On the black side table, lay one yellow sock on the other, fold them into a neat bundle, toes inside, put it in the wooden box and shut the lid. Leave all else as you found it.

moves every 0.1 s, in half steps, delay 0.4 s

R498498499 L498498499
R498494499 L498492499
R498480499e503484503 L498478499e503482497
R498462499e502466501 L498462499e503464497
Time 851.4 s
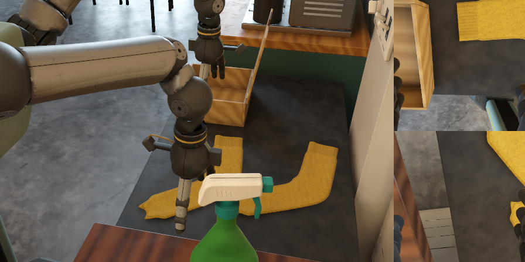C535 R499655411500600500526500597126t500425645i523574647m500574647r477574647e437565369 L509649514501600500474500404126t500576645i523426647m500426647r477426647e446560553

R496450499e501456504 L496450499e503454495
R496448499e501458504 L496448499e502454493
R498450499e501458504 L498450499e503456495
R498456499e503460503 L498456499e505458497
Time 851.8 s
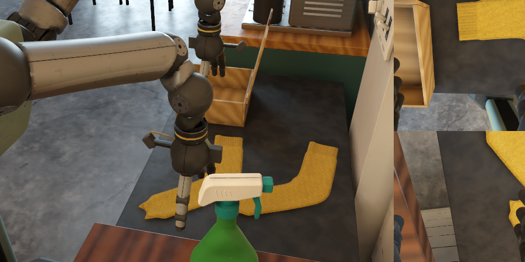C535 R499650411500600500526500597126t500425645i523574647m500574647r477574647e437561369 L510645514501600500474500404126t500576645i523426647m500426647r477426647e446556553

R498464499e505462503 L498462499e506460499
R498474499e506470500 L498472499e508468498
hold
hold
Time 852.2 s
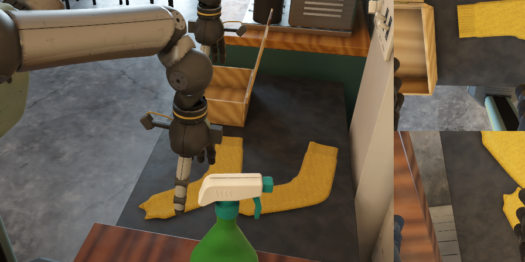C535 R499640411500600500526500597126t500425645i523574647m500574647r477574647e437551369 L509634514501600500474500404126t500576645i523426647m500426647r477426647e446546552

hold
hold
hold
R471508484500496500500t500502500i500498500m500498500r500498500 L484492496491494498500t500497500i500503500m500503500r500503500
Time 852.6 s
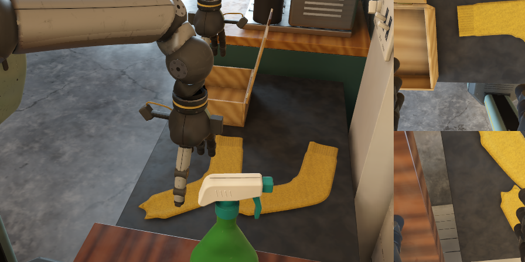C535 R499637411500600500526500597126t500425645i523574647m500574647r477574647e438547368 L509631514500600500474500404126t500576645i523426647m500426647r477426647e447542553

R449520469500492500500t500506500i500494500m500494500r500494500 L474486494483488496500t500494500i500506500m500506500r500506500
R433526461501490498500t500509500i500491500m500491500r500491500 L467484502476482496500t500491500i500509500m500509500r500509500e457528558
R428530458501490498500t500510500i500490500m500490500r500490500 L467484510473476499500t500490500i500510500m500510500r500510500e450530558
R430530458500490500500t500509499i500490499m500490499r500490499 L468488514471470501500t500490500i500510500m500510500r500510500
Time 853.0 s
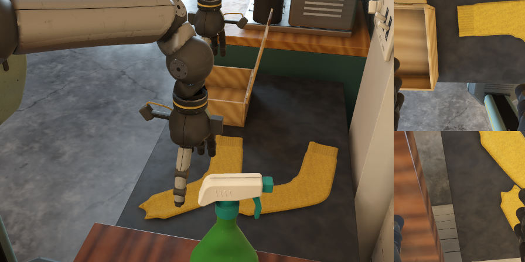C535 R497638409499600500525500597126t500425645i523573647m500573647r477573647e437547366 L509631514501600498475498403126t500575645i523427647m500427647r477427647e445543555

R439528464500490502500t500508499i500490499m500490499r500490499 L469494518470464503500t500492500i500510500m500510500r500510500e450560564
R452522471500492502500t500506500i500490500m500490500r500490500 L470500520467460508500t500494500i500511500m500511500r500511500e448572563
R461516477500494500500t500506500i500490500m500490500r500490500 L473504515465460509500t500494500i500511500m500511500r500511500e452586557
R476508485t500507500i500489500m500489500r500489500 L479506505473468509500t500493500i500511500m500511500r500511500e469576541
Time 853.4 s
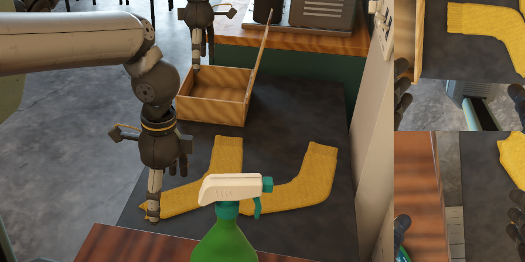C535 R482644401501600500518500598106t500436645i523560647m500560647r477560647e431548351 L502628516505598479492479402107t500564645i523439647m500439647r477439647e434551569

Rt500508500i500488500m500488500r500488500 L485506498481478507500t500492499i500511500m500511500r500511500e485558522
Rt500509500i500488500m500488500r500488500 L489508497485482508500t500492499i500511500m500511500r500511500e492554516
Rt500509500i500488500m500488500r500488500 L490508494485484508500t500491500i500512500m500512500r500512500e491550515
Rt500510500i500489500m500489500r500489500 L488506495483484506500t500490500i500512500m500512500r500512500e483530508
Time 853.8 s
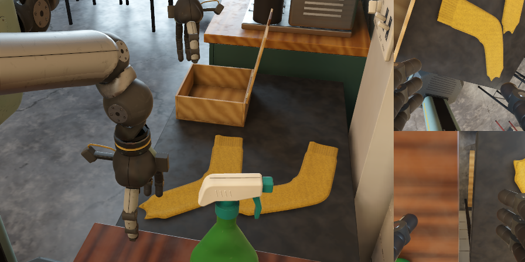C535 R474648397501600500513500599087t500443645i523548646m500548646r477548646e427549344 L497629518508590458520457412086t500556646i523452647m500452647r477452647e424569581

R498498499t500510499i500495500m500495500r500495500 L488514484476478512500t500490500i500505500m500505500r500505500e467498508
Rt500510499i500495500m500495500r500495500 L484526469467468523500t500490500i500505500m500505500r500505500
Rt500510500i500496500m500496500r500496500 L485536448460464531500t500490500i500504500m500504500r500504500
Rt500510500 L492538428460468537500t500489500
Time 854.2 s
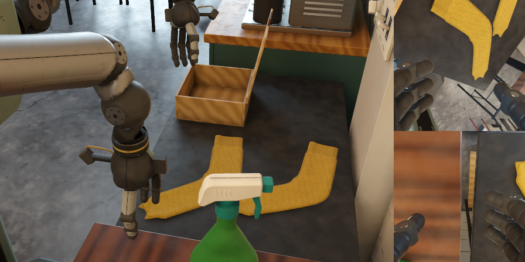C535 R475648396500600500513500599063t500453645i523534647m500534647r477534647e427549344 L496631517509585448534448421063t500547645i523466647m500466647r477466647e421579585

Rt500502500i500499500m500499500r500499500 L496538410465474540500t500498499
Rt500506499i500496499m500496499r500496499 L496534400471482540500t500493499i500504499m500504499r500504499
Rt500502500i500499500m500499500r500499500 L492526393479490540500t500497500i500500499m500500499r500500499
Rt500501500 L489520391487494538500t500497500i500501500m500501500r500501500
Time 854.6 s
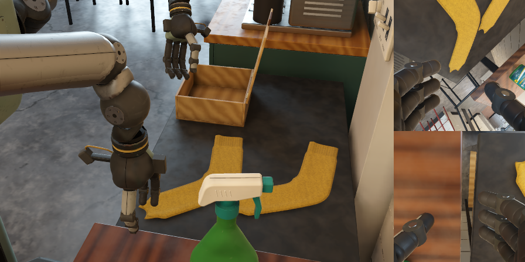C535 R474648396501600500513500599049t500463645i523529647m500529647r477529647e427549344 L494636509508572432558441444049t500537645i523471647m500471647r477471647e415578586

Rt500506499i500498500m500498500r500498500 L487518390497498536500t500493499i500503500m500503500r500503500
Rt500501500i500501500m500501500r500501500 L484516393504500534500t500499500i500499500m500499500r500499500
Rt500501500i500499500m500499500r500499500 L480514396512502532500e596578431
Rt500501500i500501500m500501500r500501500 L476514397518504531500e601558417
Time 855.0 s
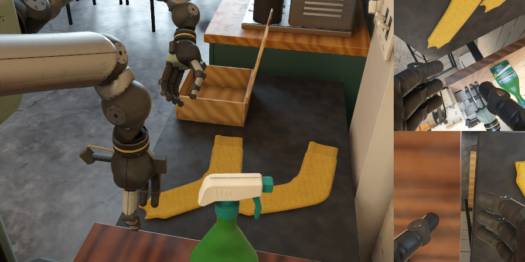C535 R475648396500600500513500599042t500467645i523527646m500527646r477527646e427549344 L493644484495558419582456464041t500531645i523473646m500473646r477473646e430596583

Ri500501500m500501500r500501500 L473514402530504528500t500501500e606530406
L472518412539502523500e603496402
L478518427547500515500e597462402
L487518448555496505500e585438403
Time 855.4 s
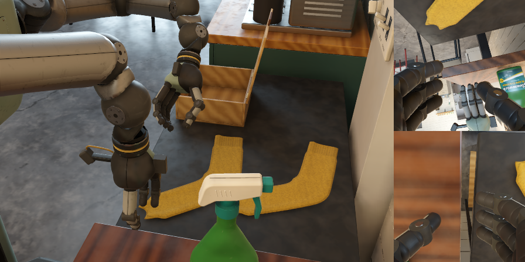C535 R475648396500600500513500599040t500469644i523527646m500527646r477527646e427549344 L488648461479561423590481460039t500529645i523472646m500472646r477473646e450613568

L499514469557492496500e573416405
L510510489557488490500e560402411
L520502505554484485500e542404420
L531494515549482480500e525396428
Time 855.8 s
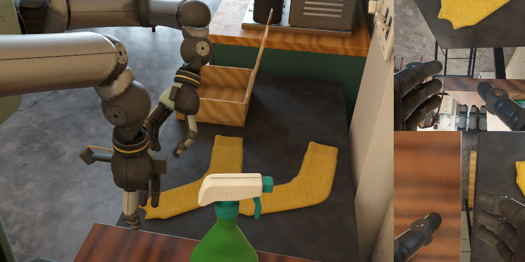C535 R475648396500600500513500599040t500470644i523528646m500528646r477528646e427549344 L484653446471580447591506459040t500530645i523472646m500472646r477472646e470607548

L537486524545482474500e512388431
L543480531543480473500e502390432
L532480523530484478500e497420445
L513490511514494488500e498464474
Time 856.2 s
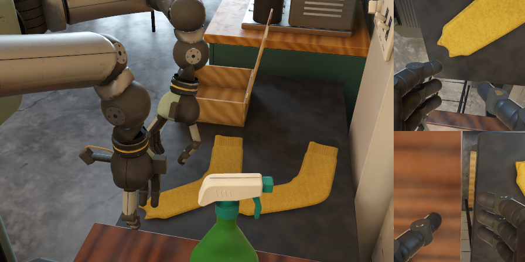C535 R475648396500600500513500599040t500470644i523528646m500528646r477528646e427549344 L489654447484597480596510473040t500530645i523472646m500472646r477472646e479585531

L501498504
hold
L498498500500500500500
hold
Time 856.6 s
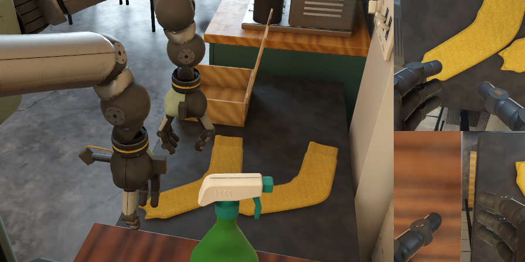C535 R474648396500600500513500599040t500470644i523528646m500528646r477528646e427549344 L496651452500600500599500485040t500530645i523472646m500472646r477472646e479569521

L496498499
R496498499 L494498500
R496496499 L494498500
hold
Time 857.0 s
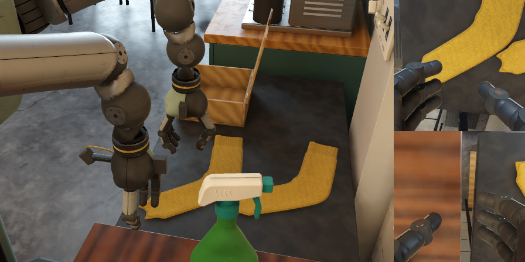C535 R475648396500600500513500599040t500470644i523528646m500528646r477528646e427549344 L497651452500600500599500485040t500530645i523472646m500472646r477472646e479568521

hold
hold
B501504499
B502514497
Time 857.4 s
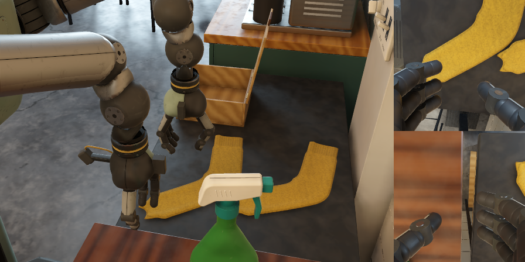C535 R474648396500600500513500599040t500470644i523528646m500528646r477528646e427549344 L496651452500600500599500485040t500530645i523472646m500472646r477472646e479568521

R499500502 B504528494
B507542492
B509552490
B509557489
B509557489
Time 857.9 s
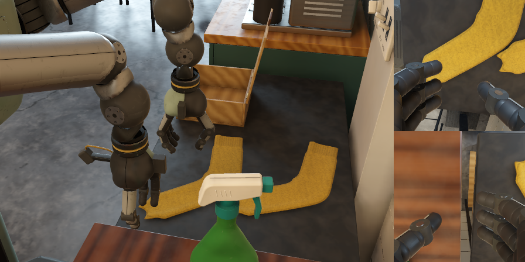C535 R475648397501600501514499599040t500470644i523528646m500528646r477528646e428549348 L497650453500600501599500484040t500530645i523472646m500472646r477472646e482568525

B509552489
B508543491
B505531494
B502517497
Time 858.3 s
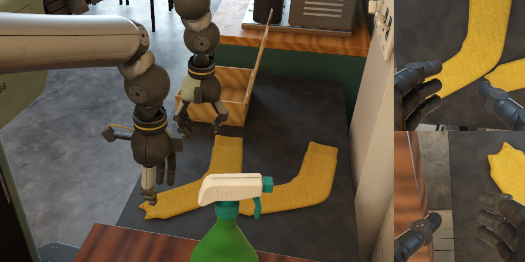C535 R484648417500600500517500599040t500470644i523528646m500528646r477528646e435549368 L508651472500600500598500481040t500530645i523472646m500472646r477472646e494568543

L495496495
hold
hold
hold
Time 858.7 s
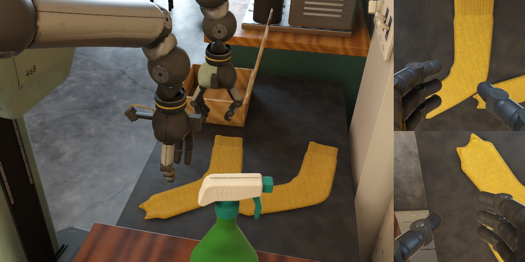C535 R491648429500600500519500598040t500470644i523528646m500528646r477528646e439549380 L515651484500600500598500479040t500530645i523472646m500472646r477472646e502568553

hold
hold
hold
hold
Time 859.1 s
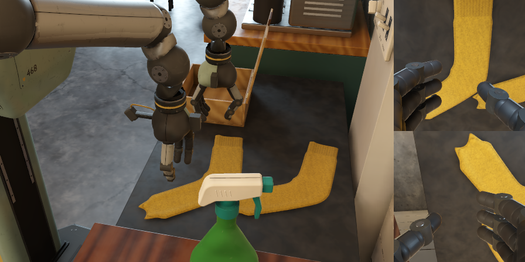C535 R489648428501600500519499598040t500470644i523528646m500528646r477528646e439549380 L514650483500600500598500479040t500530645i523472646m500472646r477472646e502568553

hold
R500500500 L502500500500498500500
R512506505500496500500 L520506499498488500500e500496498
R523512509500492500500 L538512497496478499500e499490494
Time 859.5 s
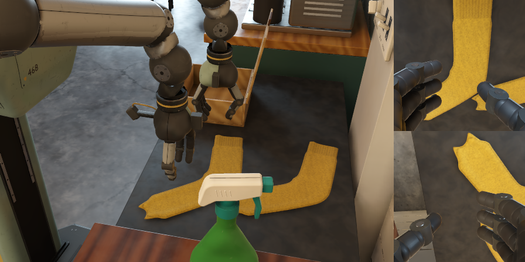C535 R490648429500600500519500598040t500470644i523528646m500528646r477528646e439549380 L515651484500600500598500479040t500530645i523472646m500472646r477472646e502568554

R532518513500490500500 L554514495494468500500e497486495
R536520514500490500500 L562516493492464500500e497486488
R536520514500490500500 L566516492491464498500e499492488
R538520513501490498500 L564516492491464498500e505508486
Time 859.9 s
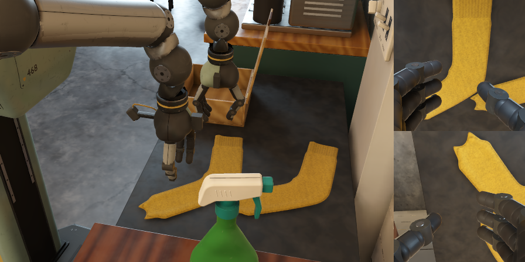C535 R492649429500600500517500598040t500470644i523528646m500528646r477528646e441550382 L518652483500600499599500485040t500530645i523472646m500472646r477472646e502567553

R536520514501488498500 L564518492491464498500e509520485
R536520514500488500500 L564518492491462498500
R538520513500488500500 L565518494491462498500
R536522514500490500500 L563518497492464500500
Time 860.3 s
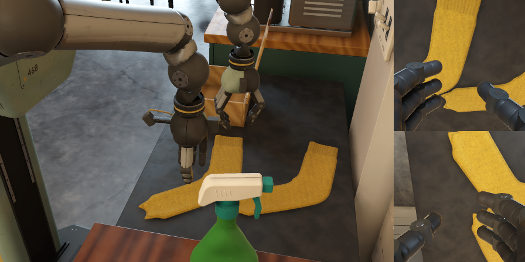C535 R500654432500600500510500600040t500470644i523528646m500528646r477528646e447553387 L532655481501600494599499511040t500530645i523472646m500472646r477472646e502566551

R536522514500490498500 L564518501492464500500
R536522514501488498500 L565520502491464498500
R536524514502488500500 L566520508491464498500
R536526514500490500500 L567522512491464498500
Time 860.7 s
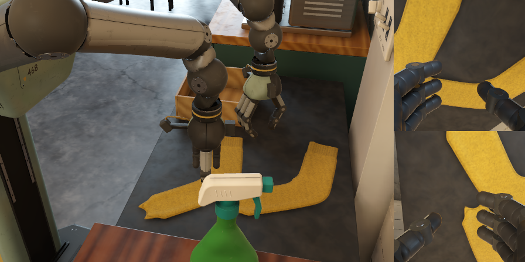C535 R509659435500600501501499600040t500470644i523528646m500528646r477528646e453557394 L547660480504599488593501538040t500530645i523472646m500472646r477472646e504572548

R536526514500490498500 L568524518491464498500
R536526514500488498500 L570524524493462498500
R536528514500488500500 L571524528493462498500
R536528512500490500500 L567524529493466498500
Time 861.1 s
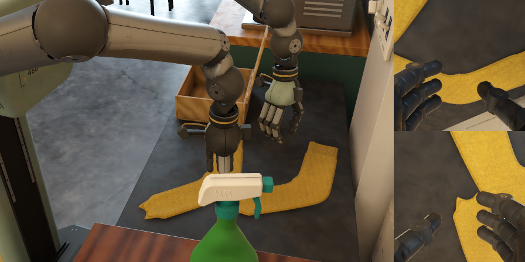C535 R517664438499600502493498600040t500470644i523528646m500528646r477528646e459562402 L561664481507598483579505561040t500530645i523472646m500472646r477472646e505578545

R533526510501490498500 L562524532494468500500
R527522508501492498500e516538531 L554520526494472500500
R520516505500494500500e514538530 L542514520495478497500
R514512505500494500500e510532524 L528510514497484497500
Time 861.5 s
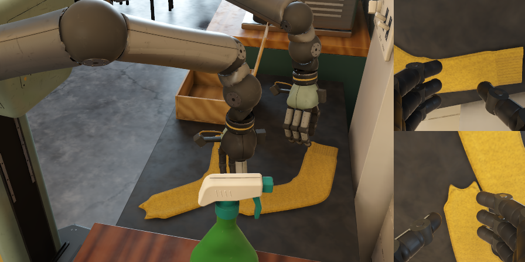C535 R526670441499600501484499599040t500470644i523528646m500528646r477528646e463568411 L577670486513597480559508580040t500530645i523472646m500472646r477472646e506585539

R505506505e505520513 L513504509498490499500
Re503514505
hold
R497498497
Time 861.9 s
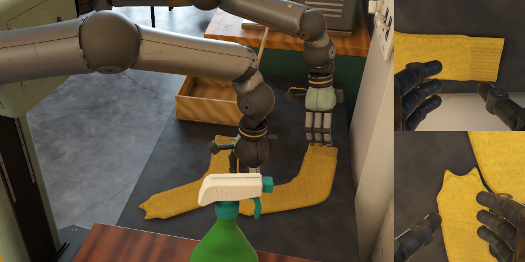C535 R532675443499600502479498598040t500470644i523528646m500528646r477528646e466575416 L589674491517596479543512589040t500530645i523472646m500472646r477472646e506592531

hold
hold
hold
L494498500
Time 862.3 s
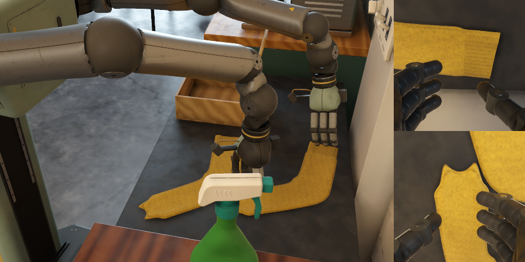C535 R533676444499600502477498597040t500470644i523528646m500528646r477528646e466576416 L591675492518596478541513590040t500530645i523472646m500472646r477472646e506592530

R496512499 L492512502
R494538501 L491536506
R494554501500498500500e508550508 L492552508500498500500
R496554501e508552506 L493554506
R496544501 L492544502
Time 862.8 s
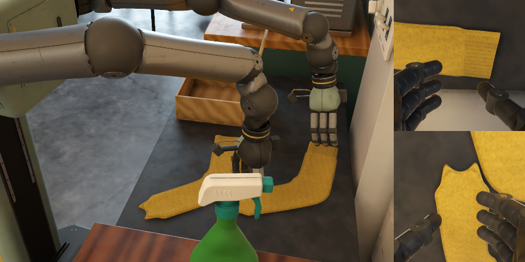C535 R533676444499600502478498597040t500470644i523528646m500528646r477528646e466577416 L591675492518596478541513590040t500530645i523472646m500472646r477472646e506593530

R496532501 L492530500
R496518499 L489524499
R496518499t500500501 Lt500501501
R498518499m500501501r500501501 L491524498
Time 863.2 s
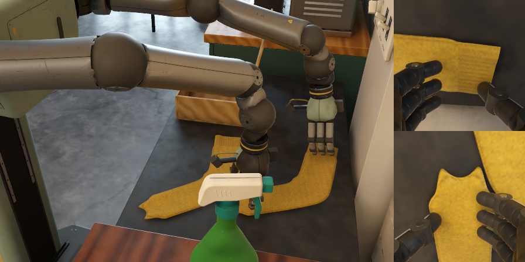C535 R533687444499600502477498597040t500470644i523528646m500528646r477528646e468585417 L591686493518596479540513591040t500530645i523472646m500472646r477472646e506599529

Ri500501501 Lt500500501m500501500r500501500
Rm500501501 Lt500497500i500503500m500503500r500503500
Rr500501501 Lt500494500i500504500m500504500r500504500
Rm500501501
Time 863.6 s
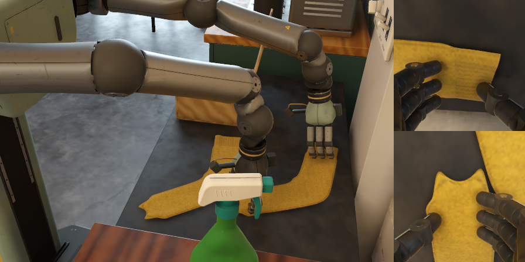C535 R532688444500600502477498597039t500470644i523528646m500527646r477527646e468586418 L591687494520596479540511591039t500528644i523472646m500472646r477472646e505601527

Rt500499501 Lt500496500i500504500
Lm500501500r500501500
Rm500501501 L492522500t500501501
hold
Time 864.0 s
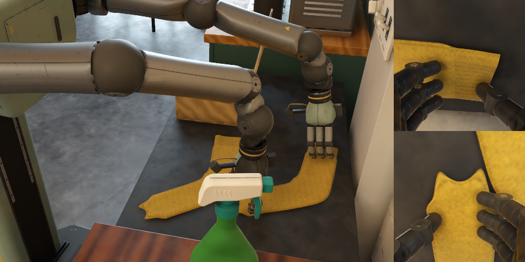C535 R532688444500600502477498597039t500471644i523528646m500528646r477528646e468586418 L591687493519596479540512591033t500526643i523472646m500475646r477475646e505601526

Rr500501501 Lt500502502
Rr500500501 Lt500503502i500502501
R496514499t500503500i500496500m500496500r500496500 L491512498t500499501i500504501m500502500r500502500
R496504501t500504500i500495500m500495500r500495500 L491502496t500493499i500507500m500505499r500505499
R496502499i500495500m500495500r500495500 L493498496499500502500t500489497i500509499m500507498r500507498
R496502499t500504500i500495500m500495500r500495500 L493498496497500503500t500489497i500509499m500507499r500507499
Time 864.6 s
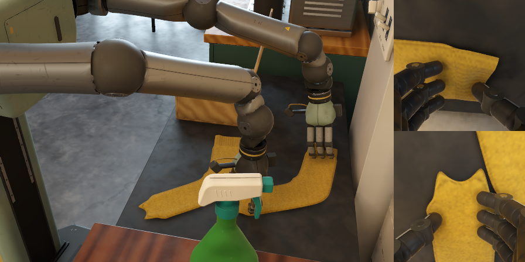C535 R533688444500600502477498597039t500471645i523528646m500528647r477528647e468586417 L591687493519596478540513591029t500523643i523473646m500476646r477476646e505601526

Rt500504500i500495500m500495500r500495500 L491498496496500501500t500491498i500508499m500506499r500506499
Rt500504500i500495500m500495500r500495500 L491498496496500501500t500493499i500507499m500505500r500505500
Rt500504500i500495500m500495500r500495500 L493498498496500501500i500506499m500504499r500504499
Rt500504500i500495500m500495500r500495500 L492498494494500501500t500500501i500503500m500502500r500502500
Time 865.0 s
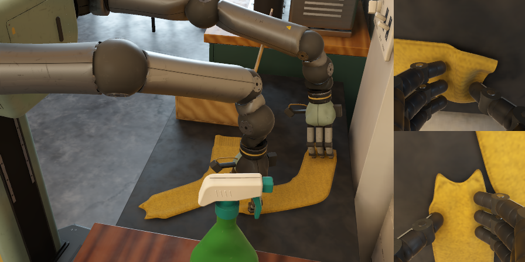C535 R533688444499600502477498597032t500474645i523524647m500523646r477524647e468586417 L590687492517596478540514591017t500516642i523479645m500482645r477482645e505600527

Rt500504500i500495500m500495500r500495500 L492498494t500503502i500501501m500500501r500500501
Rt500504500i500495500m500495500r500495500 L490498494496500501500m500500501r500500501e500502500
Rt500504500i500495500m500495500r500495500 L490500492i500500501e500502500
Rt500504500i500495500m500495500r500495500 L492500494t500500501m500501500r500501500
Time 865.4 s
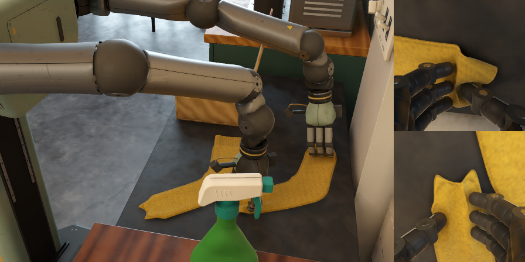C535 R533688444500600502477498597024t500477645i523519647m500518646r477519647e468586417 L590687491516596475540517590005t500509640i523486645m500487645r477487645e505600528

Rt500504500i500495500m500495500r500495500 L492500494m500502500
Rt500504500i500495500m500495500r500495500 L492500494t500497500i500501501m500502500r500502500
Rt500504500i500495500m500495500r500495500 Lt500498500
Rt500504500i500495500m500495500r500495500 L493500498t500497499i500501500m500502500r500503500
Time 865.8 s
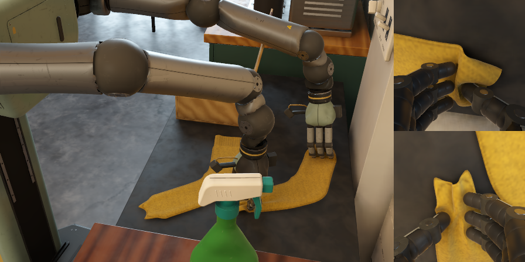C535 R533688444499600502477498597013t500482645i523512647m500512646r477513646e468586417 L589687490515595472539520590007t500511642i523488645m500487645r477487645e506600529

Rt500504500i500495500m500495500r500495500 Lt500496499i500502500m500504500r500504500
R496500499t500504500i500495500m500495500r500495500 L494498500t500494498i500502500m500504499r500504499
R496490499t500505500i500496500m500495500r500495500 L494488500t500493497i500503499m500505498r500504498
R497478497t500506500 L496476501t500493497i500504499m500506498r500504499
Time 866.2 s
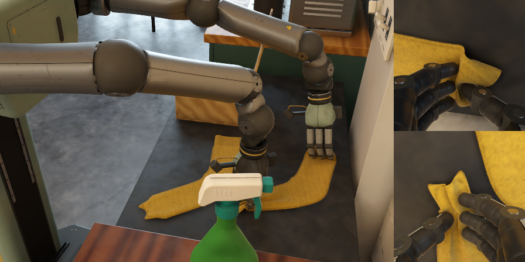C535 R533688444499600502477498597004t500485645i523507647m500507646r477507646e468586417 L589687489515595472539520590003t500510643i523490645m500489645r477489645e506600529

R494456501m500495499 L493454504t500498499i500501500m500504499r500501500
R489436507t500503499m500496498r500499500 L486436510t500501500i500499501m500503499r500498501
R483428513t500509496i500496498m500491496r500496498 L481426515t500500501m500504499r500498501
R480432517t500514493i500493497m500488495r500494497 L478432518
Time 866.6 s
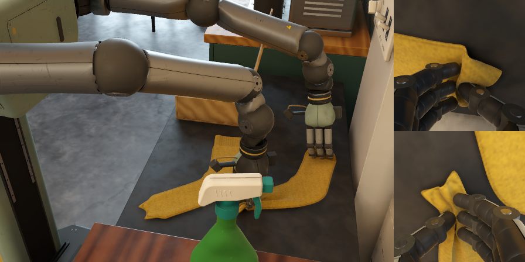C535 R532687444499600502477498597000t500487646i523501647m500505648r477502647e467584417 L589686489515595472539520590000t500507642i523493644m500489646r477494644e506598530

R481444515t500518491i500492496m500486494r500492496 L479442516
R486454512 L483454513
R491472506t500514493i500497499r500497499 L487472507m500504499r500501500
R494488501t500510495i500499500 Lt500498499i500501500
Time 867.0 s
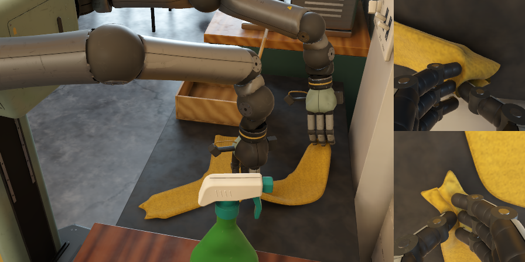C535 R530674446500600502477498597000t500489646i523499646m500506649r477499646e465575414 L587672491516595472540520590000t500507642i523493645m500490646r477493645e506589541

L496496499
hold
Rt500501500i500509502m500495496r500509502
hold
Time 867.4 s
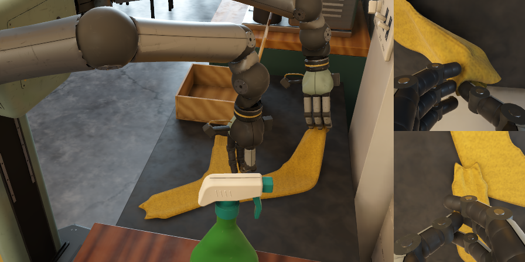C535 R528666449499600502477498597000t500496643i523492643m500506649r477493643e464571414 L584664494515595472539520590000t500508643i523493645m500490647r477493645e506585546

Ri500507502m500494496r500507502
Rt500505497i500501500m500491496r500501500
Rt500499500i500502501m500495498r500502501
Rt500498500i500502501
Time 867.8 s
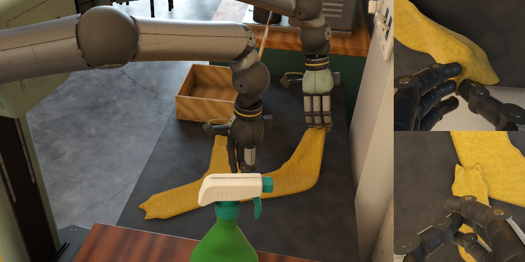C535 R528666449499600502477498597000t500495643i523496644m500507649r477496644e464571414 L584664494515595472539520590000t500508643i523494645m500490647r477494645e506585546

hold
hold
Rm500496498
hold
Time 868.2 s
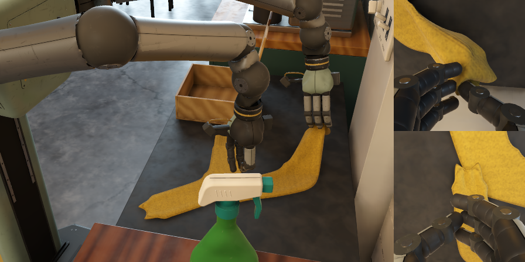C535 R528666449499600502477498597000t500494643i523501646m500507648r477502646e464571414 L584664494515595472539520590000t500508643i523494645m500490647r477494645e506585546

hold
hold
hold
hold
hold
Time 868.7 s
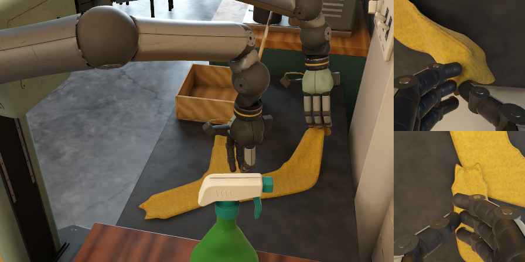C535 R528666449499600502477498597000t500493643i523502646m500507648r477502646e464571414 L584664494515595472539520590000t500508643i523493645m500490647r477494645e506585546

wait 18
Rm500496498
hold
hold
hold
hold
hold
hold
hold
hold
hold
hold
hold
hold
hold
R502504508t500499500i500502500m500498498r500502500 L503500505
R510508516t500492501i500510501m500506499r500510501 L509500512
R514512521t500482502i500516501m500517500r500516501 L514502515
R516512521500498500500t500479502i500521501m500520500r500520501 L515504517
R514512521t500484501i500517500r500517500 L515504517
R514512521i500512500r500512500 L514502515
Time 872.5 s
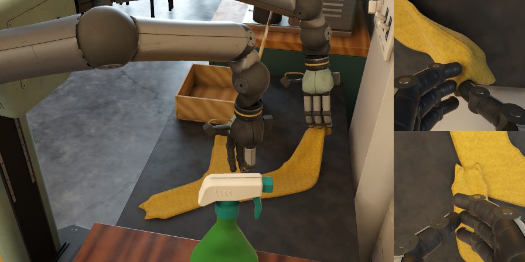C535 R529666450499600502477498597000t500492643i523503646m500507647r477503646e465572417 L585665495515595472539520590000t500507643i523494645m500490647r477494645e506585544

R514512521 L512502516
R516512521 L512504516
R516512521500498498500 L513504517
R513512519 L512502516
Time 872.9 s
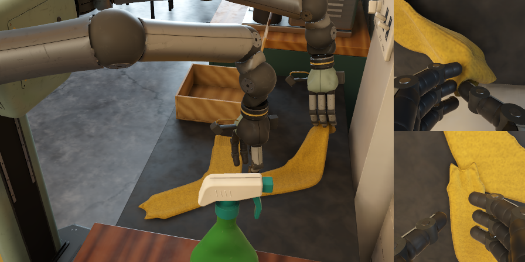C535 R533669455499600502476498597035t500473645i523524647m500526647r477524647e467576425 L590666498515595472539520590000t500507643i523494645m500490647r477494645e506587539

R513512517e499524548 L510500514
R511508518e499518544 L507500513
L500500508
R497500503
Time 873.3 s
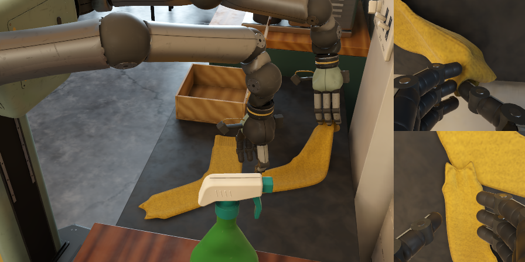C535 R537672460499600501475498597040t500470645i523528647m500528647r477528647e468581435 L594667502515595472539520590000t500507643i523494645m500490647r477494645e506591530

hold
hold
R495498497
hold
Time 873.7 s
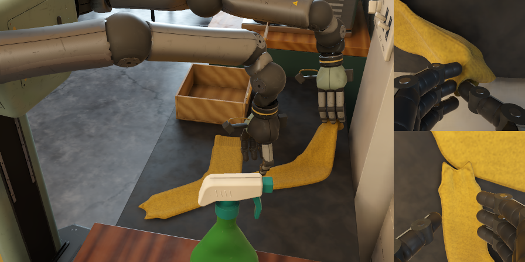C535 R540674463499600501475499597040t500470645i523528647m500528647r477528647e467583440 L597667504515595472539520590000t500507643i523494645m500490647r477494645e506593528

L490496502
hold
L490496500
hold
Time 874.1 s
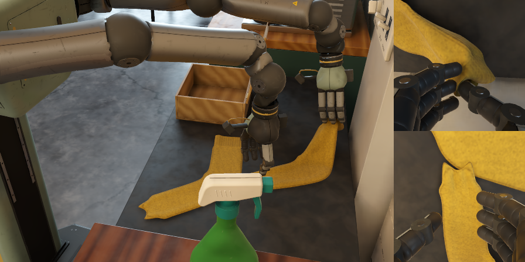C535 R540674463500600501475498597040t500470645i523528647m500528647r477528647e467583440 L597667504515595472539520590000t500507643i523494645m500490647r477494645e506593528

hold
hold
hold
hold
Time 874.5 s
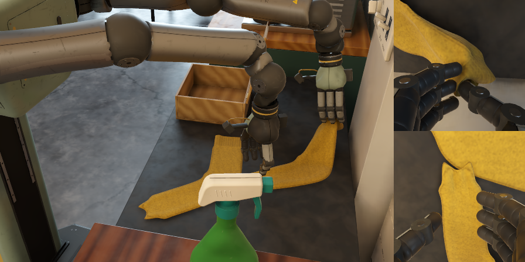C535 R540674463500600501475498597040t500470645i523528647m500528647r477528647e467583440 L596667504515595472539520590000t500507643i523494645m500490647r477494645e506592529

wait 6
R497524497503500495500t500502500i500498500m500498500r500498500
R499550496504502493500t500504499m500498499
R499558496504502493500t500507498i500497499m500496499r500496499
R499550496503502495500t500501500i500499500m500499500r500499500
R498538499
R496526499501500498500
R496512499
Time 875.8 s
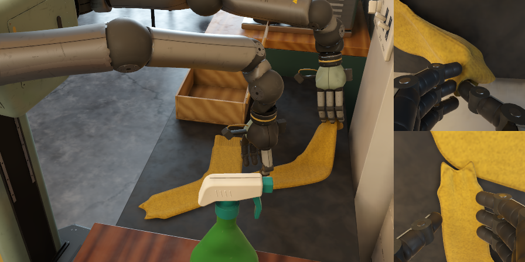C535 R540681463503600503476497597036t500472645i523527647m500526646r477526647e468587436 L596667504515595472539520590000t500507643i523494645m500490647r477494645e506592529

R495508497t500499500m500501500
Ri500501501
Rt500498500
hold
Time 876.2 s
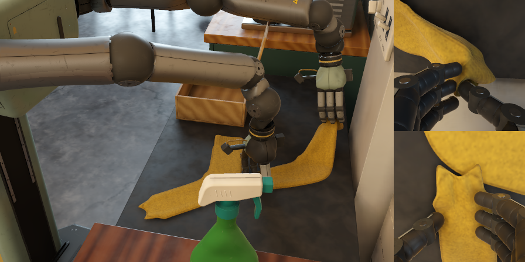C535 R541688462505600505476497597034t500473645i523525646m500525647r477526647e468591435 L596667504515595472539520590000t500507643i523494645m500490647r477494645e506592529

Ri500501501
Rt500498501m500501500
hold
Rt500497501i500502501
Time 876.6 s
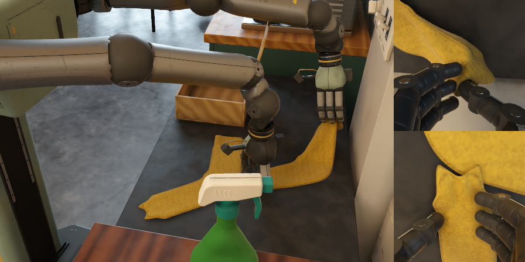C535 R541688463504600505476496597035t500473645i523525646m500526646r477526647e468591435 L596667504515595472539520590000t500507643i523494645m500490647r477494645e506592529

hold
Ri500502502
hold
Rt500498501i500501501r500499500
R495506497t500503501i500497501m500496501r500495500
R495502497t500504500i500496500m500496500
Rt500505500m500495500r500495500
Rt500506500i500495500m500494500r500495500
Rr500495500
Rt500505500i500496500m500495500r500495500
Rt500505500i500496501m500494500r500495500
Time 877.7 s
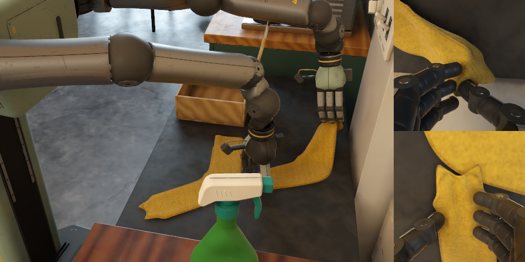C535 R541688462504600505476496597029t500475645i523523646m500523647r477521647e468591435 L596667504515595472539520590000t500507643i523494645m500490647r477494645e506592529

Rt500505500i500496501m500494500r500495500
R495502497t500505500i500496501m500494500r500495500
Rt500505500i500495500m500494500r500494500
Rt500505500i500495500m500494500r500494500
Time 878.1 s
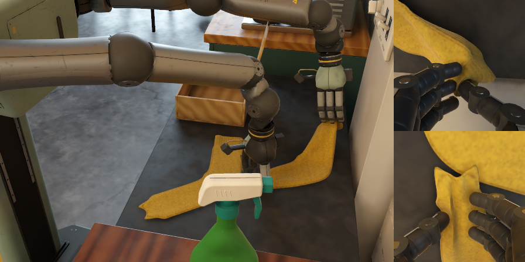C535 R541688462505600505476496597018t500481645i523519646m500517647r477516647e468591435 L596667504515595472539520590000t500507643i523494645m500490647r477494645e506592529

Rt500505500i500495500m500494500r500494500
R495502497t500506500i500496501m500494500r500494500
Rt500506500i500496501m500494500r500494500
R495500497t500506499i500495500m500493499r500494499
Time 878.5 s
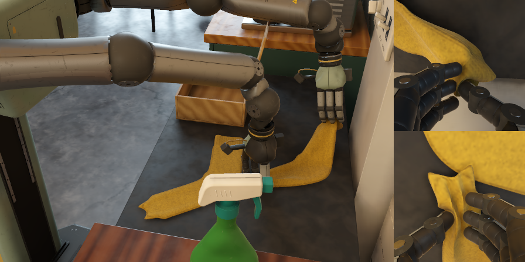C535 R541688463505600505476496597006t500486645i523514646m500510647r477509647e468591435 L596667504515595472539520590000t500507643i523494645m500490647r477494645e506592529

Rt500505499i500494500m500497499
R495492497t500502499i500494500
R495478497i500494500 L494496500
R491456496i500494500r500499500 L489494499
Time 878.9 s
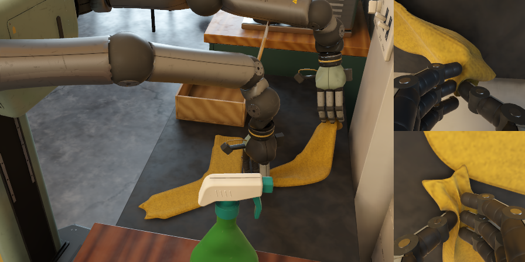C535 R541687463505600505476496597001t500489646i523509647m500508648r477503647e468590435 L596667504515595472539520590000t500507643i523494645m500490647r477494645e506592529

R486438495t500508496i500498498m500493497r500498499 L484490496
R482432494t500514494i500497497m500490496r500495498 L478492493
R478436495t500519491i500495496m500488494r500493496 L471492491
R480446495m500487495r500494497 L473492492
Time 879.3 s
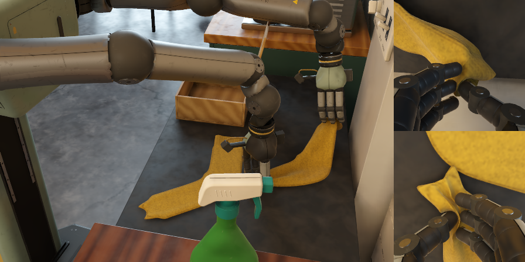C535 R541683462505600505476496597001t500489646i523503647m500508648r477501646e468587433 L596667504515595472539520590000t500507643i523494645m500490647r477494645e506592529

R483456496t500516492 L478490493
R487472497 L482494494
Ri500499500m500485494
hold
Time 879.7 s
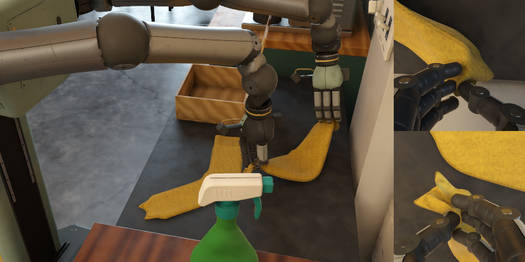C535 R537670462505600505476497597000t500493645i523499644m500510649r477495644e467576427 L593666503515595472539520590000t500507643i523494645m500490647r477494645e506589535

hold
hold
hold
hold
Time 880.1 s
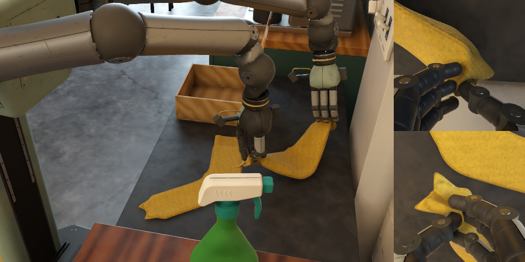C535 R536667461505600505476497597000t500494645i523497644m500511649r477494643e466574425 L591665502515595472539520590000t500507643i523494645m500490647r477494645e506588538

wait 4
R474498486500496500500 L464500495503496503500
R450498471499492502500 L432500490508492506500e495488571
R432496459499490502500e485470430 L410496485512488507500
R421496458499486502500 L396496480513486511500t500496499i500501500m500505498r500501500
R419496454499486502500 L394498479514486513500t500495498i500502500m500506498r500502500e493484531
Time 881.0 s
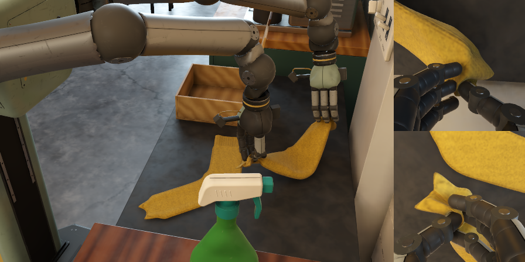C535 R534667461504600505475497597000t500494645i523497644m500511649r477494643e466573423 L589666501514595473538520590000t500507643i523494645m500490647r477494645e506588541

R419498454499486504500 L396500479514488513500t500493497i500502499m500507497r500503499e493466514
R419500454499486504500 L396500480514488513500t500492496i500503499m500508497r500503499e494458501
R419500456499486502500 L395502483514486513500t500491496i500503499m500509497r500503499e494456493
R423508464499488502500 L400510488511488512500t500490495i500503499r500503499e497474495
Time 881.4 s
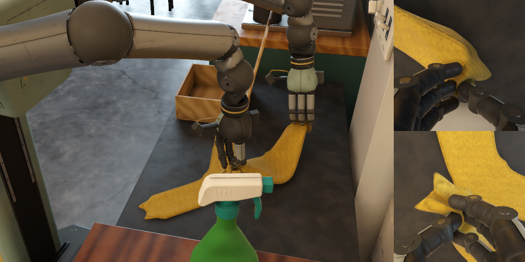C535 R519666452503600503466498594000t500494645i523497644m500511649r477493643e461566406 L569666499510598483528513595000t500507643i523494645m500490647r477494645e505584556

R428520475499490504500 L412522493511490510500m500510496e499490496
R442534490499494502500 L429536503508492508500t500492497m500509497r500501500e500498500
R453546503499496502500 L447546509t500494498i500499501r500499501e501510504
R459550510 L458550513t500498500i500497502m500507498r500497502e501522512
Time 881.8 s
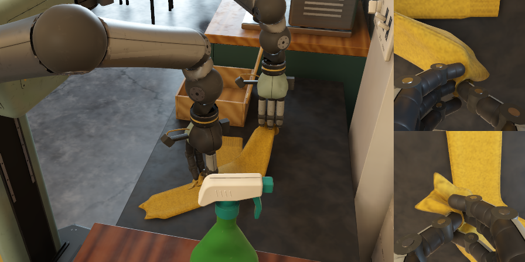C535 R502667443501600502457498590000t500494645i523497644m500511649r477493643e455563392 L547667495503600493518506598000t500506643i523497644m500489647r477498644e503576558

R459548510 L460548512t500498499e501524512
R456538505 L456538507t500497499i500499501r500499501e501524512
R456528499 L456528499e501520506
R462522497 L460522496
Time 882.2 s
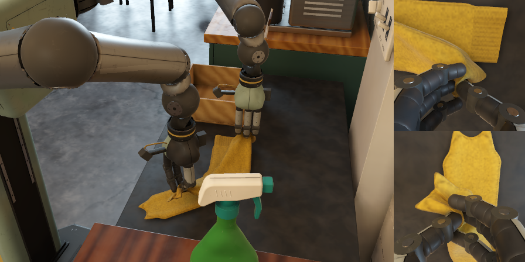C535 R491677442499600502454498589000t500494645i523497644m500511649r477493643e455567388 L535676497500600497514503599000t500506643i523497645m500489648r477498645e503577560

R468518498 L468516498m500508498
R481510499 L483508498
Lm500508497
Lt500496498i500501499r500501499
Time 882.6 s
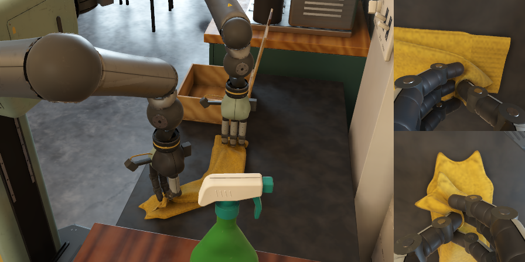C535 R483684443499600502454498589000t500494645i523497644m500511649r477493643e455571387 L526684498500600497514503599000t500506644i523496646m500489648r477496646e503581562

hold
Li500501500
hold
hold
L502500500
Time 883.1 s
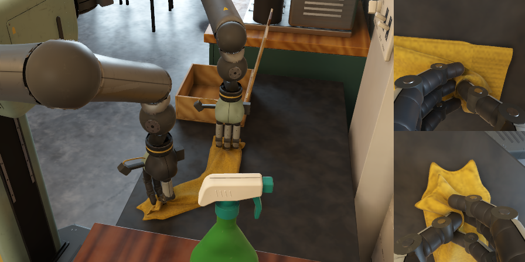C535 R481685443499600502454498589000t500494644i523497644m500511649r477493643e455572386 L524685497500600497514503599000t500506644i523497645m500490648r477498645e503582562

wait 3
R495498497 L492498500
R493498496 L484498500
R493500496 L482496500
R493500498 L484498502
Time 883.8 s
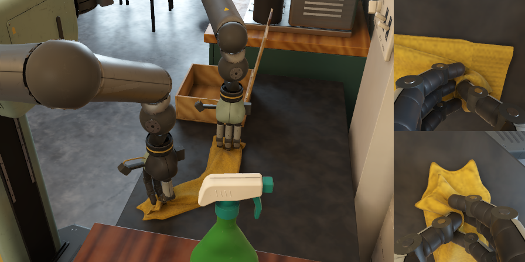C535 R481685443499600502454498589000t500494644i523497644m500511649r477493643e455572386 L525685497500600497514503599000t500506644i523497645m500490648r477498645e503582562

L488498501
hold
R498498499 L498498500
hold
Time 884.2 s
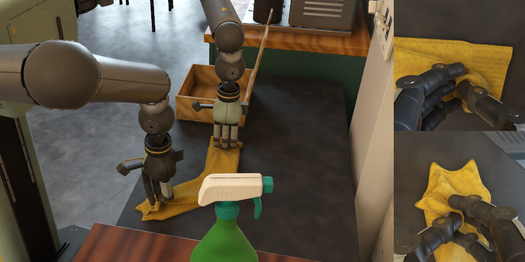C535 R480685442499600502454498589000t500494644i523497644m500511649r477493643e454572385 L522685498500600497514503599000t500506644i523497645m500490648r477498645e503582563

Rt500513493 Lr500499501
Rt500505496i500507501m500492495r500508502 L499498502t500503500i500493501m500501498r500493502
R498496500t500489500i500521503m500507498r500520504 L499496504t500516501i500483501m500489499r500482502
Rt500478501i500526503m500516498r500531504 L498496507t500524501i500475501m500481499r500481501
R498496500t500476501i500519502m500517499r500523502 L498496507t500522501i500479500r500479500
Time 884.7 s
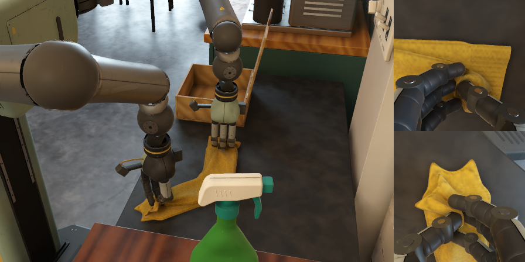C535 R480685442499600502454498589000t500494644i523497644m500511649r477493643e454572385 L521685498500600497514503599000t500506644i523497645m500490648r477498645e502582564

R498496499i500514500r500517500 L500496506i500487500m500488500
R498496499t500492500i500508500 L500496506
R498496499m500502500r500505500 L500496506
R498490500 L498490507
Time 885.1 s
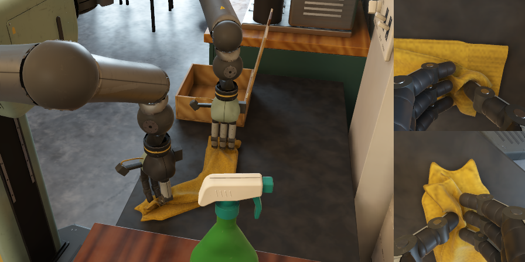C535 R480685442499600502454498589020t500482645i523518646m500520647r477516647e454572385 L521685499500600497514503599027t500522645i523478647m500478647r477481647e502582565

R498470500 L497468505
R498444499 L496442499
R495418495 L485422481502506500500e497456486
R490404486 L469420460502516500500e500446465
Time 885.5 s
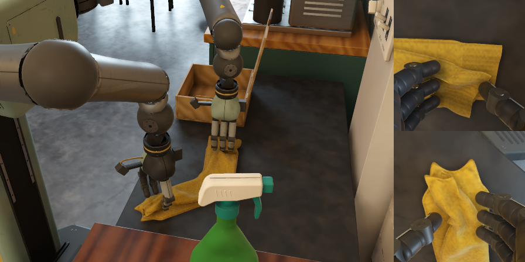C535 R480684442499600502454498589040t500471645i523527646m500528647r477527647e454571385 L522684500500600497514503599045t500532645i523470646m500470647r477470646e502582566

R481408466 L453446435504526499500e505444437
R471420443 L438478418505534497500e511460413
R465436424 L432494410505536497500e513478402
R458448416 L432498408504536499500e510490399
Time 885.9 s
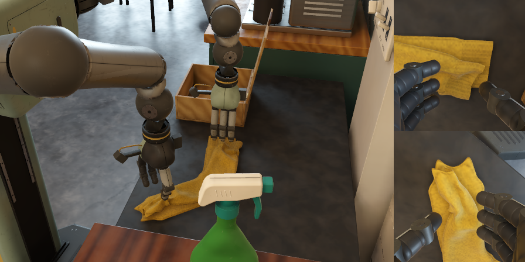C535 R479673442499600501454498589040t500471645i523528646m500528647r477527647e450564383 L520674500500600497516503599045t500532645i523470646m500470647r477470646e500576567

R456456414 L430500410504538499500e503492398
R455458412e409488440 L430500410503538497500e498494393
R456462416e411494450 L431500412503538497500e492494393
R460464421498498500500e417500457 L431504412503538497500
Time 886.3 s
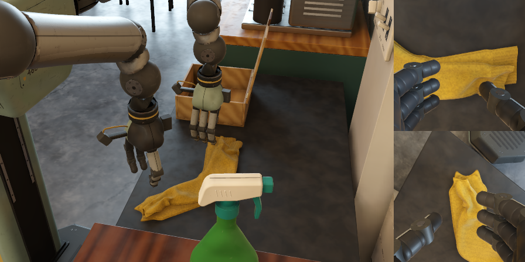C535 R473654429499600502454498589040t500471645i523528646m500528647r477527647e432553369 L507667481502600501541499591045t500532645i523470646m500470647r477470646e502566545

R465468433e430506466 L431508412503538497500
R473474449e447506476 L434510416503536497500
R485486475e474502488 L440512426501534498500
L447514437501530498500
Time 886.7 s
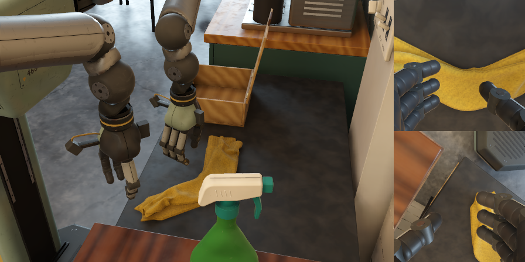C535 R465647412499600502454498589040t500471645i523528646m500528647r477527647e416551360 L494667464504600503562495578045t500532645i523470646m500470647r477470646e501565528

R501498504 L459512452501522498500
R501498504500500500500 L469510467500516500500
L483504482500510500500
L493500496
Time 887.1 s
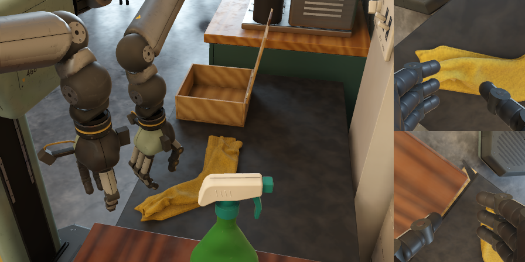C535 R459642400500600502453498588040t500471645i523528646m500528647r477527647e403553354 L480670445507600505581491558045t500532645i523470646m500470647r477470646e494566505

hold
hold
hold
hold
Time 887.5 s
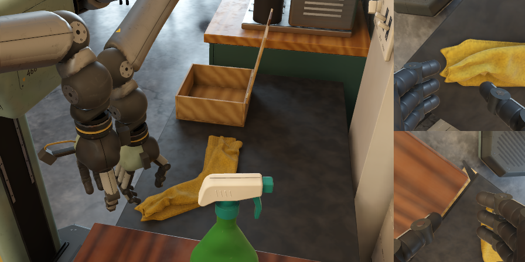C535 R459642400499600502453498588040t500471645i523528646m500528647r477527647e404553354 L473672437509599505588490546045t500532645i523470646m500470647r477470646e489567494

hold
R499498504 L501498504
hold
hold
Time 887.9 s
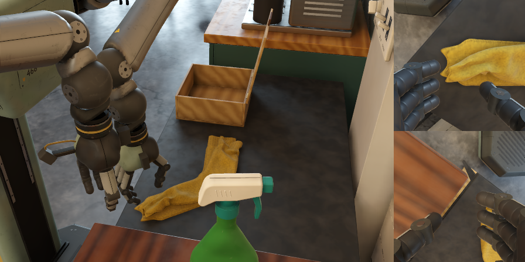C535 R459642400499600502453498588040t500471645i523528646m500528647r477527647e404553354 L473672437509599505588490546045t500532645i523470646m500470647r477470646e489567495

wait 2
L498528499
L499556494500498500500
L498564492
L499554494
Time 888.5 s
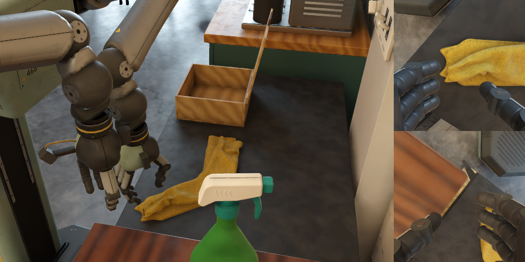C535 R459642401499600502453498588040t500471645i523528646m500528647r477527647e404553354 L473672437509599505588490546045t500532645i523470646m500470647r477470646e490567495

L498542499
R499498504 L497530503
L499514502
L501508504
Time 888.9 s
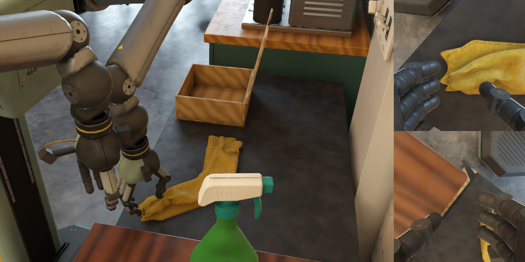C535 R459642401499600502453498588040t500471645i523528646m500528647r477527647e404553354 L473683435509599505588490547045t500532645i523470646m500470647r477470646e489576491

Lr500498501
hold
Li500499501m500498501
L501506504t500498500i500501501m500500501r500500501
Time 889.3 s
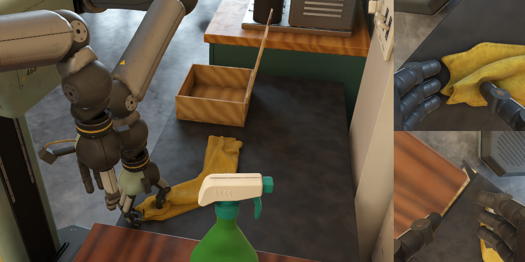C535 R459642401499600502453498588040t500471645i523528646m500528647r477527647e404553354 L473688435508600505588490547044t500532645i523470646m500471646r477471646e490578490

L503504505t500495500i500504501m500504501r500504501
L504502507501500496500i500505500
L508502508t500495500i500505500m500505500r500505500
L508502508503500495500t500495500i500506500m500505500r500505500e494494493
L508502508t500495500i500505500m500505500r500505500e491494490
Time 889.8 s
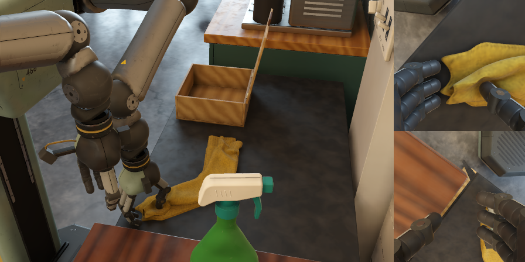C535 R459642401499600502453498588040t500471645i523528646m500528647r477527647e404553354 L473688435508600504588491547042t500531645i523471647m500471647r477471646e490578491

L506502507503500495500t500495500i500505500m500505500r500505500
L506502507503498495500t500495500i500505500m500505500r500505500
L506502509503498495500t500495500i500505500m500505500r500505500
L506502509503500495500t500495500i500505500m500504500r500505500
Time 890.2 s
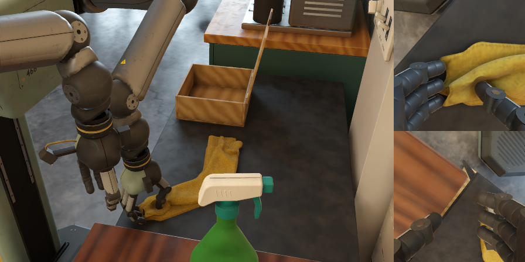C535 R459642401499600502453498588040t500471645i523528646m500528647r477527647e404553354 L474688436510599505588489547032t500525645i523477647m500476647r477477647e489577490

L506500507503500495500t500495500i500505500m500504500r500504500
L506500507504500493500t500495500i500505500m500504500r500504500
L506500507t500495500i500505500m500504500r500504500
L506500507503500495500t500495500i500505500m500504500r500504500
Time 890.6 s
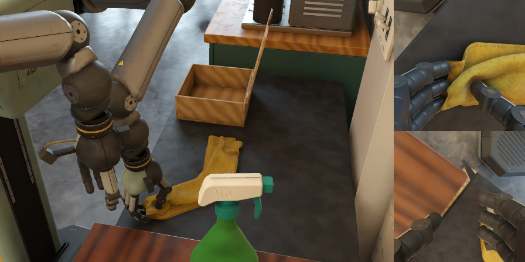C535 R459642401499600502453498588040t500471645i523528646m500528647r477527647e404553354 L476688437513599507587486547021t500520645i523483646m500481646r477483646e489577489

L508500506503500495500t500495500i500505500m500504500r500504500
L505500505t500495500i500505500m500504500r500504500
L503500505t500495500i500505500m500504501r500504501
L503500505t500495500i500505500r500504501
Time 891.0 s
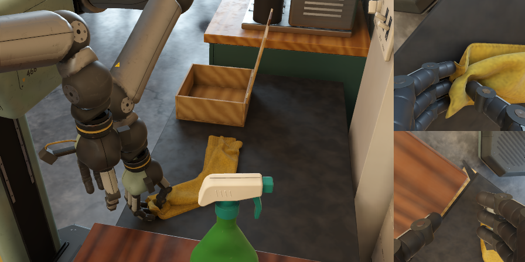C535 R459642401499600502453498588040t500471645i523528646m500528647r477527647e404553354 L477688437516598509587482547011t500514645i523489647m500486646r477488646e487576488

L503496503t500494500i500506500m500504500r500505500
L503484505t500494500i500506500m500506500r500506500
L510466508t500493499r500506499
L524448521495496505500t500498499i500504499m500508499
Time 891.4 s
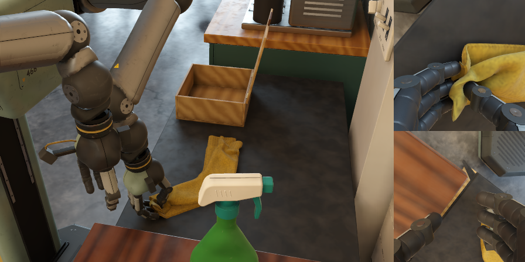C535 R459642401499600502453498588040t500471645i523528646m500528647r477527647e404553354 L478688438517598510586480546004t500511645i523493647m500489647r477492647e487576487

L539438534491492513500t500491496i500505498m500507497r500503498
L552436545488488517500t500485493i500507497m500510496r500505498
L560442549487486522500t500480490i500509496m500512495r500507497
L563452552485484524500
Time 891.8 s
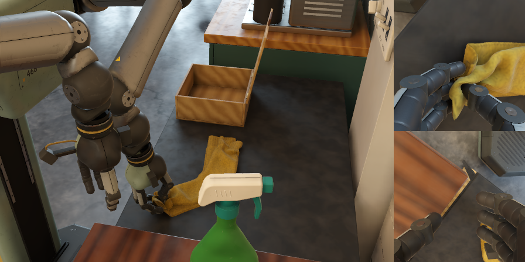C535 R459642401499600502453498588040t500471645i523528646m500528647r477527647e404553354 L480681440516598509586482548002t500509647i523498647m500489649r477498647e489572492

L567464553483484523500e531496616
L569488555484482520500e524510605
L569510555484482520500e519526592
L566534551486482518500e517544576
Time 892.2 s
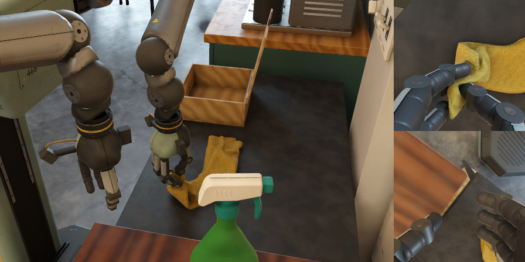C535 R459642401499600502453498588040t500471645i523528646m500528647r477527647e404553354 L493669449500600500582500557000t500505645i523506644m500487649r477503644e499567516

L563548546487482514500e513550561
L552550543488486511500t500487493
L543544539490492511500
L531534532492498508500
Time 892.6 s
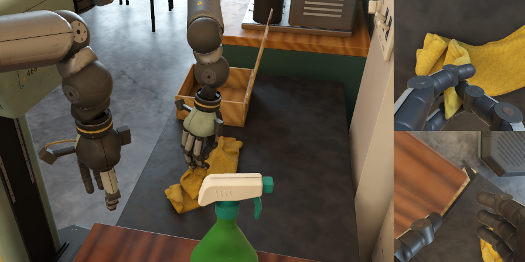C535 R459642401499600502453498588040t500471645i523528646m500528647r477527647e404553354 L507671460486598487573519566000t500503644i523508643m500486649r477505643e504572537

L520526524491500506500
L512514514
hold
hold
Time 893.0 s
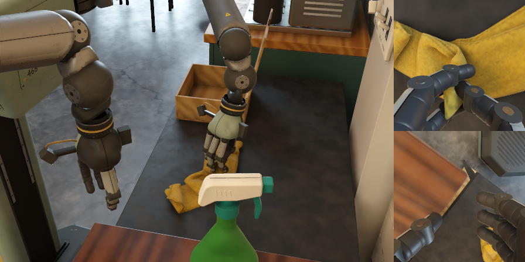C535 R459642401499600502453498588040t500471645i523528646m500528647r477527647e404553354 L517681468479595479566530569000t500503644i523508643m500486649r477505643e505580546

hold
hold
hold
L498498499
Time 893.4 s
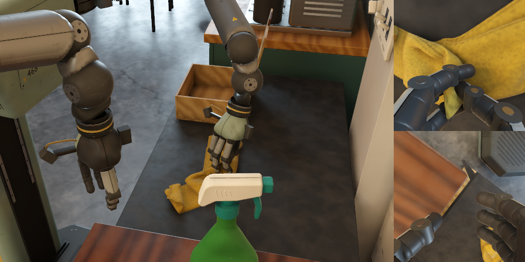C535 R459642401499600502453498588040t500471645i523528646m500528647r477527647e404553354 L519683469478595477566532568000t500503644i523508643m500485650r477505643e505582548

hold
hold
hold
L499496502t500490494i500497500m500514494r500497500
Lt500504499i500485503m500504496r500486503
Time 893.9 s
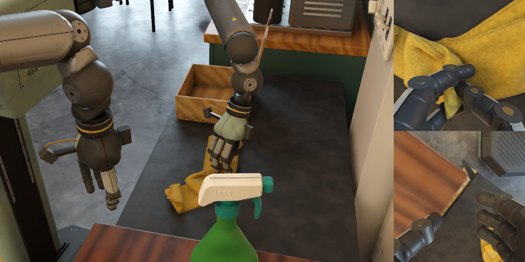C535 R459642401499600502453498588040t500471645i523528646m500528647r477527647e404553354 L519682469478595477566532568000t500503644i523508643m500485650r477505643e505582548

L498496500t500519501i500472504m500493497r500474503
L498496500t500524501i500477502m500489498r500479502
Lt500522501i500483501m500488499r500482501
L499496502t500512500i500488500m500493499
L497496503t500505500m500498500
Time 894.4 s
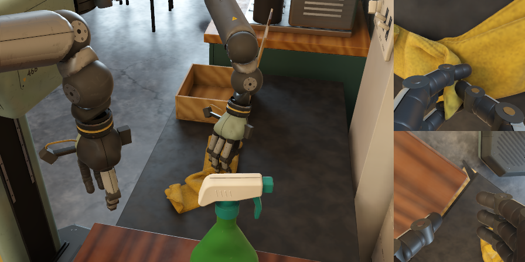C535 R459642401499600502453498588040t500471645i523528646m500528647r477527647e404553354 L519682469478595477566532568005t500507644i523495646m500485647r477493646e505582548

L499492502r500497500
L500474502
L500452502
L495442495504504493500
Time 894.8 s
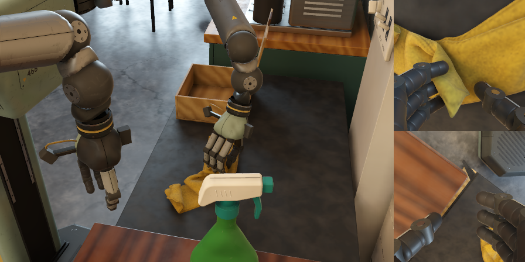C535 R459642401499600502453498588040t500471645i523528646m500528647r477527647e404553354 L519682469478595477566532568035t500527645i523476646m500474646r477476647e505582548

L486444485511508487500
L475466475516512482500e495454446
L468488469519514479500
L463500466519516477500
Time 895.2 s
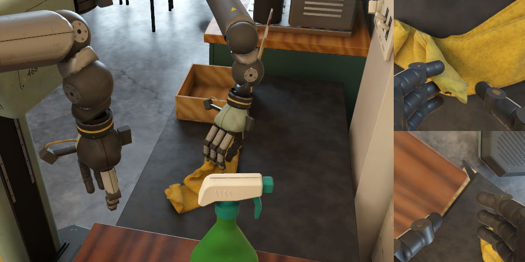C535 R460642401499600502453498588040t500471645i523528646m500528647r477527647e404553354 L519675469478595477566532568035t500527645i523475646m500474647r477475647e505579549

L463502468519516477500
L464500470519516477500
L466500469517514477500
L468502473516512480500
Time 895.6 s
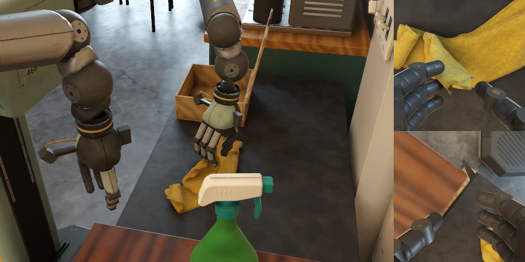C535 R459642401499600502453498588040t500471645i523528646m500528647r477527647e404553354 L513669463493599492577511563035t500527645i523475646m500475647r477474647e503568536

L474502478514510482500
L479500483511510487500
L484500487508508490500
L491498496
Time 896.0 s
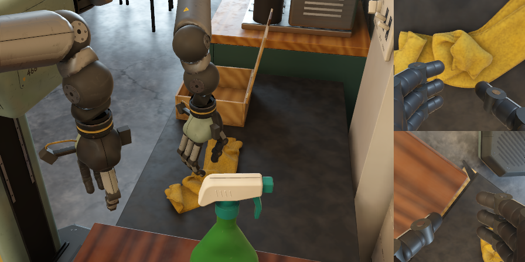C535 R459642401499600502453498588040t500471645i523528646m500528647r477527647e404553354 L506670456509599505583490555035t500527645i523474646m500475647r477474647e499565519

hold
hold
L499500502
hold
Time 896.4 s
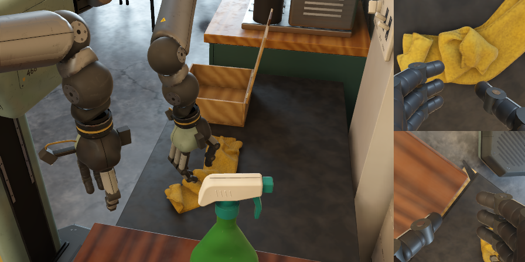C535 R459642401499600502453498588040t500471645i523528646m500528647r477527647e404553354 L503670453517598510584480550035t500527645i523474646m500475647r477474647e496564510

hold
L487502497497506505500t500504500i500496500m500496500r500496500
L475504492495514512500t500505500i500495500m500494500r500495500
L467506490493520514500m500495500
L464508488494522516500t500503500
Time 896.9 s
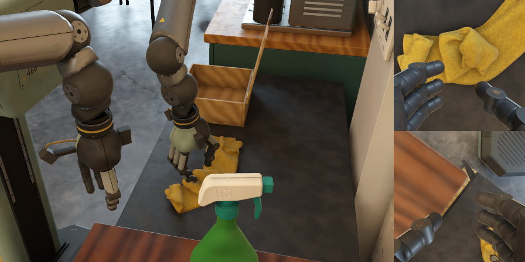C535 R459642401499600502453498588040t500471645i523528646m500528647r477527647e404553354 L503670453517598510584480550035t500527645i523474646m500475647r477474647e496564510

L462508487492522518500e506510509
L462512487492522518500i500499500r500499500e506510509
L467526490493518514500
L473538492495514512500
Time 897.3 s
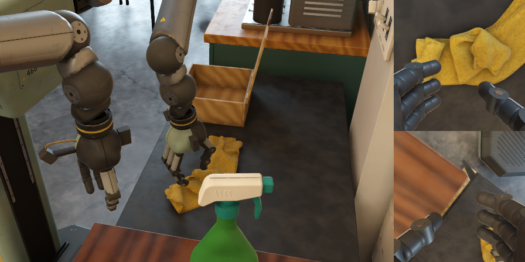C535 R459642401499600502453498588040t500471645i523528646m500528647r477527647e404553354 L499671451511599506590487542044t500531645i523470646m500470647r477470647e497565511

L484544496496508507500
L494546500
L499538502
L499526502
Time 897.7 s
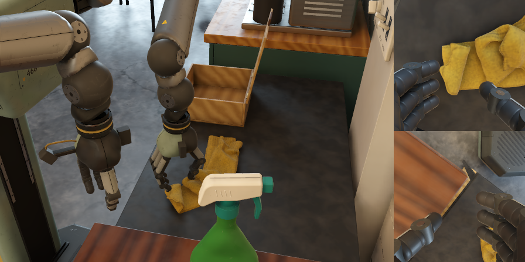C535 R459642401499600502453498588040t500471645i523528646m500528647r477527647e404553354 L490676448499600500596501527046t500532645i523469646m500469647r477469647e499570512

L499512502
hold
hold
hold
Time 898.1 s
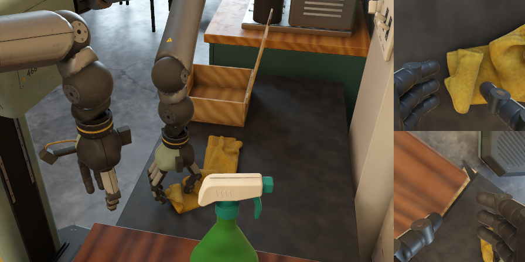C535 R459642401499600502453498588040t500471645i523528646m500528647r477527647e404553354 L489685447496600499597504525046t500532645i523469646m500469647r477469647e500576511

hold
hold
L499498504
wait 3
Lt500496500i500503500m500504500r500504500
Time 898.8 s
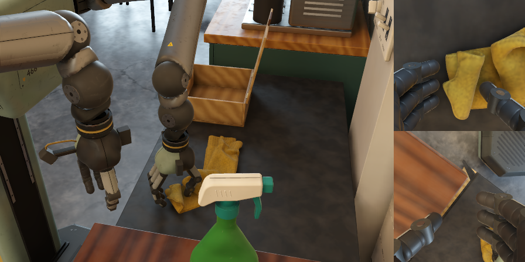C535 R459642401499600502453498588040t500471645i523528646m500528647r477527647e404553354 L489686447496600499597504525046t500532645i523469646m500469647r477469647e500576511

Lt500495500i500505500m500505500r500505500
Lt500495500m500505500r500505500
Lt500495500i500504500m500505500r500505500
Lt500495500i500504500m500505500r500505500
Lt500495500i500504500m500505500r500505500
Lt500495500i500504500m500505500r500505500
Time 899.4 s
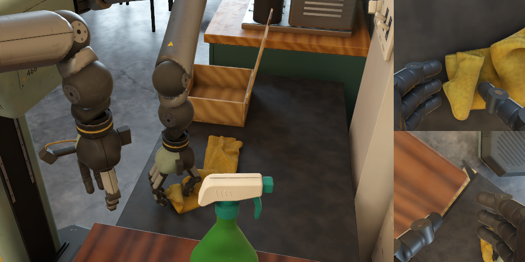C535 R459642401499600502453498588040t500471645i523528646m500528647r477527647e404553354 L489686448496600499597504525038t500529645i523473646m500473647r477473647e500576511

Lt500495500i500504500m500505500r500505500
Lt500495500i500504500m500505500r500505500
Lt500495500i500504500m500505500r500505500
Lt500495500i500504500m500505500r500505500
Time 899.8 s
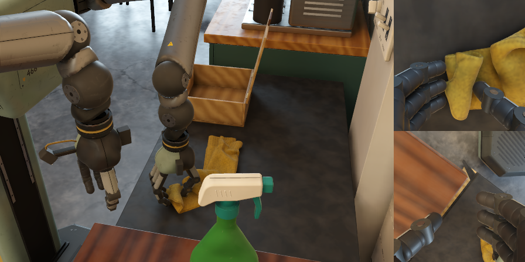C535 R459642401499600502453498588040t500471645i523528646m500528647r477527647e404553354 L489686448496600499597504525028t500524645i523477646m500478647r477478647e500576511

Lt500495500i500504500m500505500r500505500
Lt500495500i500504500m500505500r500505500
Lt500495500i500504500m500505500r500505500
Lt500495500i500504500m500505500r500505500
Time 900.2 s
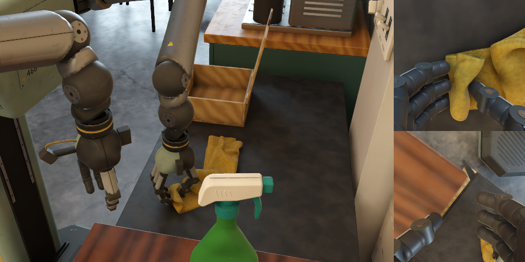C535 R459642401499600502453498588040t500471645i523528646m500528647r477527647e404553354 L489686448496600499597504525016t500518645i523482646m500485647r477485647e500576511

Lt500495500i500504500m500506500r500505500
Lt500495500i500504501m500506500r500505500
Lt500494500i500504500m500507499r500506500
Lt500493499i500505500m500508499r500506500
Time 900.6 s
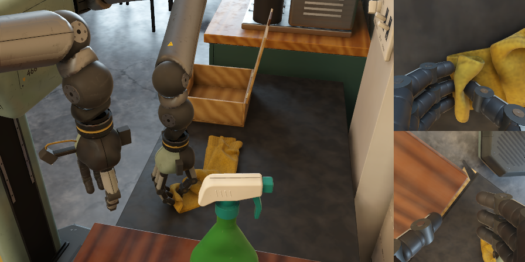C535 R459642401499600502453498588040t500471645i523528646m500528647r477527647e404553354 L489686448496600499597504525005t500513645i523487646m500490647r477491647e500576511

Lt500498498i500506499m500504498r500505499
Lt500498498i500505500r500504499
Li500505500
Li500505500
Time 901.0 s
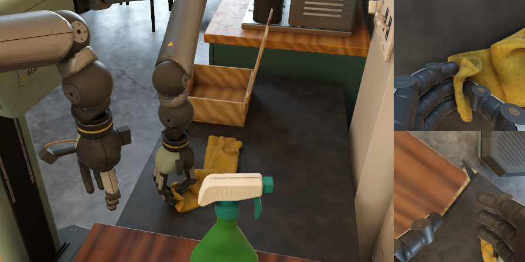C535 R459642401499600502453498588040t500471645i523528646m500528647r477527647e404553354 L489686448496600499597504525003t500511647i523491647m500491649r477496647e500576511

Lt500494498i500501499m500505498
Lt500489496i500503498m500508497r500505498
Lt500484492i500505496m500511495r500507496
Lt500483492i500506497m500512495r500508496
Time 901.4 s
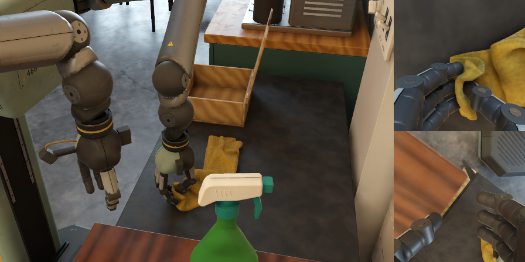C535 R459642401499600502453498588040t500471645i523528646m500528647r477527647e404553354 L489686448496600499597504525003t500512646i523497647m500491648r477499647e500576511

hold
hold
Lr500502499
hold
hold
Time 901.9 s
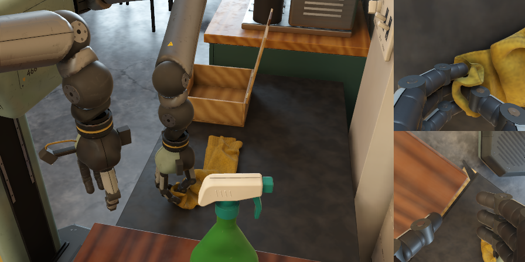C535 R459642401499600502453498588040t500471645i523528646m500528647r477527647e404553354 L489686448496600499597504525002t500509645i523501644m500490648r477505644e500576511

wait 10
L501492504
L503478505
L510462506
L521454509499498502500
L531454515499496504500
L539458517500496506500
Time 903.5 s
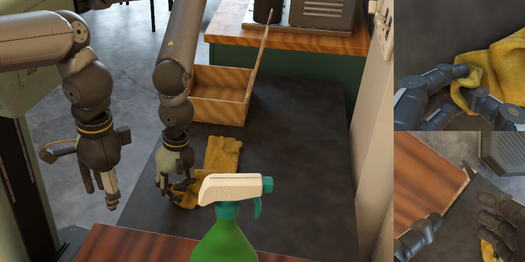C535 R459642401499600502453498588040t500471645i523528646m500528647r477527647e404553354 L489684448496600499597504525001t500508645i523502644m500489648r477506644e500575512

L537466516498496507500e499480523
L532474513497496505500
L521482509499496502500
L508490506500498502500
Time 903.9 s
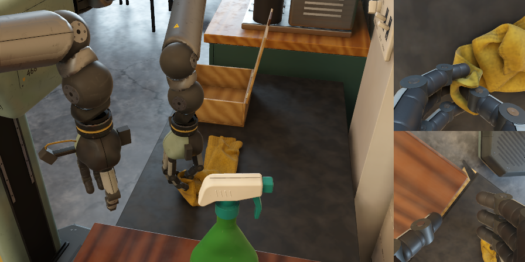C535 R459642401499600502453498588040t500471645i523528646m500528647r477527647e404553354 L496675450493600498596507527001t500508645i523502644m500489648r477506644e501570518

hold
hold
hold
hold
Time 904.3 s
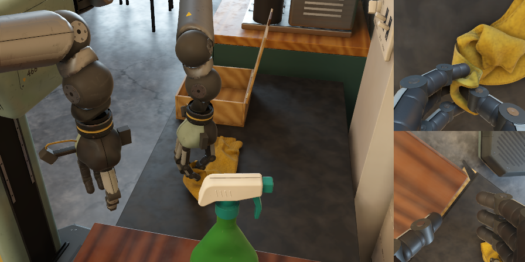C535 R459642401499600502453498588040t500471645i523528646m500528647r477527647e404553354 L500671452490599497595510529001t500508645i523502644m500489648r477506644e500567521

L515502509497496505500
L531506515497492511500
L545512522496492516500
L547516523494492516500
L547522523492492516500
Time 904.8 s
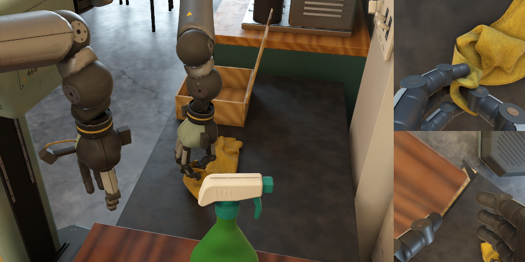C535 R459642401499600502453498588040t500471645i523528646m500528647r477527647e404553354 L500671452490599497595510529001t500508645i523502644m500489648r477506644e500567521

L542528520492494516500
L533528517495498514500
L524524513496500509500
L512512505
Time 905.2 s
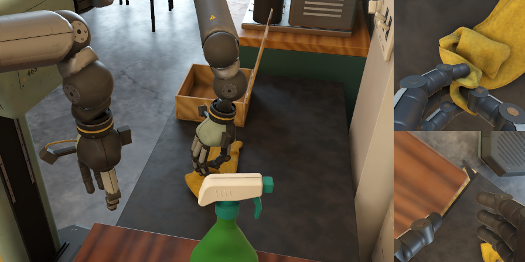C535 R459642401499600502453498588040t500471645i523528646m500528647r477527647e404553354 L511675456477597491591524535001t500508645i523502644m500489649r477506644e503573527

L503504503
hold
hold
hold
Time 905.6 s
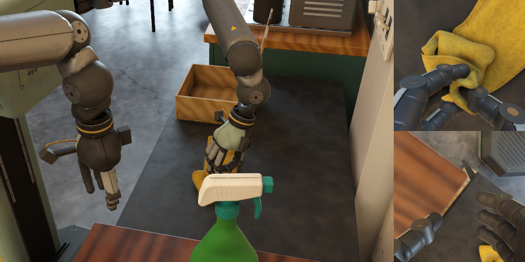C535 R459642401499600502453498588040t500471645i523528646m500528647r477527647e404553354 L517680459470595488588532535001t500507645i523502644m500489649r477506644e504578528

L499496502t500494496i500494501m500508496r500494501
Lt500509500i500483503m500495498r500484503
L499494502t500519501i500475503m500487498r500472503
Lt500520501i500479502m500486499r500476502
L498496500i500486500r500482500
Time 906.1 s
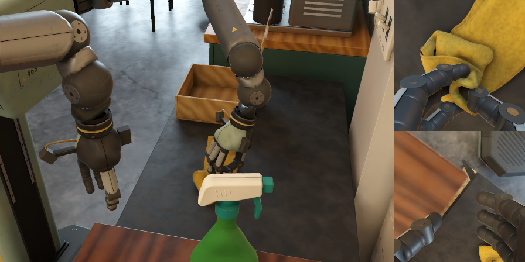C535 R459642401499600502453498588040t500471645i523528646m500528647r477527647e404553354 L517680459470595488588532534002t500507644i523501644m500488649r477505644e504578528

L498496500t500507500i500494500r500492500
L499492502t500502500m500499500
L501470504
L501448504
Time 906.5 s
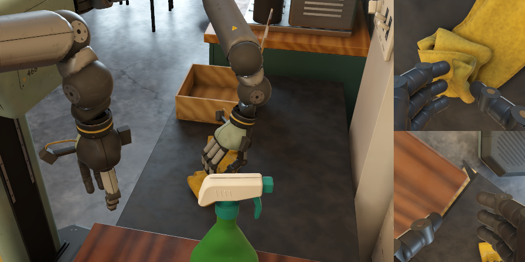C535 R459642401499600502453498588040t500471645i523528646m500528647r477527647e404553354 L517679459470595488588532535032t500525645i523477647m500476647r477478646e504578528

L492442500506496490500
L479452497511492479500
L469474491514492472500
L464496486515490469500e487472466
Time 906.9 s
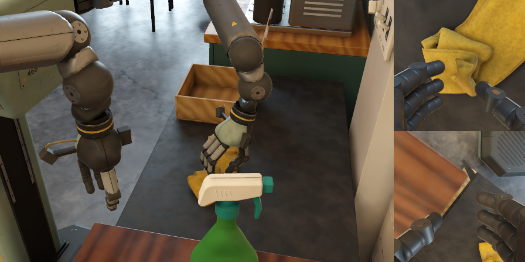C535 R459642401499600502453498588040t500471645i523528646m500528647r477527647e404553354 L517673459470595488588532535035t500527645i523475647m500474647r477475646e504575529

L459508485517490469500
L462508487515490469500
L466506488514492472500
L471504491512492474500
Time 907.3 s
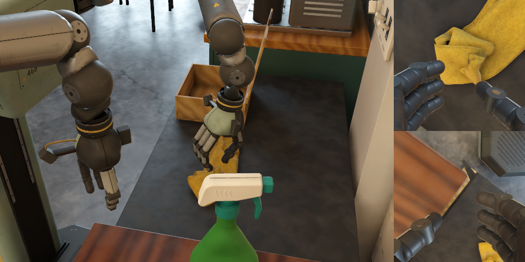C535 R459642401499600502453498588040t500471645i523528646m500528647r477527647e404553354 L512668457489599496590511542035t500527645i523475647m500475647r477475647e501567526

L476502494509494479500
L483502496507496486500
L489502499504498493500
hold
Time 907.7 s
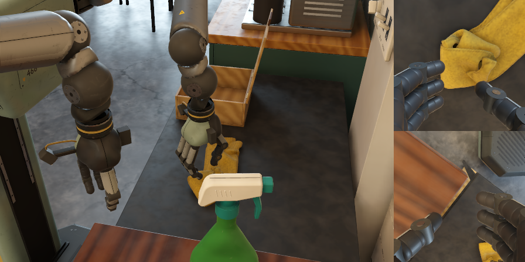C535 R459642401499600502453498588040t500471645i523528646m500528647r477527647e404553354 L505669454511599507587487548035t500527645i523475647m500475647r477475647e498564515

hold
hold
L498520500
L500544498
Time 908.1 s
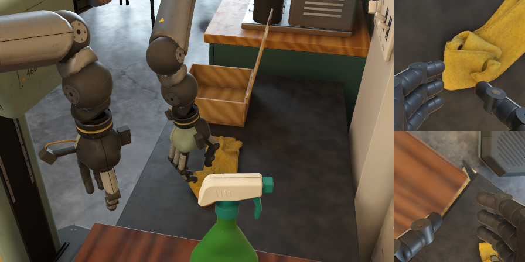C535 R459642401499600502453498588040t500471645i523528646m500528647r477527647e404553354 L503670453518598510584480550035t500527645i523475647m500475647r477475647e496564510

L501554498500502500500
L501554498
L500546500498502500500
L499538502
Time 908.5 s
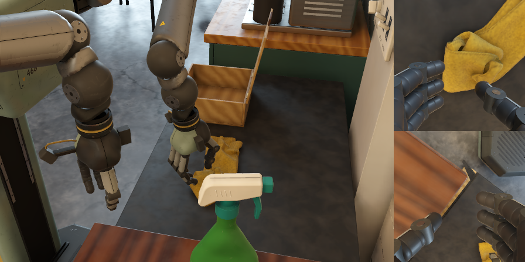C535 R459642401499600502453498588040t500471645i523528646m500528647r477527647e404553354 L503675453517598510585480550035t500527645i523475647m500475647r477475647e496567508

L499528502e500516490
L498522500
hold
hold
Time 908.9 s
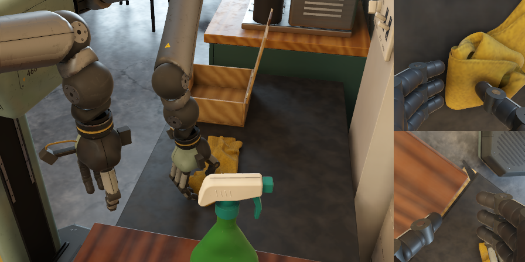C535 R459642401499600502453498588040t500471645i523528646m500528647r477527647e404553354 L504685452517598510585480549035t500527645i523475647m500475647r477475647e498574506

L501508504m500498501r500498501
Li500498501
hold
Lt500498500i500500501m500500501r500500501
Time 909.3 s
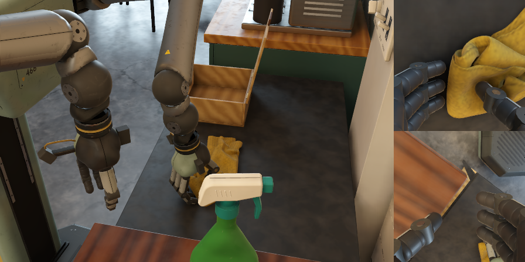C535 R459642401499600502453498588040t500471645i523528646m500528647r477527647e404553354 L504687452517598510585481548034t500527645i523476646m500476646r477476646e497575505

L503504503t500494500i500504501m500504501r500504501
L505502505501500498500
L506502507t500494500i500505500m500505500r500505500
R499498502 L504504507t500494500i500506500m500506500r500505500
L506504509t500494500i500506500m500506500r500505500
L506502507t500494500i500505500m500505500r500505500
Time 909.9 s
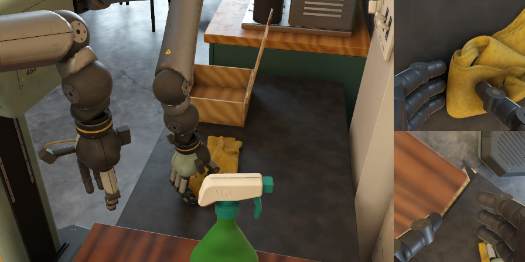C535 R459642401499600502453498588040t500471645i523528646m500528647r477527647e404553354 L504687452517598509585481548030t500525645i523477647m500477647r477478647e497575505

L506502507t500494500i500506500m500505500r500505500
L504504507t500495500i500506500m500506500r500505500
L506504507t500495500i500506500m500506500r500505500
L506504507t500495500i500506500m500506500r500506500
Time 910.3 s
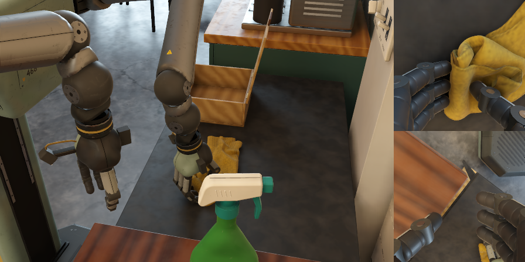C535 R459642401499600502453498588040t500471645i523528646m500528647r477527647e404553354 L505687453518598510585480548019t500520645i523483647m500483647r477483647e497574506

Lt500501500i500506499m500507499r500506499
L503504505t500501500i500507499m500508499r500506499
Li500507500m500508499r500506500
L501500506i500506500m500508499r500506500
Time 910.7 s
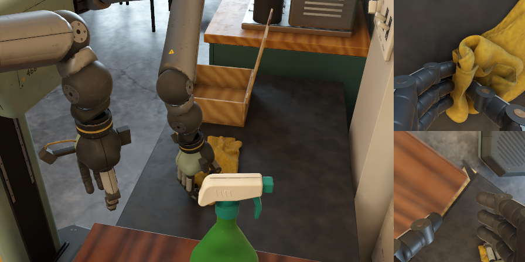C535 R459642401499600502453498588040t500471645i523528646m500528647r477527647e404553354 L507687454518598510585479548009t500514645i523490647m500488648r477488647e498574506

L504486507i500506499m500508498r500506499
L507470511499498502500t500496499i500504498m500505498r500503499
L510458516497488503500t500489496i500506497m500507496r500505497
L512456522494478501500t500483493i500508496m500510495r500507496
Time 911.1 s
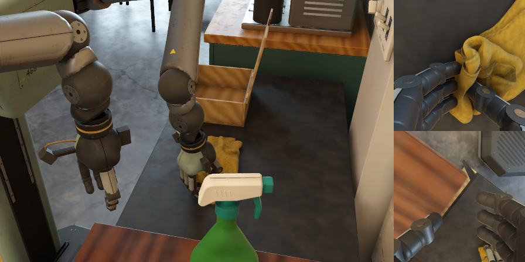C535 R459642401499600502453498588040t500471645i523528646m500528647r477527647e404553354 L507687454518598510585479548007t500516645i523495648m500492648r477493647e498574507

L511466526492472502500t500482493i500508496m500511495r500507497
L510474524490470502500
L508480525493470504500t500484493r500504498
L508480525493470504500
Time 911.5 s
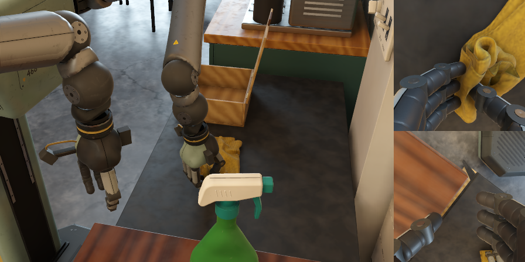C535 R459642401499600502453498588040t500471645i523528646m500528647r477527647e404553354 L509681456516598509582481553005t500516645i523499647m500493648r477498646e499570513

L508480525492470502500e506492540
L508480525492472502500m500513494e504490540
L509478527492472502500
L508480525493470504500
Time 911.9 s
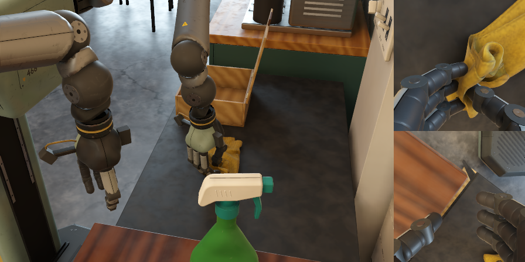C535 R459642401499600502453498588040t500471645i523528646m500528647r477527647e404553354 L511675461512599506569487571004t500514645i523500646m500492648r477502644e501569522

L510480524491470504500
L510480524490470502500
L508480525492470502500
L508480525492470502500
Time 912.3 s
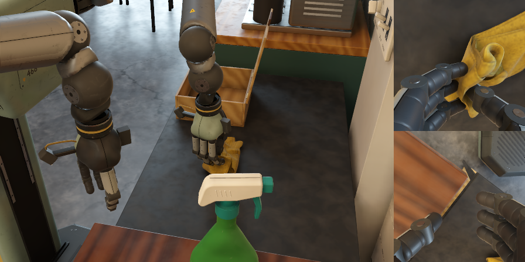C535 R459642401499600502453498588040t500471645i523528646m500528647r477527647e404553354 L513671466510599503552493585004t500514645i523500646m500492648r477503644e502567531

L509482527492472502500
L510486531490472502500
L509494537488472503500
L512504547488472503500e494512567
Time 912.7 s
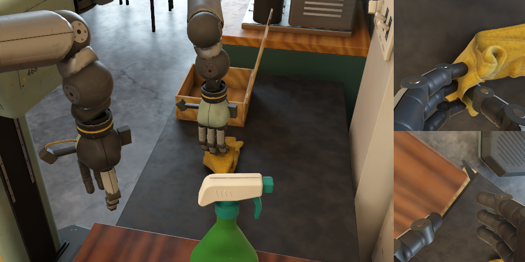C535 R459642401499600502453498588040t500471645i523528646m500528647r477527647e404553354 L516667471507600498531500595004t500514645i523500646m500492648r477503644e503568541

L514514554486472503500e490516577
L515520560484472502500
L514522563484474502500
L516524564486474501500
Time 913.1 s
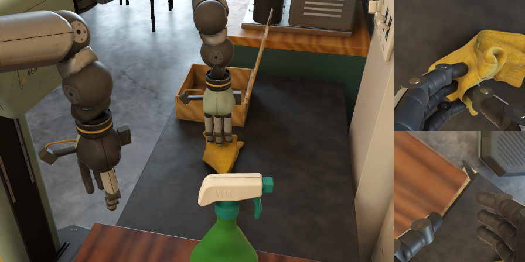C535 R459642401499600502453498588040t500471645i523528646m500528647r477527647e404553354 L518665478506599491511508599004t500513645i523500646m500492648r477503644e502569554

L514530563486476501500
L511534561488480501500
L508530548
L504524532498496500500
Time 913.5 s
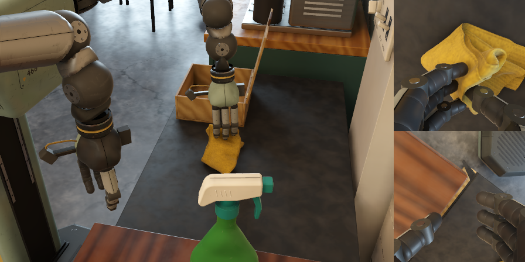C535 R459642401499600502453498588040t500471645i523528646m500528647r477527647e404553354 L522670490507598482490519598004t500513645i523500646m500491648r477503644e498576573

L502514516
hold
hold
hold
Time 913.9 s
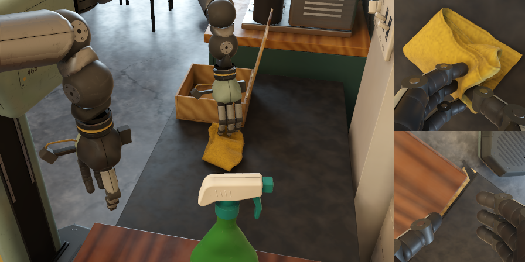C535 R459642401499600502453498588040t500471645i523528646m500528647r477527647e404553354 L524677501509597476479526594004t500513645i523500646m500491648r477503643e493582584

hold
hold
L498498499
hold
hold
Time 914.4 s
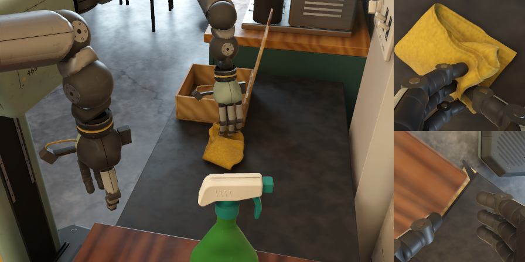C535 R459642401499600502453498588040t500471645i523528646m500528647r477527647e404553354 L524678503509597476479525594004t500513645i523500646m500491648r477503643e493582585

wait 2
Lt500491497i500500499m500508497r500495502
L498496500t500515503i500477505m500483502r500472507
Lt500540503i500452505m500459502r500446506
L498496500t500546501i500447501m500454499r500444501
L498496500t500539498i500463498r500462498
L498494500t500526496i500476495m500478495r500479495
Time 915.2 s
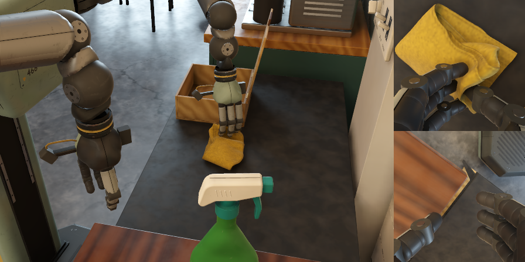C535 R459642401499600502453498588040t500471645i523528646m500528647r477527647e404553354 L524678503509597476479525594005t500513645i523498646m500491649r477500645e493582585

Lr500490497
L498492500500502500500
L498478500501512498500i500497499e500484494
L498464500503522497500t500501500m500498500e499476496
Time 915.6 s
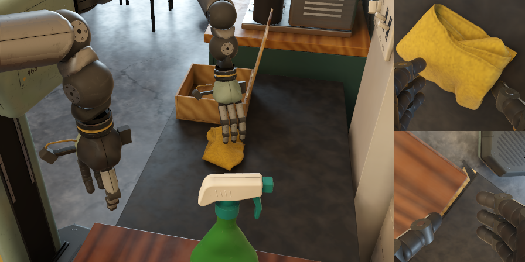C535 R459642401499600502453498588040t500471645i523528646m500528647r477527647e404553354 L524677503509597476478525594093t500556647i523446649m500446649r477443649e493582585

L498458499503530497500e500474492
L498462499503536497500
L498476500505538497500
L498486499505538497500t500499500
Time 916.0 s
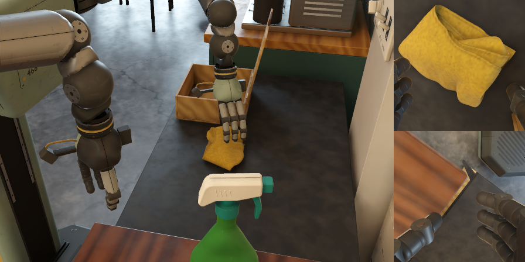C535 R460642401499600502453498588040t500471645i523528646m500528647r477527647e404553354 L524674503508597476484525596111t500566645i523437647m500437646r477436647e493579585

L496494499505538497500
L498496499505538497500
L498496499505538497500
L496494499505538497500
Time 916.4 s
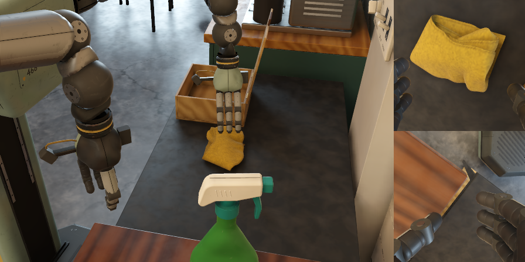C535 R459642401499600502453498588040t500471645i523528646m500528647r477527647e404553354 L524668502504597478511522597113t500566645i523437647m500436647r477436646e493575583

L496494499505538497500e506484482
L496496499503538497500
L496496499503536497500
L496496499505536497500
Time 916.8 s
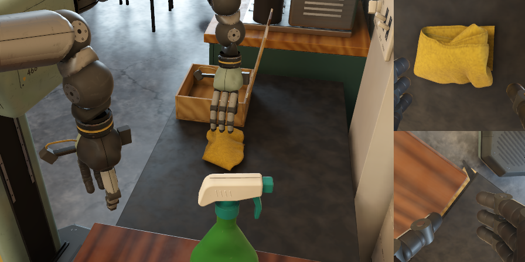C535 R459642401499600502453498588040t500471645i523528646m500528647r477527647e404553354 L524667502501598481539517591112t500565645i523437647m500436647r477436646e494573580

L496496499505538495500
L496496499505538495500
L496496499505538497500e506482476
L496494499505538497500
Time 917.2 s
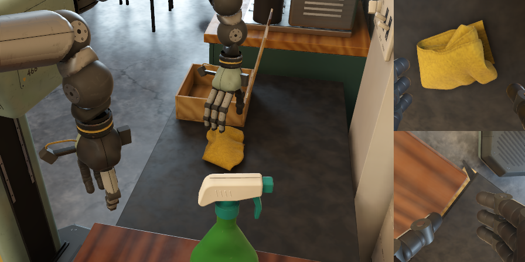C535 R459642401499600502453498588040t500471645i523528646m500528647r477527647e404553354 L523666502498599484563513577112t500565645i523437647m500436647r477436646e495571576

L495494497505538497500
L494496500505536497500
L496496499503538497500
L496496499503538497500
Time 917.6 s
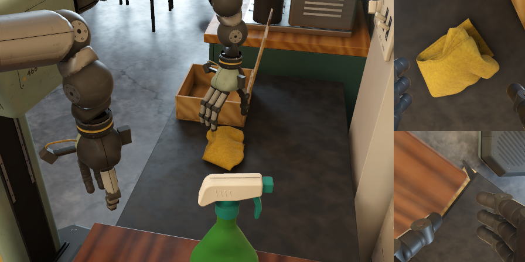C535 R459642401499600502453498588040t500471645i523528646m500528647r477527647e404553354 L523666502497599489583508556112t500565645i523437647m500436647r477436646e496567572

L496494499505538497500
L496494499505538497500
L496496499505536497500e501484479
L494496500505534497500
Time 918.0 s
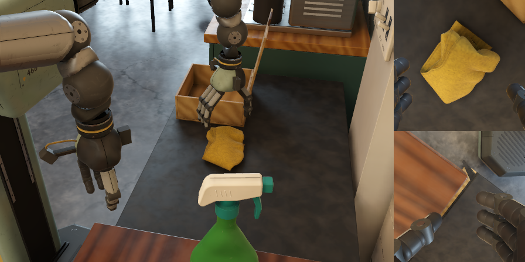C535 R459642401499600502453498588040t500471645i523528646m500528647r477527647e404553354 L522665501497600493595505530112t500565645i523437647m500436647r477436646e497565569

L494496500503532497500
L496496501503526497500
L498498500501514498500
L498498500
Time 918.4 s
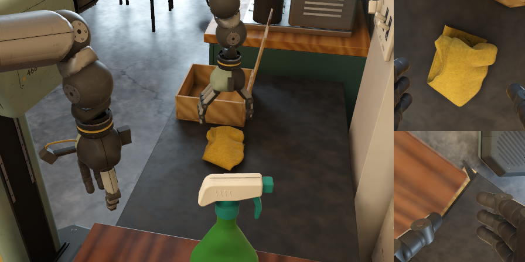C535 R459642401499600502453498588040t500471645i523528646m500528647r477527647e404553354 L521664501499600498600502503112t500565645i523437647m500436647r477436646e497562565

hold
L498498500500500500500
L498504499t500499500i500502500m500502500r500502500
L499526488t500498500i500501500
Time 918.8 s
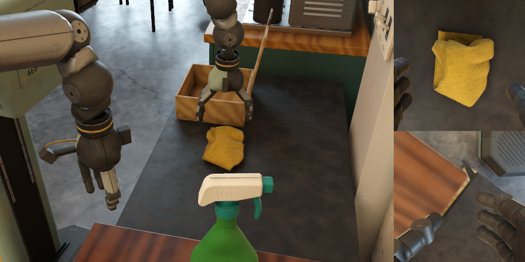C535 R459642401499600502453498588040t500471645i523528646m500528647r477527647e404553354 L521664501500600500599500487112t500565645i523437647m500436647r477436646e497561564

L501552477t500492501i500504501m500504501r500504501
L501572473t500499500i500501500m500501500r500501500e528556464
L500578475t500496501i500503501m500503501r500503501e526562471
L497570486t500502500i500499500m500500499r500499500
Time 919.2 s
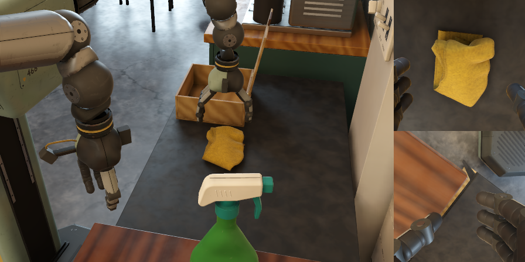C535 R459642401499600502453498588040t500471645i523528646m500528647r477527647e404553354 L521666500500600500599500487110t500565645i523438647m500437647r477438646e498563562

L497556497
L498540500t500502499
L497530503m500499500
L498514500
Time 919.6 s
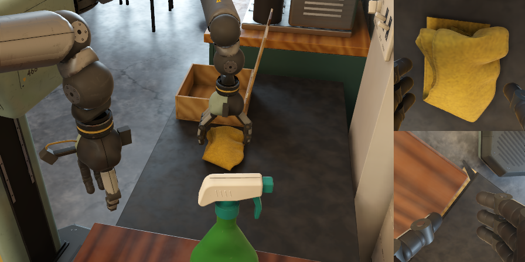C535 R460642401499600502453498588040t500471645i523528646m500528647r477527647e404553354 L521682495500600501599500487104t500561646i523440647m500440647r477440647e503574556

hold
hold
Lt500498500i500501500m500503500r500501500
Lt500494500i500504500m500506500r500505500
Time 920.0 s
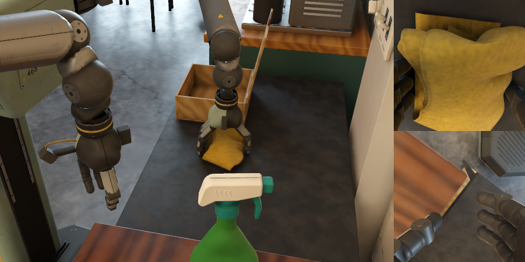C535 R459642401499600502453498588040t500471645i523528646m500528647r477527647e404553354 L521688495500600500599500487107t500563645i523438647m500438646r477438647e504578555

Lt500491500i500508500m500509500r500508500
Lt500488500i500511500m500511500r500511500
Li500512500m500512500r500512500
Lt500491500i500513500m500512500r500513500
Lt500492501i500513501m500513501r500513501
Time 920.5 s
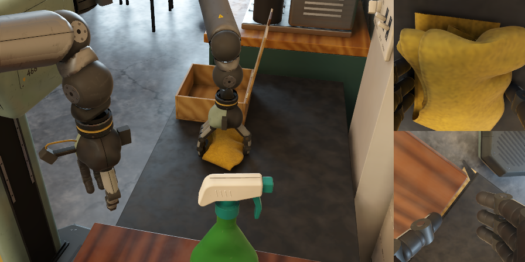C535 R459642401499600502453498588040t500471645i523528646m500528647r477527647e404553354 L521688495500600500599500487101t500561644i523440647m500443646r477441646e504578555

Lt500492501i500513501m500513501r500513501
Lt500491500i500513500m500513500r500512500
Lt500490500i500512500m500512500r500512500
Lt500490500i500512500m500512500r500512500
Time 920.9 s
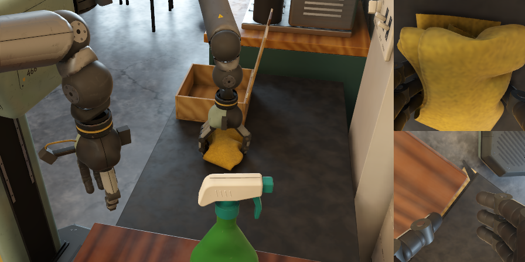C535 R459642401499600502453498588040t500471645i523528646m500528647r477527647e404553354 L521688495500600500599500487083t500554644i523451646m500454646r477451646e504578555

Lt500490500i500512500m500512500r500512500
Lt500489500i500512500m500512500r500512500
Lt500488500i500512500m500511500r500512500
Lt500488500i500512500m500505500r500512500
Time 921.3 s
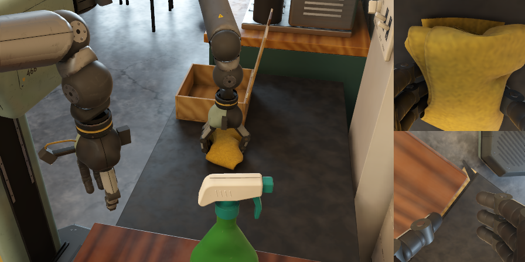C535 R459642401499600502453498588040t500471645i523528646m500528647r477527647e404553354 L521688495499600500599501487061t500546645i523463647m500467647r477464647e504578555

Lt500488500i500507500m500505500r500506500
Lt500488500i500506500r500506500
Lt500488500i500505500
Lt500496500i500501500r500501500
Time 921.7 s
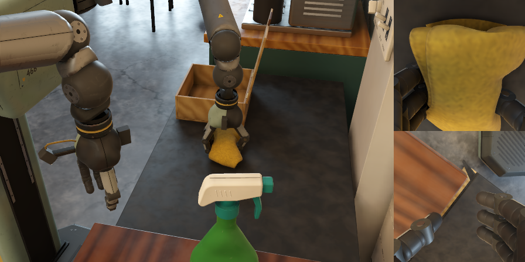C535 R459642401499600502453498588040t500471645i523528646m500528647r477527647e404553354 L521688494500600500599500487039t500536645i523475647m500479647r477476647e504578555

Lt500491497i500506498m500507498r500506498
Lt500483494i500511497m500511497r500510497
Lt500478492i500513496m500513496r500513496
hold
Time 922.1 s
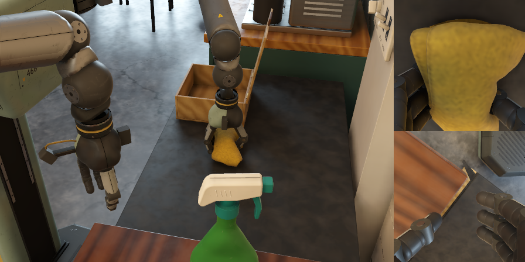C535 R459642401499600502453498588040t500471645i523528646m500528647r477527647e404553354 L522688494501600500599499487029t500528645i523479647m500481647r477480647e504577555

L499502502t500489496i500507498m500508498r500507498
Lt500495499i500503500m500507499r500503500
Lt500499501i500501501m500505500r500500501
Lt500501501i500499501m500503500r500499501
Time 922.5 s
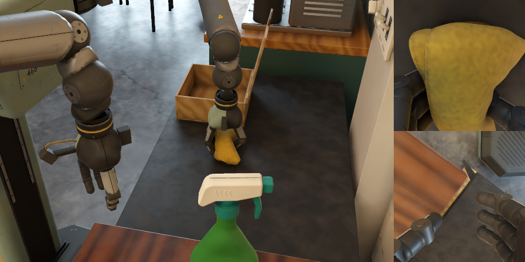C535 R459642401499600502453498588040t500471645i523528646m500528647r477527647e404553354 L521689495500600500599500487007t500514641i523489644m500489644r477491644e504578555

Lt500501501i500499501m500503500r500499501
Lt500502501i500499501m500502501r500499501
Lt500503501i500499501m500501501r500498501
Lt500503501i500499501
Lt500502501i500499501r500499501
Lt500502501
Lm500500501r500499501
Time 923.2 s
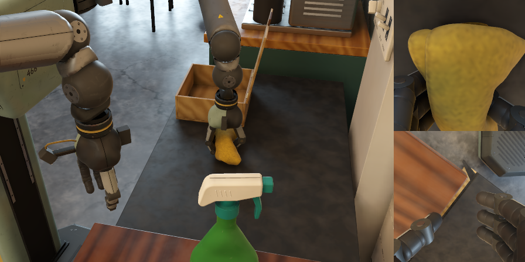C535 R459642401499600502453498588040t500471645i523528646m500528647r477527647e404553354 L521688495500600500599500487011t500519643i523489646m500490646r477490646e504578555

Lt500502501
hold
hold
hold
hold
hold
hold
hold
Lt500502501
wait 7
L499502502
L499488502
L499470502
L499452502m500501500
L499442504
L500436506
L500432506e488460509
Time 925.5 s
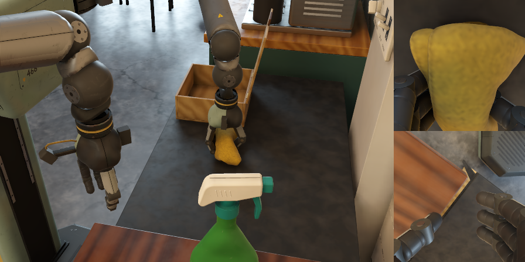C535 R460642401499600502453498588040t500471645i523528646m500528647r477527647e404553354 L521687495500600500599500487014t500521645i523488646m500490647r477489647e503576556

L500428506e485456508
L500424508
L500428508
L498442509
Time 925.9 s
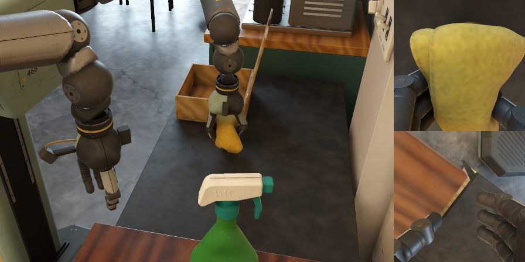C535 R459642401499600502453498588040t500471645i523528646m500528647r477527647e404553354 L521674495500600500599500487014t500522645i523488646m500490647r477489647e501569559

L499466504
hold
hold
hold
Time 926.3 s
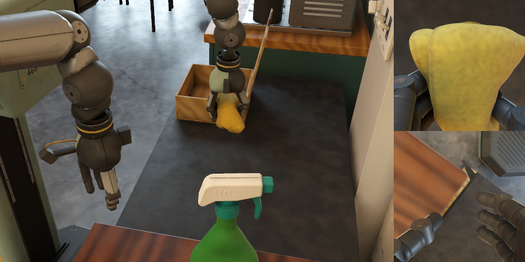C535 R459642401499600502453498588040t500471645i523528646m500528647r477527647e404553354 L521659497500600500599500487014t500522645i523488646m500490647r477489647e497561562

hold
hold
L497500503
hold
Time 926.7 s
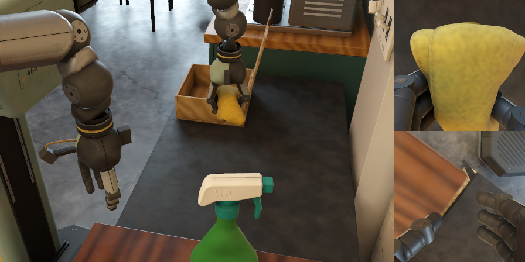C535 R460642401499600502453498588040t500471645i523528646m500528647r477527647e404553354 L522656497500600500599500487014t500522645i523488646m500490647r477489647e497560562

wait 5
L493494531500502500500
L487492563
L483490589500504500500
L481488599500506500500e460502586
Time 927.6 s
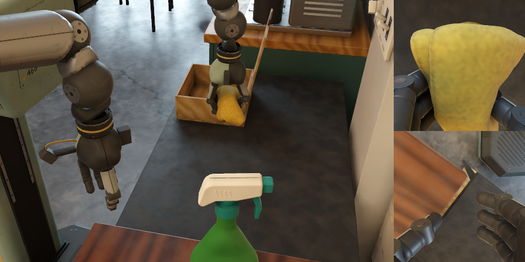C535 R459642401499600502453498588040t500471645i523528646m500528647r477527647e404553354 L521657497500600500599500487014t500522645i523488646m500490647r477489647e497561563

L483490605500506500500e453506586
L487492604500504500500
L491494605500504500500
L497496604502504500500
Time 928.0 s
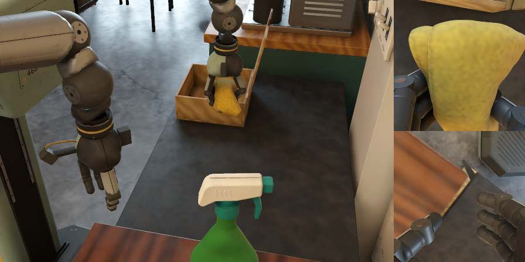C535 R459642401499600502453498588040t500471645i523528646m500528647r477527647e404553354 L519655512500600500599500485014t500522645i523488646m500490647r477489647e491561579

L501498605502504500500
L503502604e449532558
L502516600502502500500e452528549
L503532588502504500500e462526536
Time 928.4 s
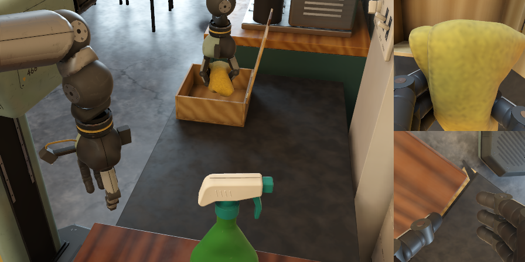C535 R459642401499600502453498588040t500471645i523528646m500528647r477527647e404553354 L517654534500600499598500481014t500522645i523488646m500490647r477489647e479567598

L500554558
L499572529
L498580507e511538501
L499576494e517540496
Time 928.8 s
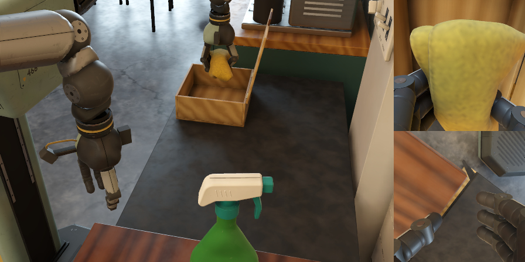C535 R459642401499600502453498588040t500471645i523528646m500528647r477527647e404553354 L518656554500600499598500480014t500522645i523488646m500490647r477489647e470573607

L494566485e517528494
L493554479e521518486
L493538479e519514487
L493530481
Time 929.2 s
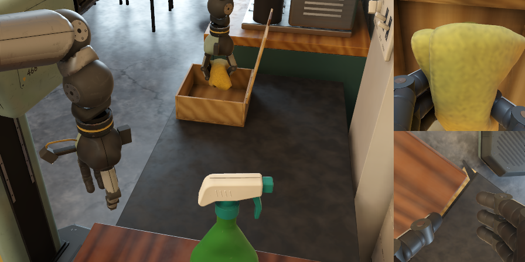C535 R460642401499600502453498588040t500471645i523528646m500528647r477527647e404553354 L518670562500600500598500478014t500522645i523488646m500490647r477489647e468580611

L495516489
hold
hold
hold
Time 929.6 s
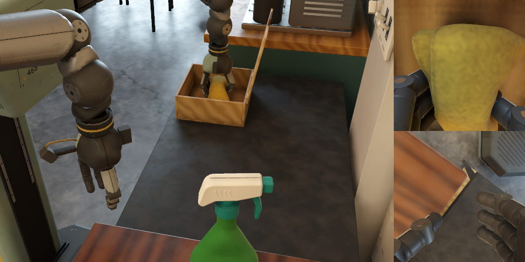C535 R459642401499600502453498588040t500471645i523528646m500528647r477527647e404553354 L517684558500600501598500478014t500522645i523488646m500490647r477489647e473586608

hold
L500496498
hold
hold
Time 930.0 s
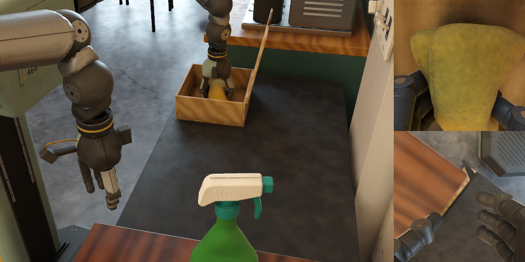C535 R459642401499600502453498588040t500471645i523528646m500528647r477527647e404553354 L517685557500600500598500478014t500522645i523488646m500490647r477489647e473586608

L498498499
hold
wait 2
Lt500502501i500496501m500497501r500496501
Lt500514501i500481502m500481502r500481502
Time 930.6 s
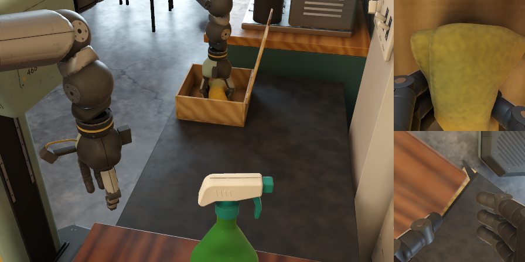C535 R459642401499600502453498588040t500471645i523528646m500528647r477527647e404553354 L517685557500600500598500478014t500522645i523488646m500490647r477489647e473586608

Lt500528501i500466501m500471502r500466501
Lt500530499i500470500m500468499
Li500477498r500477498
Li500487498m500483497r500486498
hold
Lt500502500
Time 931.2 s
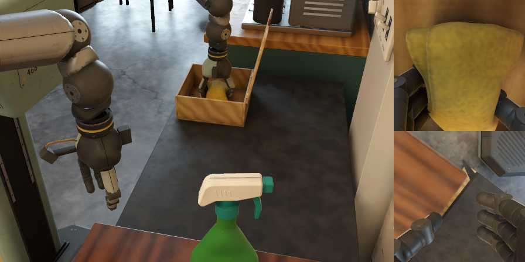C535 R459642401499600502453498588040t500471645i523528646m500528647r477527647e404553354 L517685557500600500598500478041t500533646i523471649m500475649r477472649e473586608

Lm500497500
hold
hold
hold
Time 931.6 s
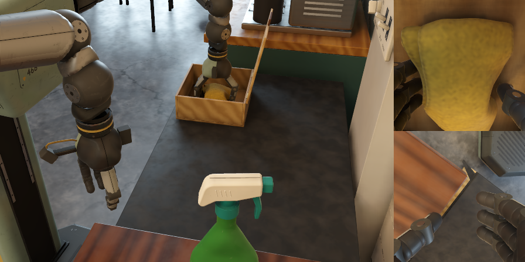C535 R459642401499600502453498588040t500471645i523528646m500528647r477527647e404553354 L517685557500600500598500478088t500554645i523448647m500449646r477448647e473586608

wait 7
L498496499
hold
L498496500
L498496500
L498494500
hold
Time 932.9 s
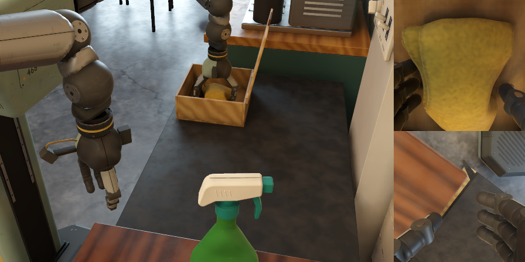C535 R459642401499600502453498588040t500471645i523528646m500528647r477527647e404553354 L517685557500600500598500478091t500555645i523447646m500447647r477447647e473586608

L498496499
L498496499
hold
L498496500
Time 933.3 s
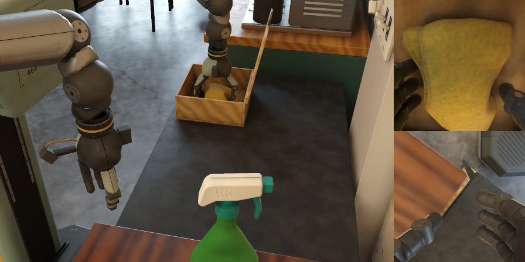C535 R459642401499600502453498588040t500471645i523528646m500528647r477527647e404553354 L517684557500600500598500478091t500555645i523447646m500447647r477447647e473585608

L498496500
L498486500
L498472499
L498456499
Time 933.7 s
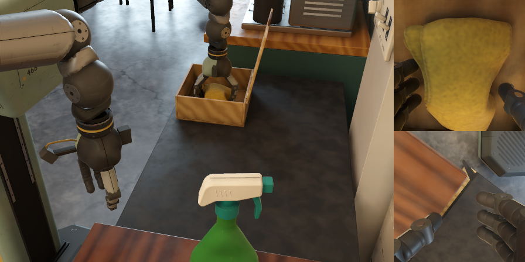C535 R459642401499600502453498588040t500471645i523528646m500528647r477527647e404553354 L517684557500600500598500478091t500555645i523447646m500447647r477447647e473585608

L498442500
L498436500
L498434499
L500438498e497464497
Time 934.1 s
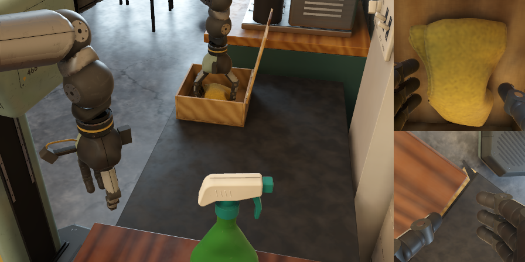C535 R460642401499600502453498588040t500471645i523528646m500528647r477527647e404553354 L517679557500600500598500478090t500555645i523447646m500447647r477447647e472585609

L500444500e497454495
L498458500e499466494
Le501482496
L498496500
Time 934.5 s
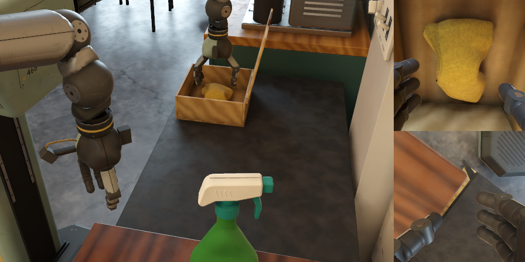C535 R459642401499600502453498588040t500471645i523528646m500528647r477527647e404553354 L517665557500600500598500478090t500555645i523447646m500447647r477447647e470581610

hold
hold
L502490500490496494500t500495500i500504500m500504500r500504500
L508480500481490490500t500492500i500507500m500507500r500507500
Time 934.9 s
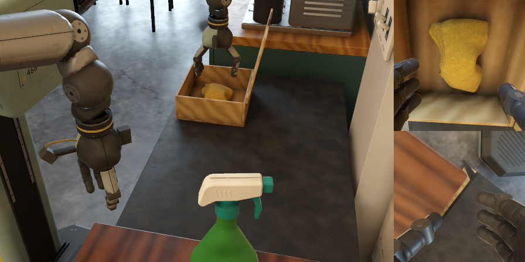C535 R459642401499600502453498588040t500471645i523528646m500528647r477527647e404553354 L517660557500600500598500478090t500555645i523447646m500447647r477447647e469576609

L511472503474486488500t500489500i500510500m500510500r500510500
L513470503469486485500t500491500i500511500m500511500r500511500
L513470503469486485500t500493500i500512500m500511500r500511500
L515470502469486485500t500495500i500512500m500511500r500512500
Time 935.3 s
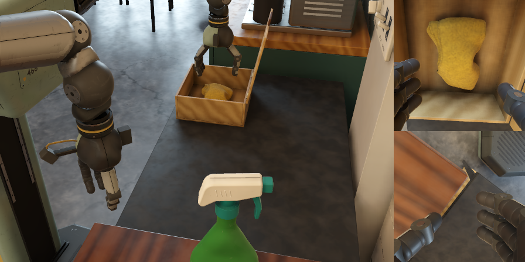C535 R460642401499600502453498588040t500471645i523528646m500528647r477527647e404553354 L518658557504600493598495482084t500551645i523451646m500450647r477451647e465580613

L515470500471486484500t500495500i500512500m500512500r500512500
L515470500471486484500t500493500i500511500m500512500r500512500e453544518
L515470500469486485500t500490500i500505500m500505500r500505500e448536515
L513468503470484487500t500489500i500504500m500505500r500505500e450530513
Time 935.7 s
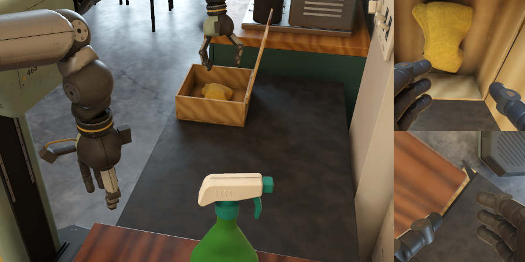C535 R459642401499600502453498588040t500471645i523528646m500528647r477527647e404553354 L522652557516595472598482495062t500543645i523464646m500463647r477464647e453593620

L516456500469484485500t500498500i500501500m500502500r500501500e455528509
L521444495471486484500t500493498i500506499m500507499r500506499e466528504
L527424491472488486500t500497500i500502500m500502500r500501500
L532408488474488488500t500495500
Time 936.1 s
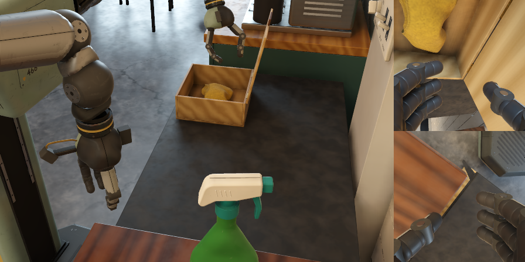C535 R459642401499600502453498588040t500471645i523528646m500528647r477527647e404553354 L526645557530584454595472511044t500534645i523473646m500473647r477473647e442602623

L532404486481490488500t500498500i500501500m500501500r500501500
L531400484483492490500t500491498i500504499m500504499r500505499
L531400484484492492500t500498500i500499500m500499500r500499500
L535408483484492492500
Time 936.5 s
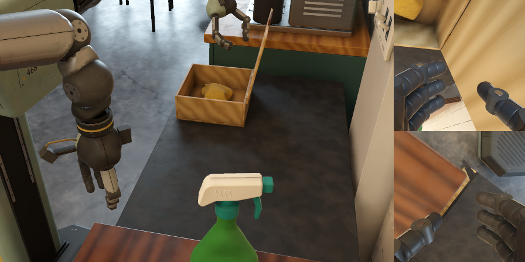C535 R459642401499600502453498588040t500471645i523528646m500528647r477527647e404553354 L531632556541571443591468525035t500529645i523477646m500477646r477477646e438605624

L547436482488494495500
L555462482493498496500
L552488485
L541500490
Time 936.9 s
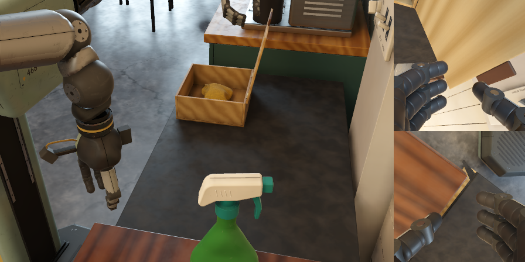C535 R459642401499600502453498588040t500471645i523528646m500528647r477527647e404553354 L540609552550559437587466536031t500525644i523477646m500477646r477477646e443600623

L521502495
hold
hold
hold
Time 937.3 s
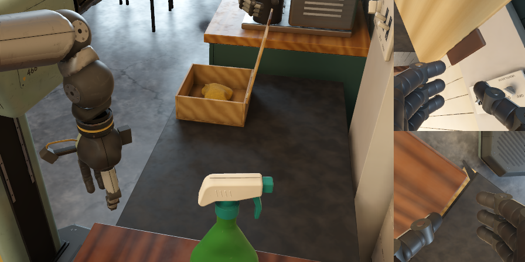C535 R460642401499600502453498588040t500471645i523528646m500528647r477527647e404553354 L551605549551556435586466538032t500526645i523476646m500476646r477476646e450593621

hold
hold
L498522499
L496546499
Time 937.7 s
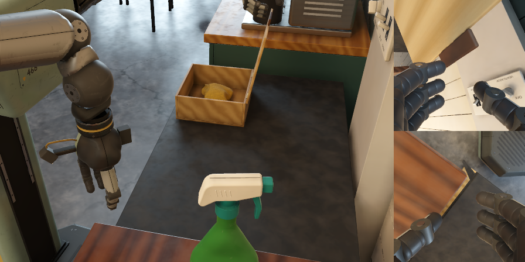C535 R459642401499600502453498588040t500471645i523528646m500528647r477527647e404553354 L552605549552556435586465538032t500526645i523476646m500476646r477476646e450593621

L493556504501500498500
L486550510503504495500e478528503
L475530516508508490500e477530506
L465506523511512485500e473528507
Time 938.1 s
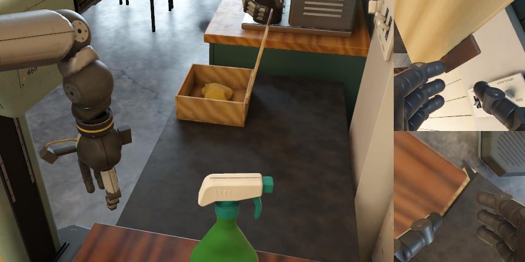C535 R459642401499600502453498588040t500471645i523528646m500528647r477527647e404553354 L552610549552556435586465538032t500526645i523476646m500476646r477476646e449594622

L457498527513514484500e470530505
L455496526513514484500
L447496519515516484500
L438500515517518484500
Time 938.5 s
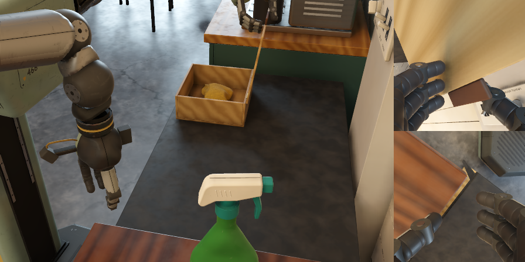C535 R460642401499600502453498588040t500471645i523528646m500528647r477527647e404553354 L548617553552556436585457532033t500526645i523476646m500476646r477476646e443600623

L424504511516520482500
L415510507516522482500
L409520506516522482500e428530499
L411528506517520484500e413516499
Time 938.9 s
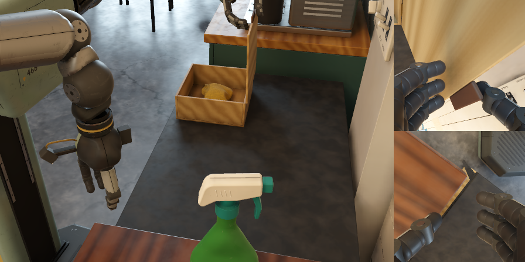C535 R460642401499600502453498588040t500471645i523528646m500528647r477527647e404553354 L537617558552556435582445517033t500526645i523476646m500476646r477476646e435607624

L413538505517520484500
L417546504515520484500e408516488
L420554503513520484500e407510484
L427560504513518486500
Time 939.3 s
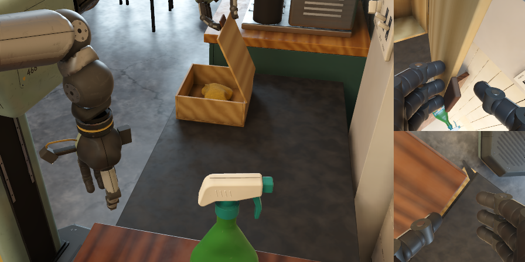C535 R459642401499600502453498588040t500471645i523528646m500528647r477527647e404553354 L518622560550557435574433497033t500526645i523476646m500476646r477475646e419614624

L435564502513518484500
L440568500513518484500
L451566500513518486500e446516474
L459562500513518486500e459514477
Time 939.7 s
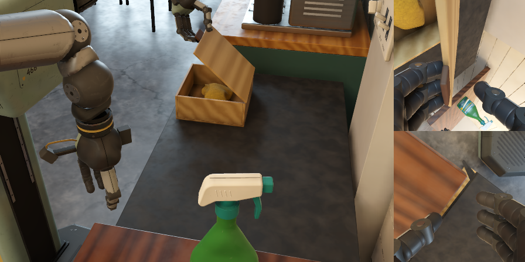C535 R459642401499600502453498588040t500471645i523528646m500528647r477527647e404553354 L502634561547558434564426480033t500526645i523475646m500475646r477475646e399618621

L467558500511516487500e466510480
L473554500510514489500e471504484
L479546499508512490500e476488494
L484540500508510490500e480472501
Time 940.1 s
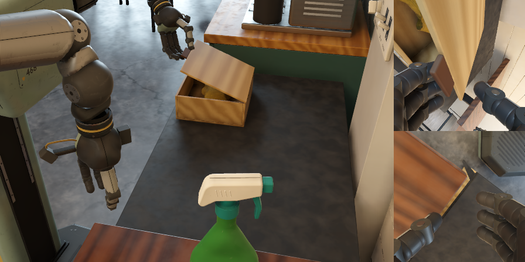C535 R459642401499600502453498588040t500471645i523528646m500528647r477527647e404553354 L491648561545559433551422465033t500526645i523475646m500475646r477475646e385621615

L485536500508510492500i500501500e483464504
L485534500508508492500e487460505
L484532500506508492500e489460505
L478530501504508493500i500502500e486458503
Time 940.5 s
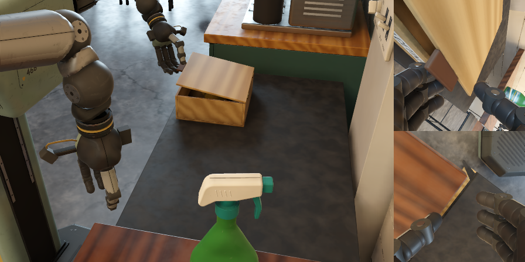C535 R459642401499600502453498588040t500471645i523528646m500528647r477527647e404553354 L487659561544560433541420456033t500526645i523475646m500475647r477475646e380619613

L467514510e477452498
L457498519e464446488
L465472525e474424494
L477452531i500499500e490388500
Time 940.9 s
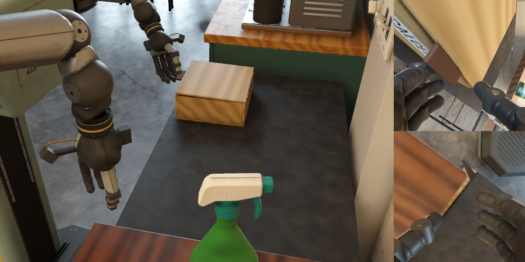C535 R460642401499600502453498588040t500471645i523528646m500528647r477527647e404553354 L483667561543560433533420450033t500526645i523475647m500475646r477475646e377610614

L485448532e502370501
L490456525e514374497
L493462520e529376493
L490466519e542366485
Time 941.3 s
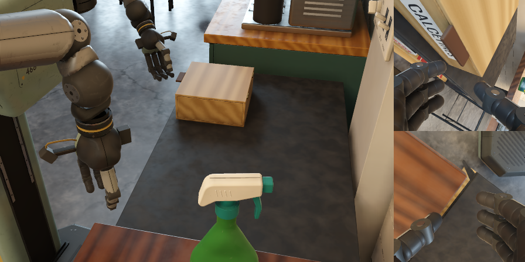C535 R459642401499600502453498588040t500471645i523528646m500528647r477527647e404552354 L476662567543560433533420449033t500526645i523476647m500475646r477475646e372593613

L490468519e563362478
L492468516e582364471
L492468518e599374467
L493474514e593406469
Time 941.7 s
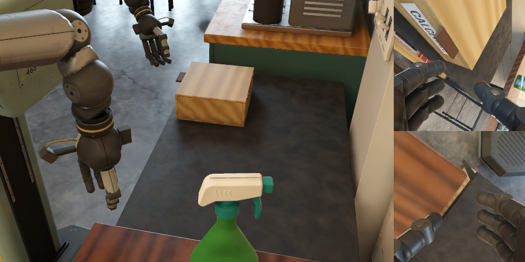C535 R459642401499600502453498588040t500471645i523528646m500528647r477527647e404553354 L475654572543561433533421449033t500526645i523475647m500475646r477475646e378565611

L494486508e553454483
Le516490496
hold
hold
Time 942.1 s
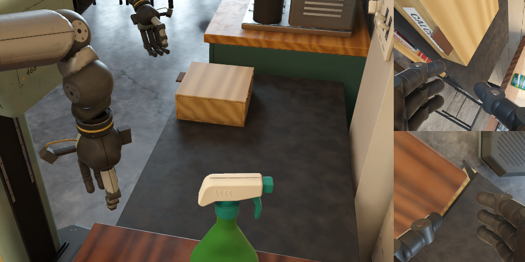C535 R460642401499600502453498588040t500471645i523528646m500528647r477527647e404553354 L474647575543561433533421449033t500526645i523475647m500475646r477475646e398538604

hold
hold
L500500500
hold
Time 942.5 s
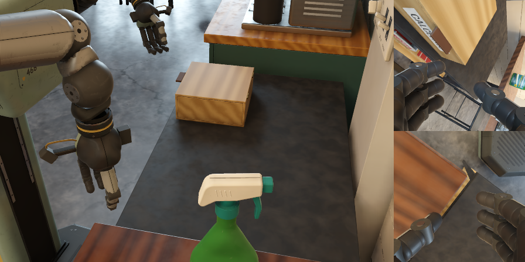C535 R459641401499600502453498588040t500471645i523528646m500528647r477527647e404553354 L473647576543560433533420449033t500526645i523475647m500475646r477475646e400537604

hold
hold
hold
hold
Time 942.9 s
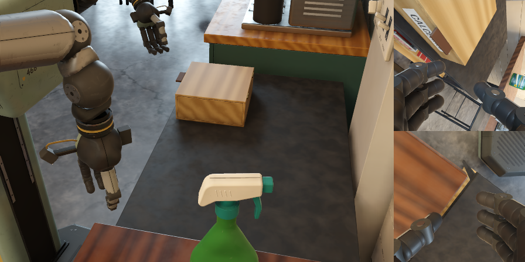C535 R459642401499600502453498588040t500471645i523528646m500528647r477527647e404553354 L474647576543560433533420449033t500526645i523475647m500475646r477475646e400537604

hold
hold
hold
hold
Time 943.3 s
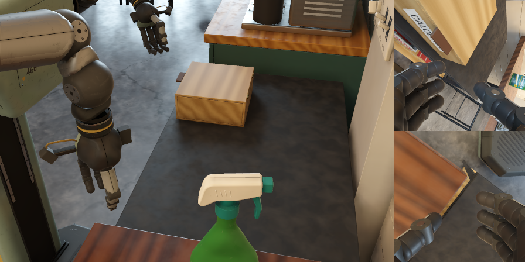C535 R459642401499600502453498588040t500471645i523528646m500528647r477527647e404553354 L473647576543560433533420449033t500526645i523475647m500475646r477475646e400537604

hold
hold
hold
hold
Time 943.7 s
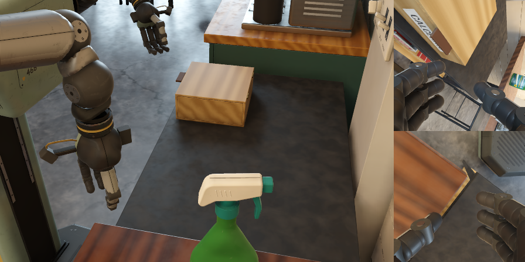C535 R459642401499600502453498588040t500471645i523528646m500528647r477527647e404553354 L473647576543560433533420449033t500526645i523475647m500475646r477475646e400537604

done
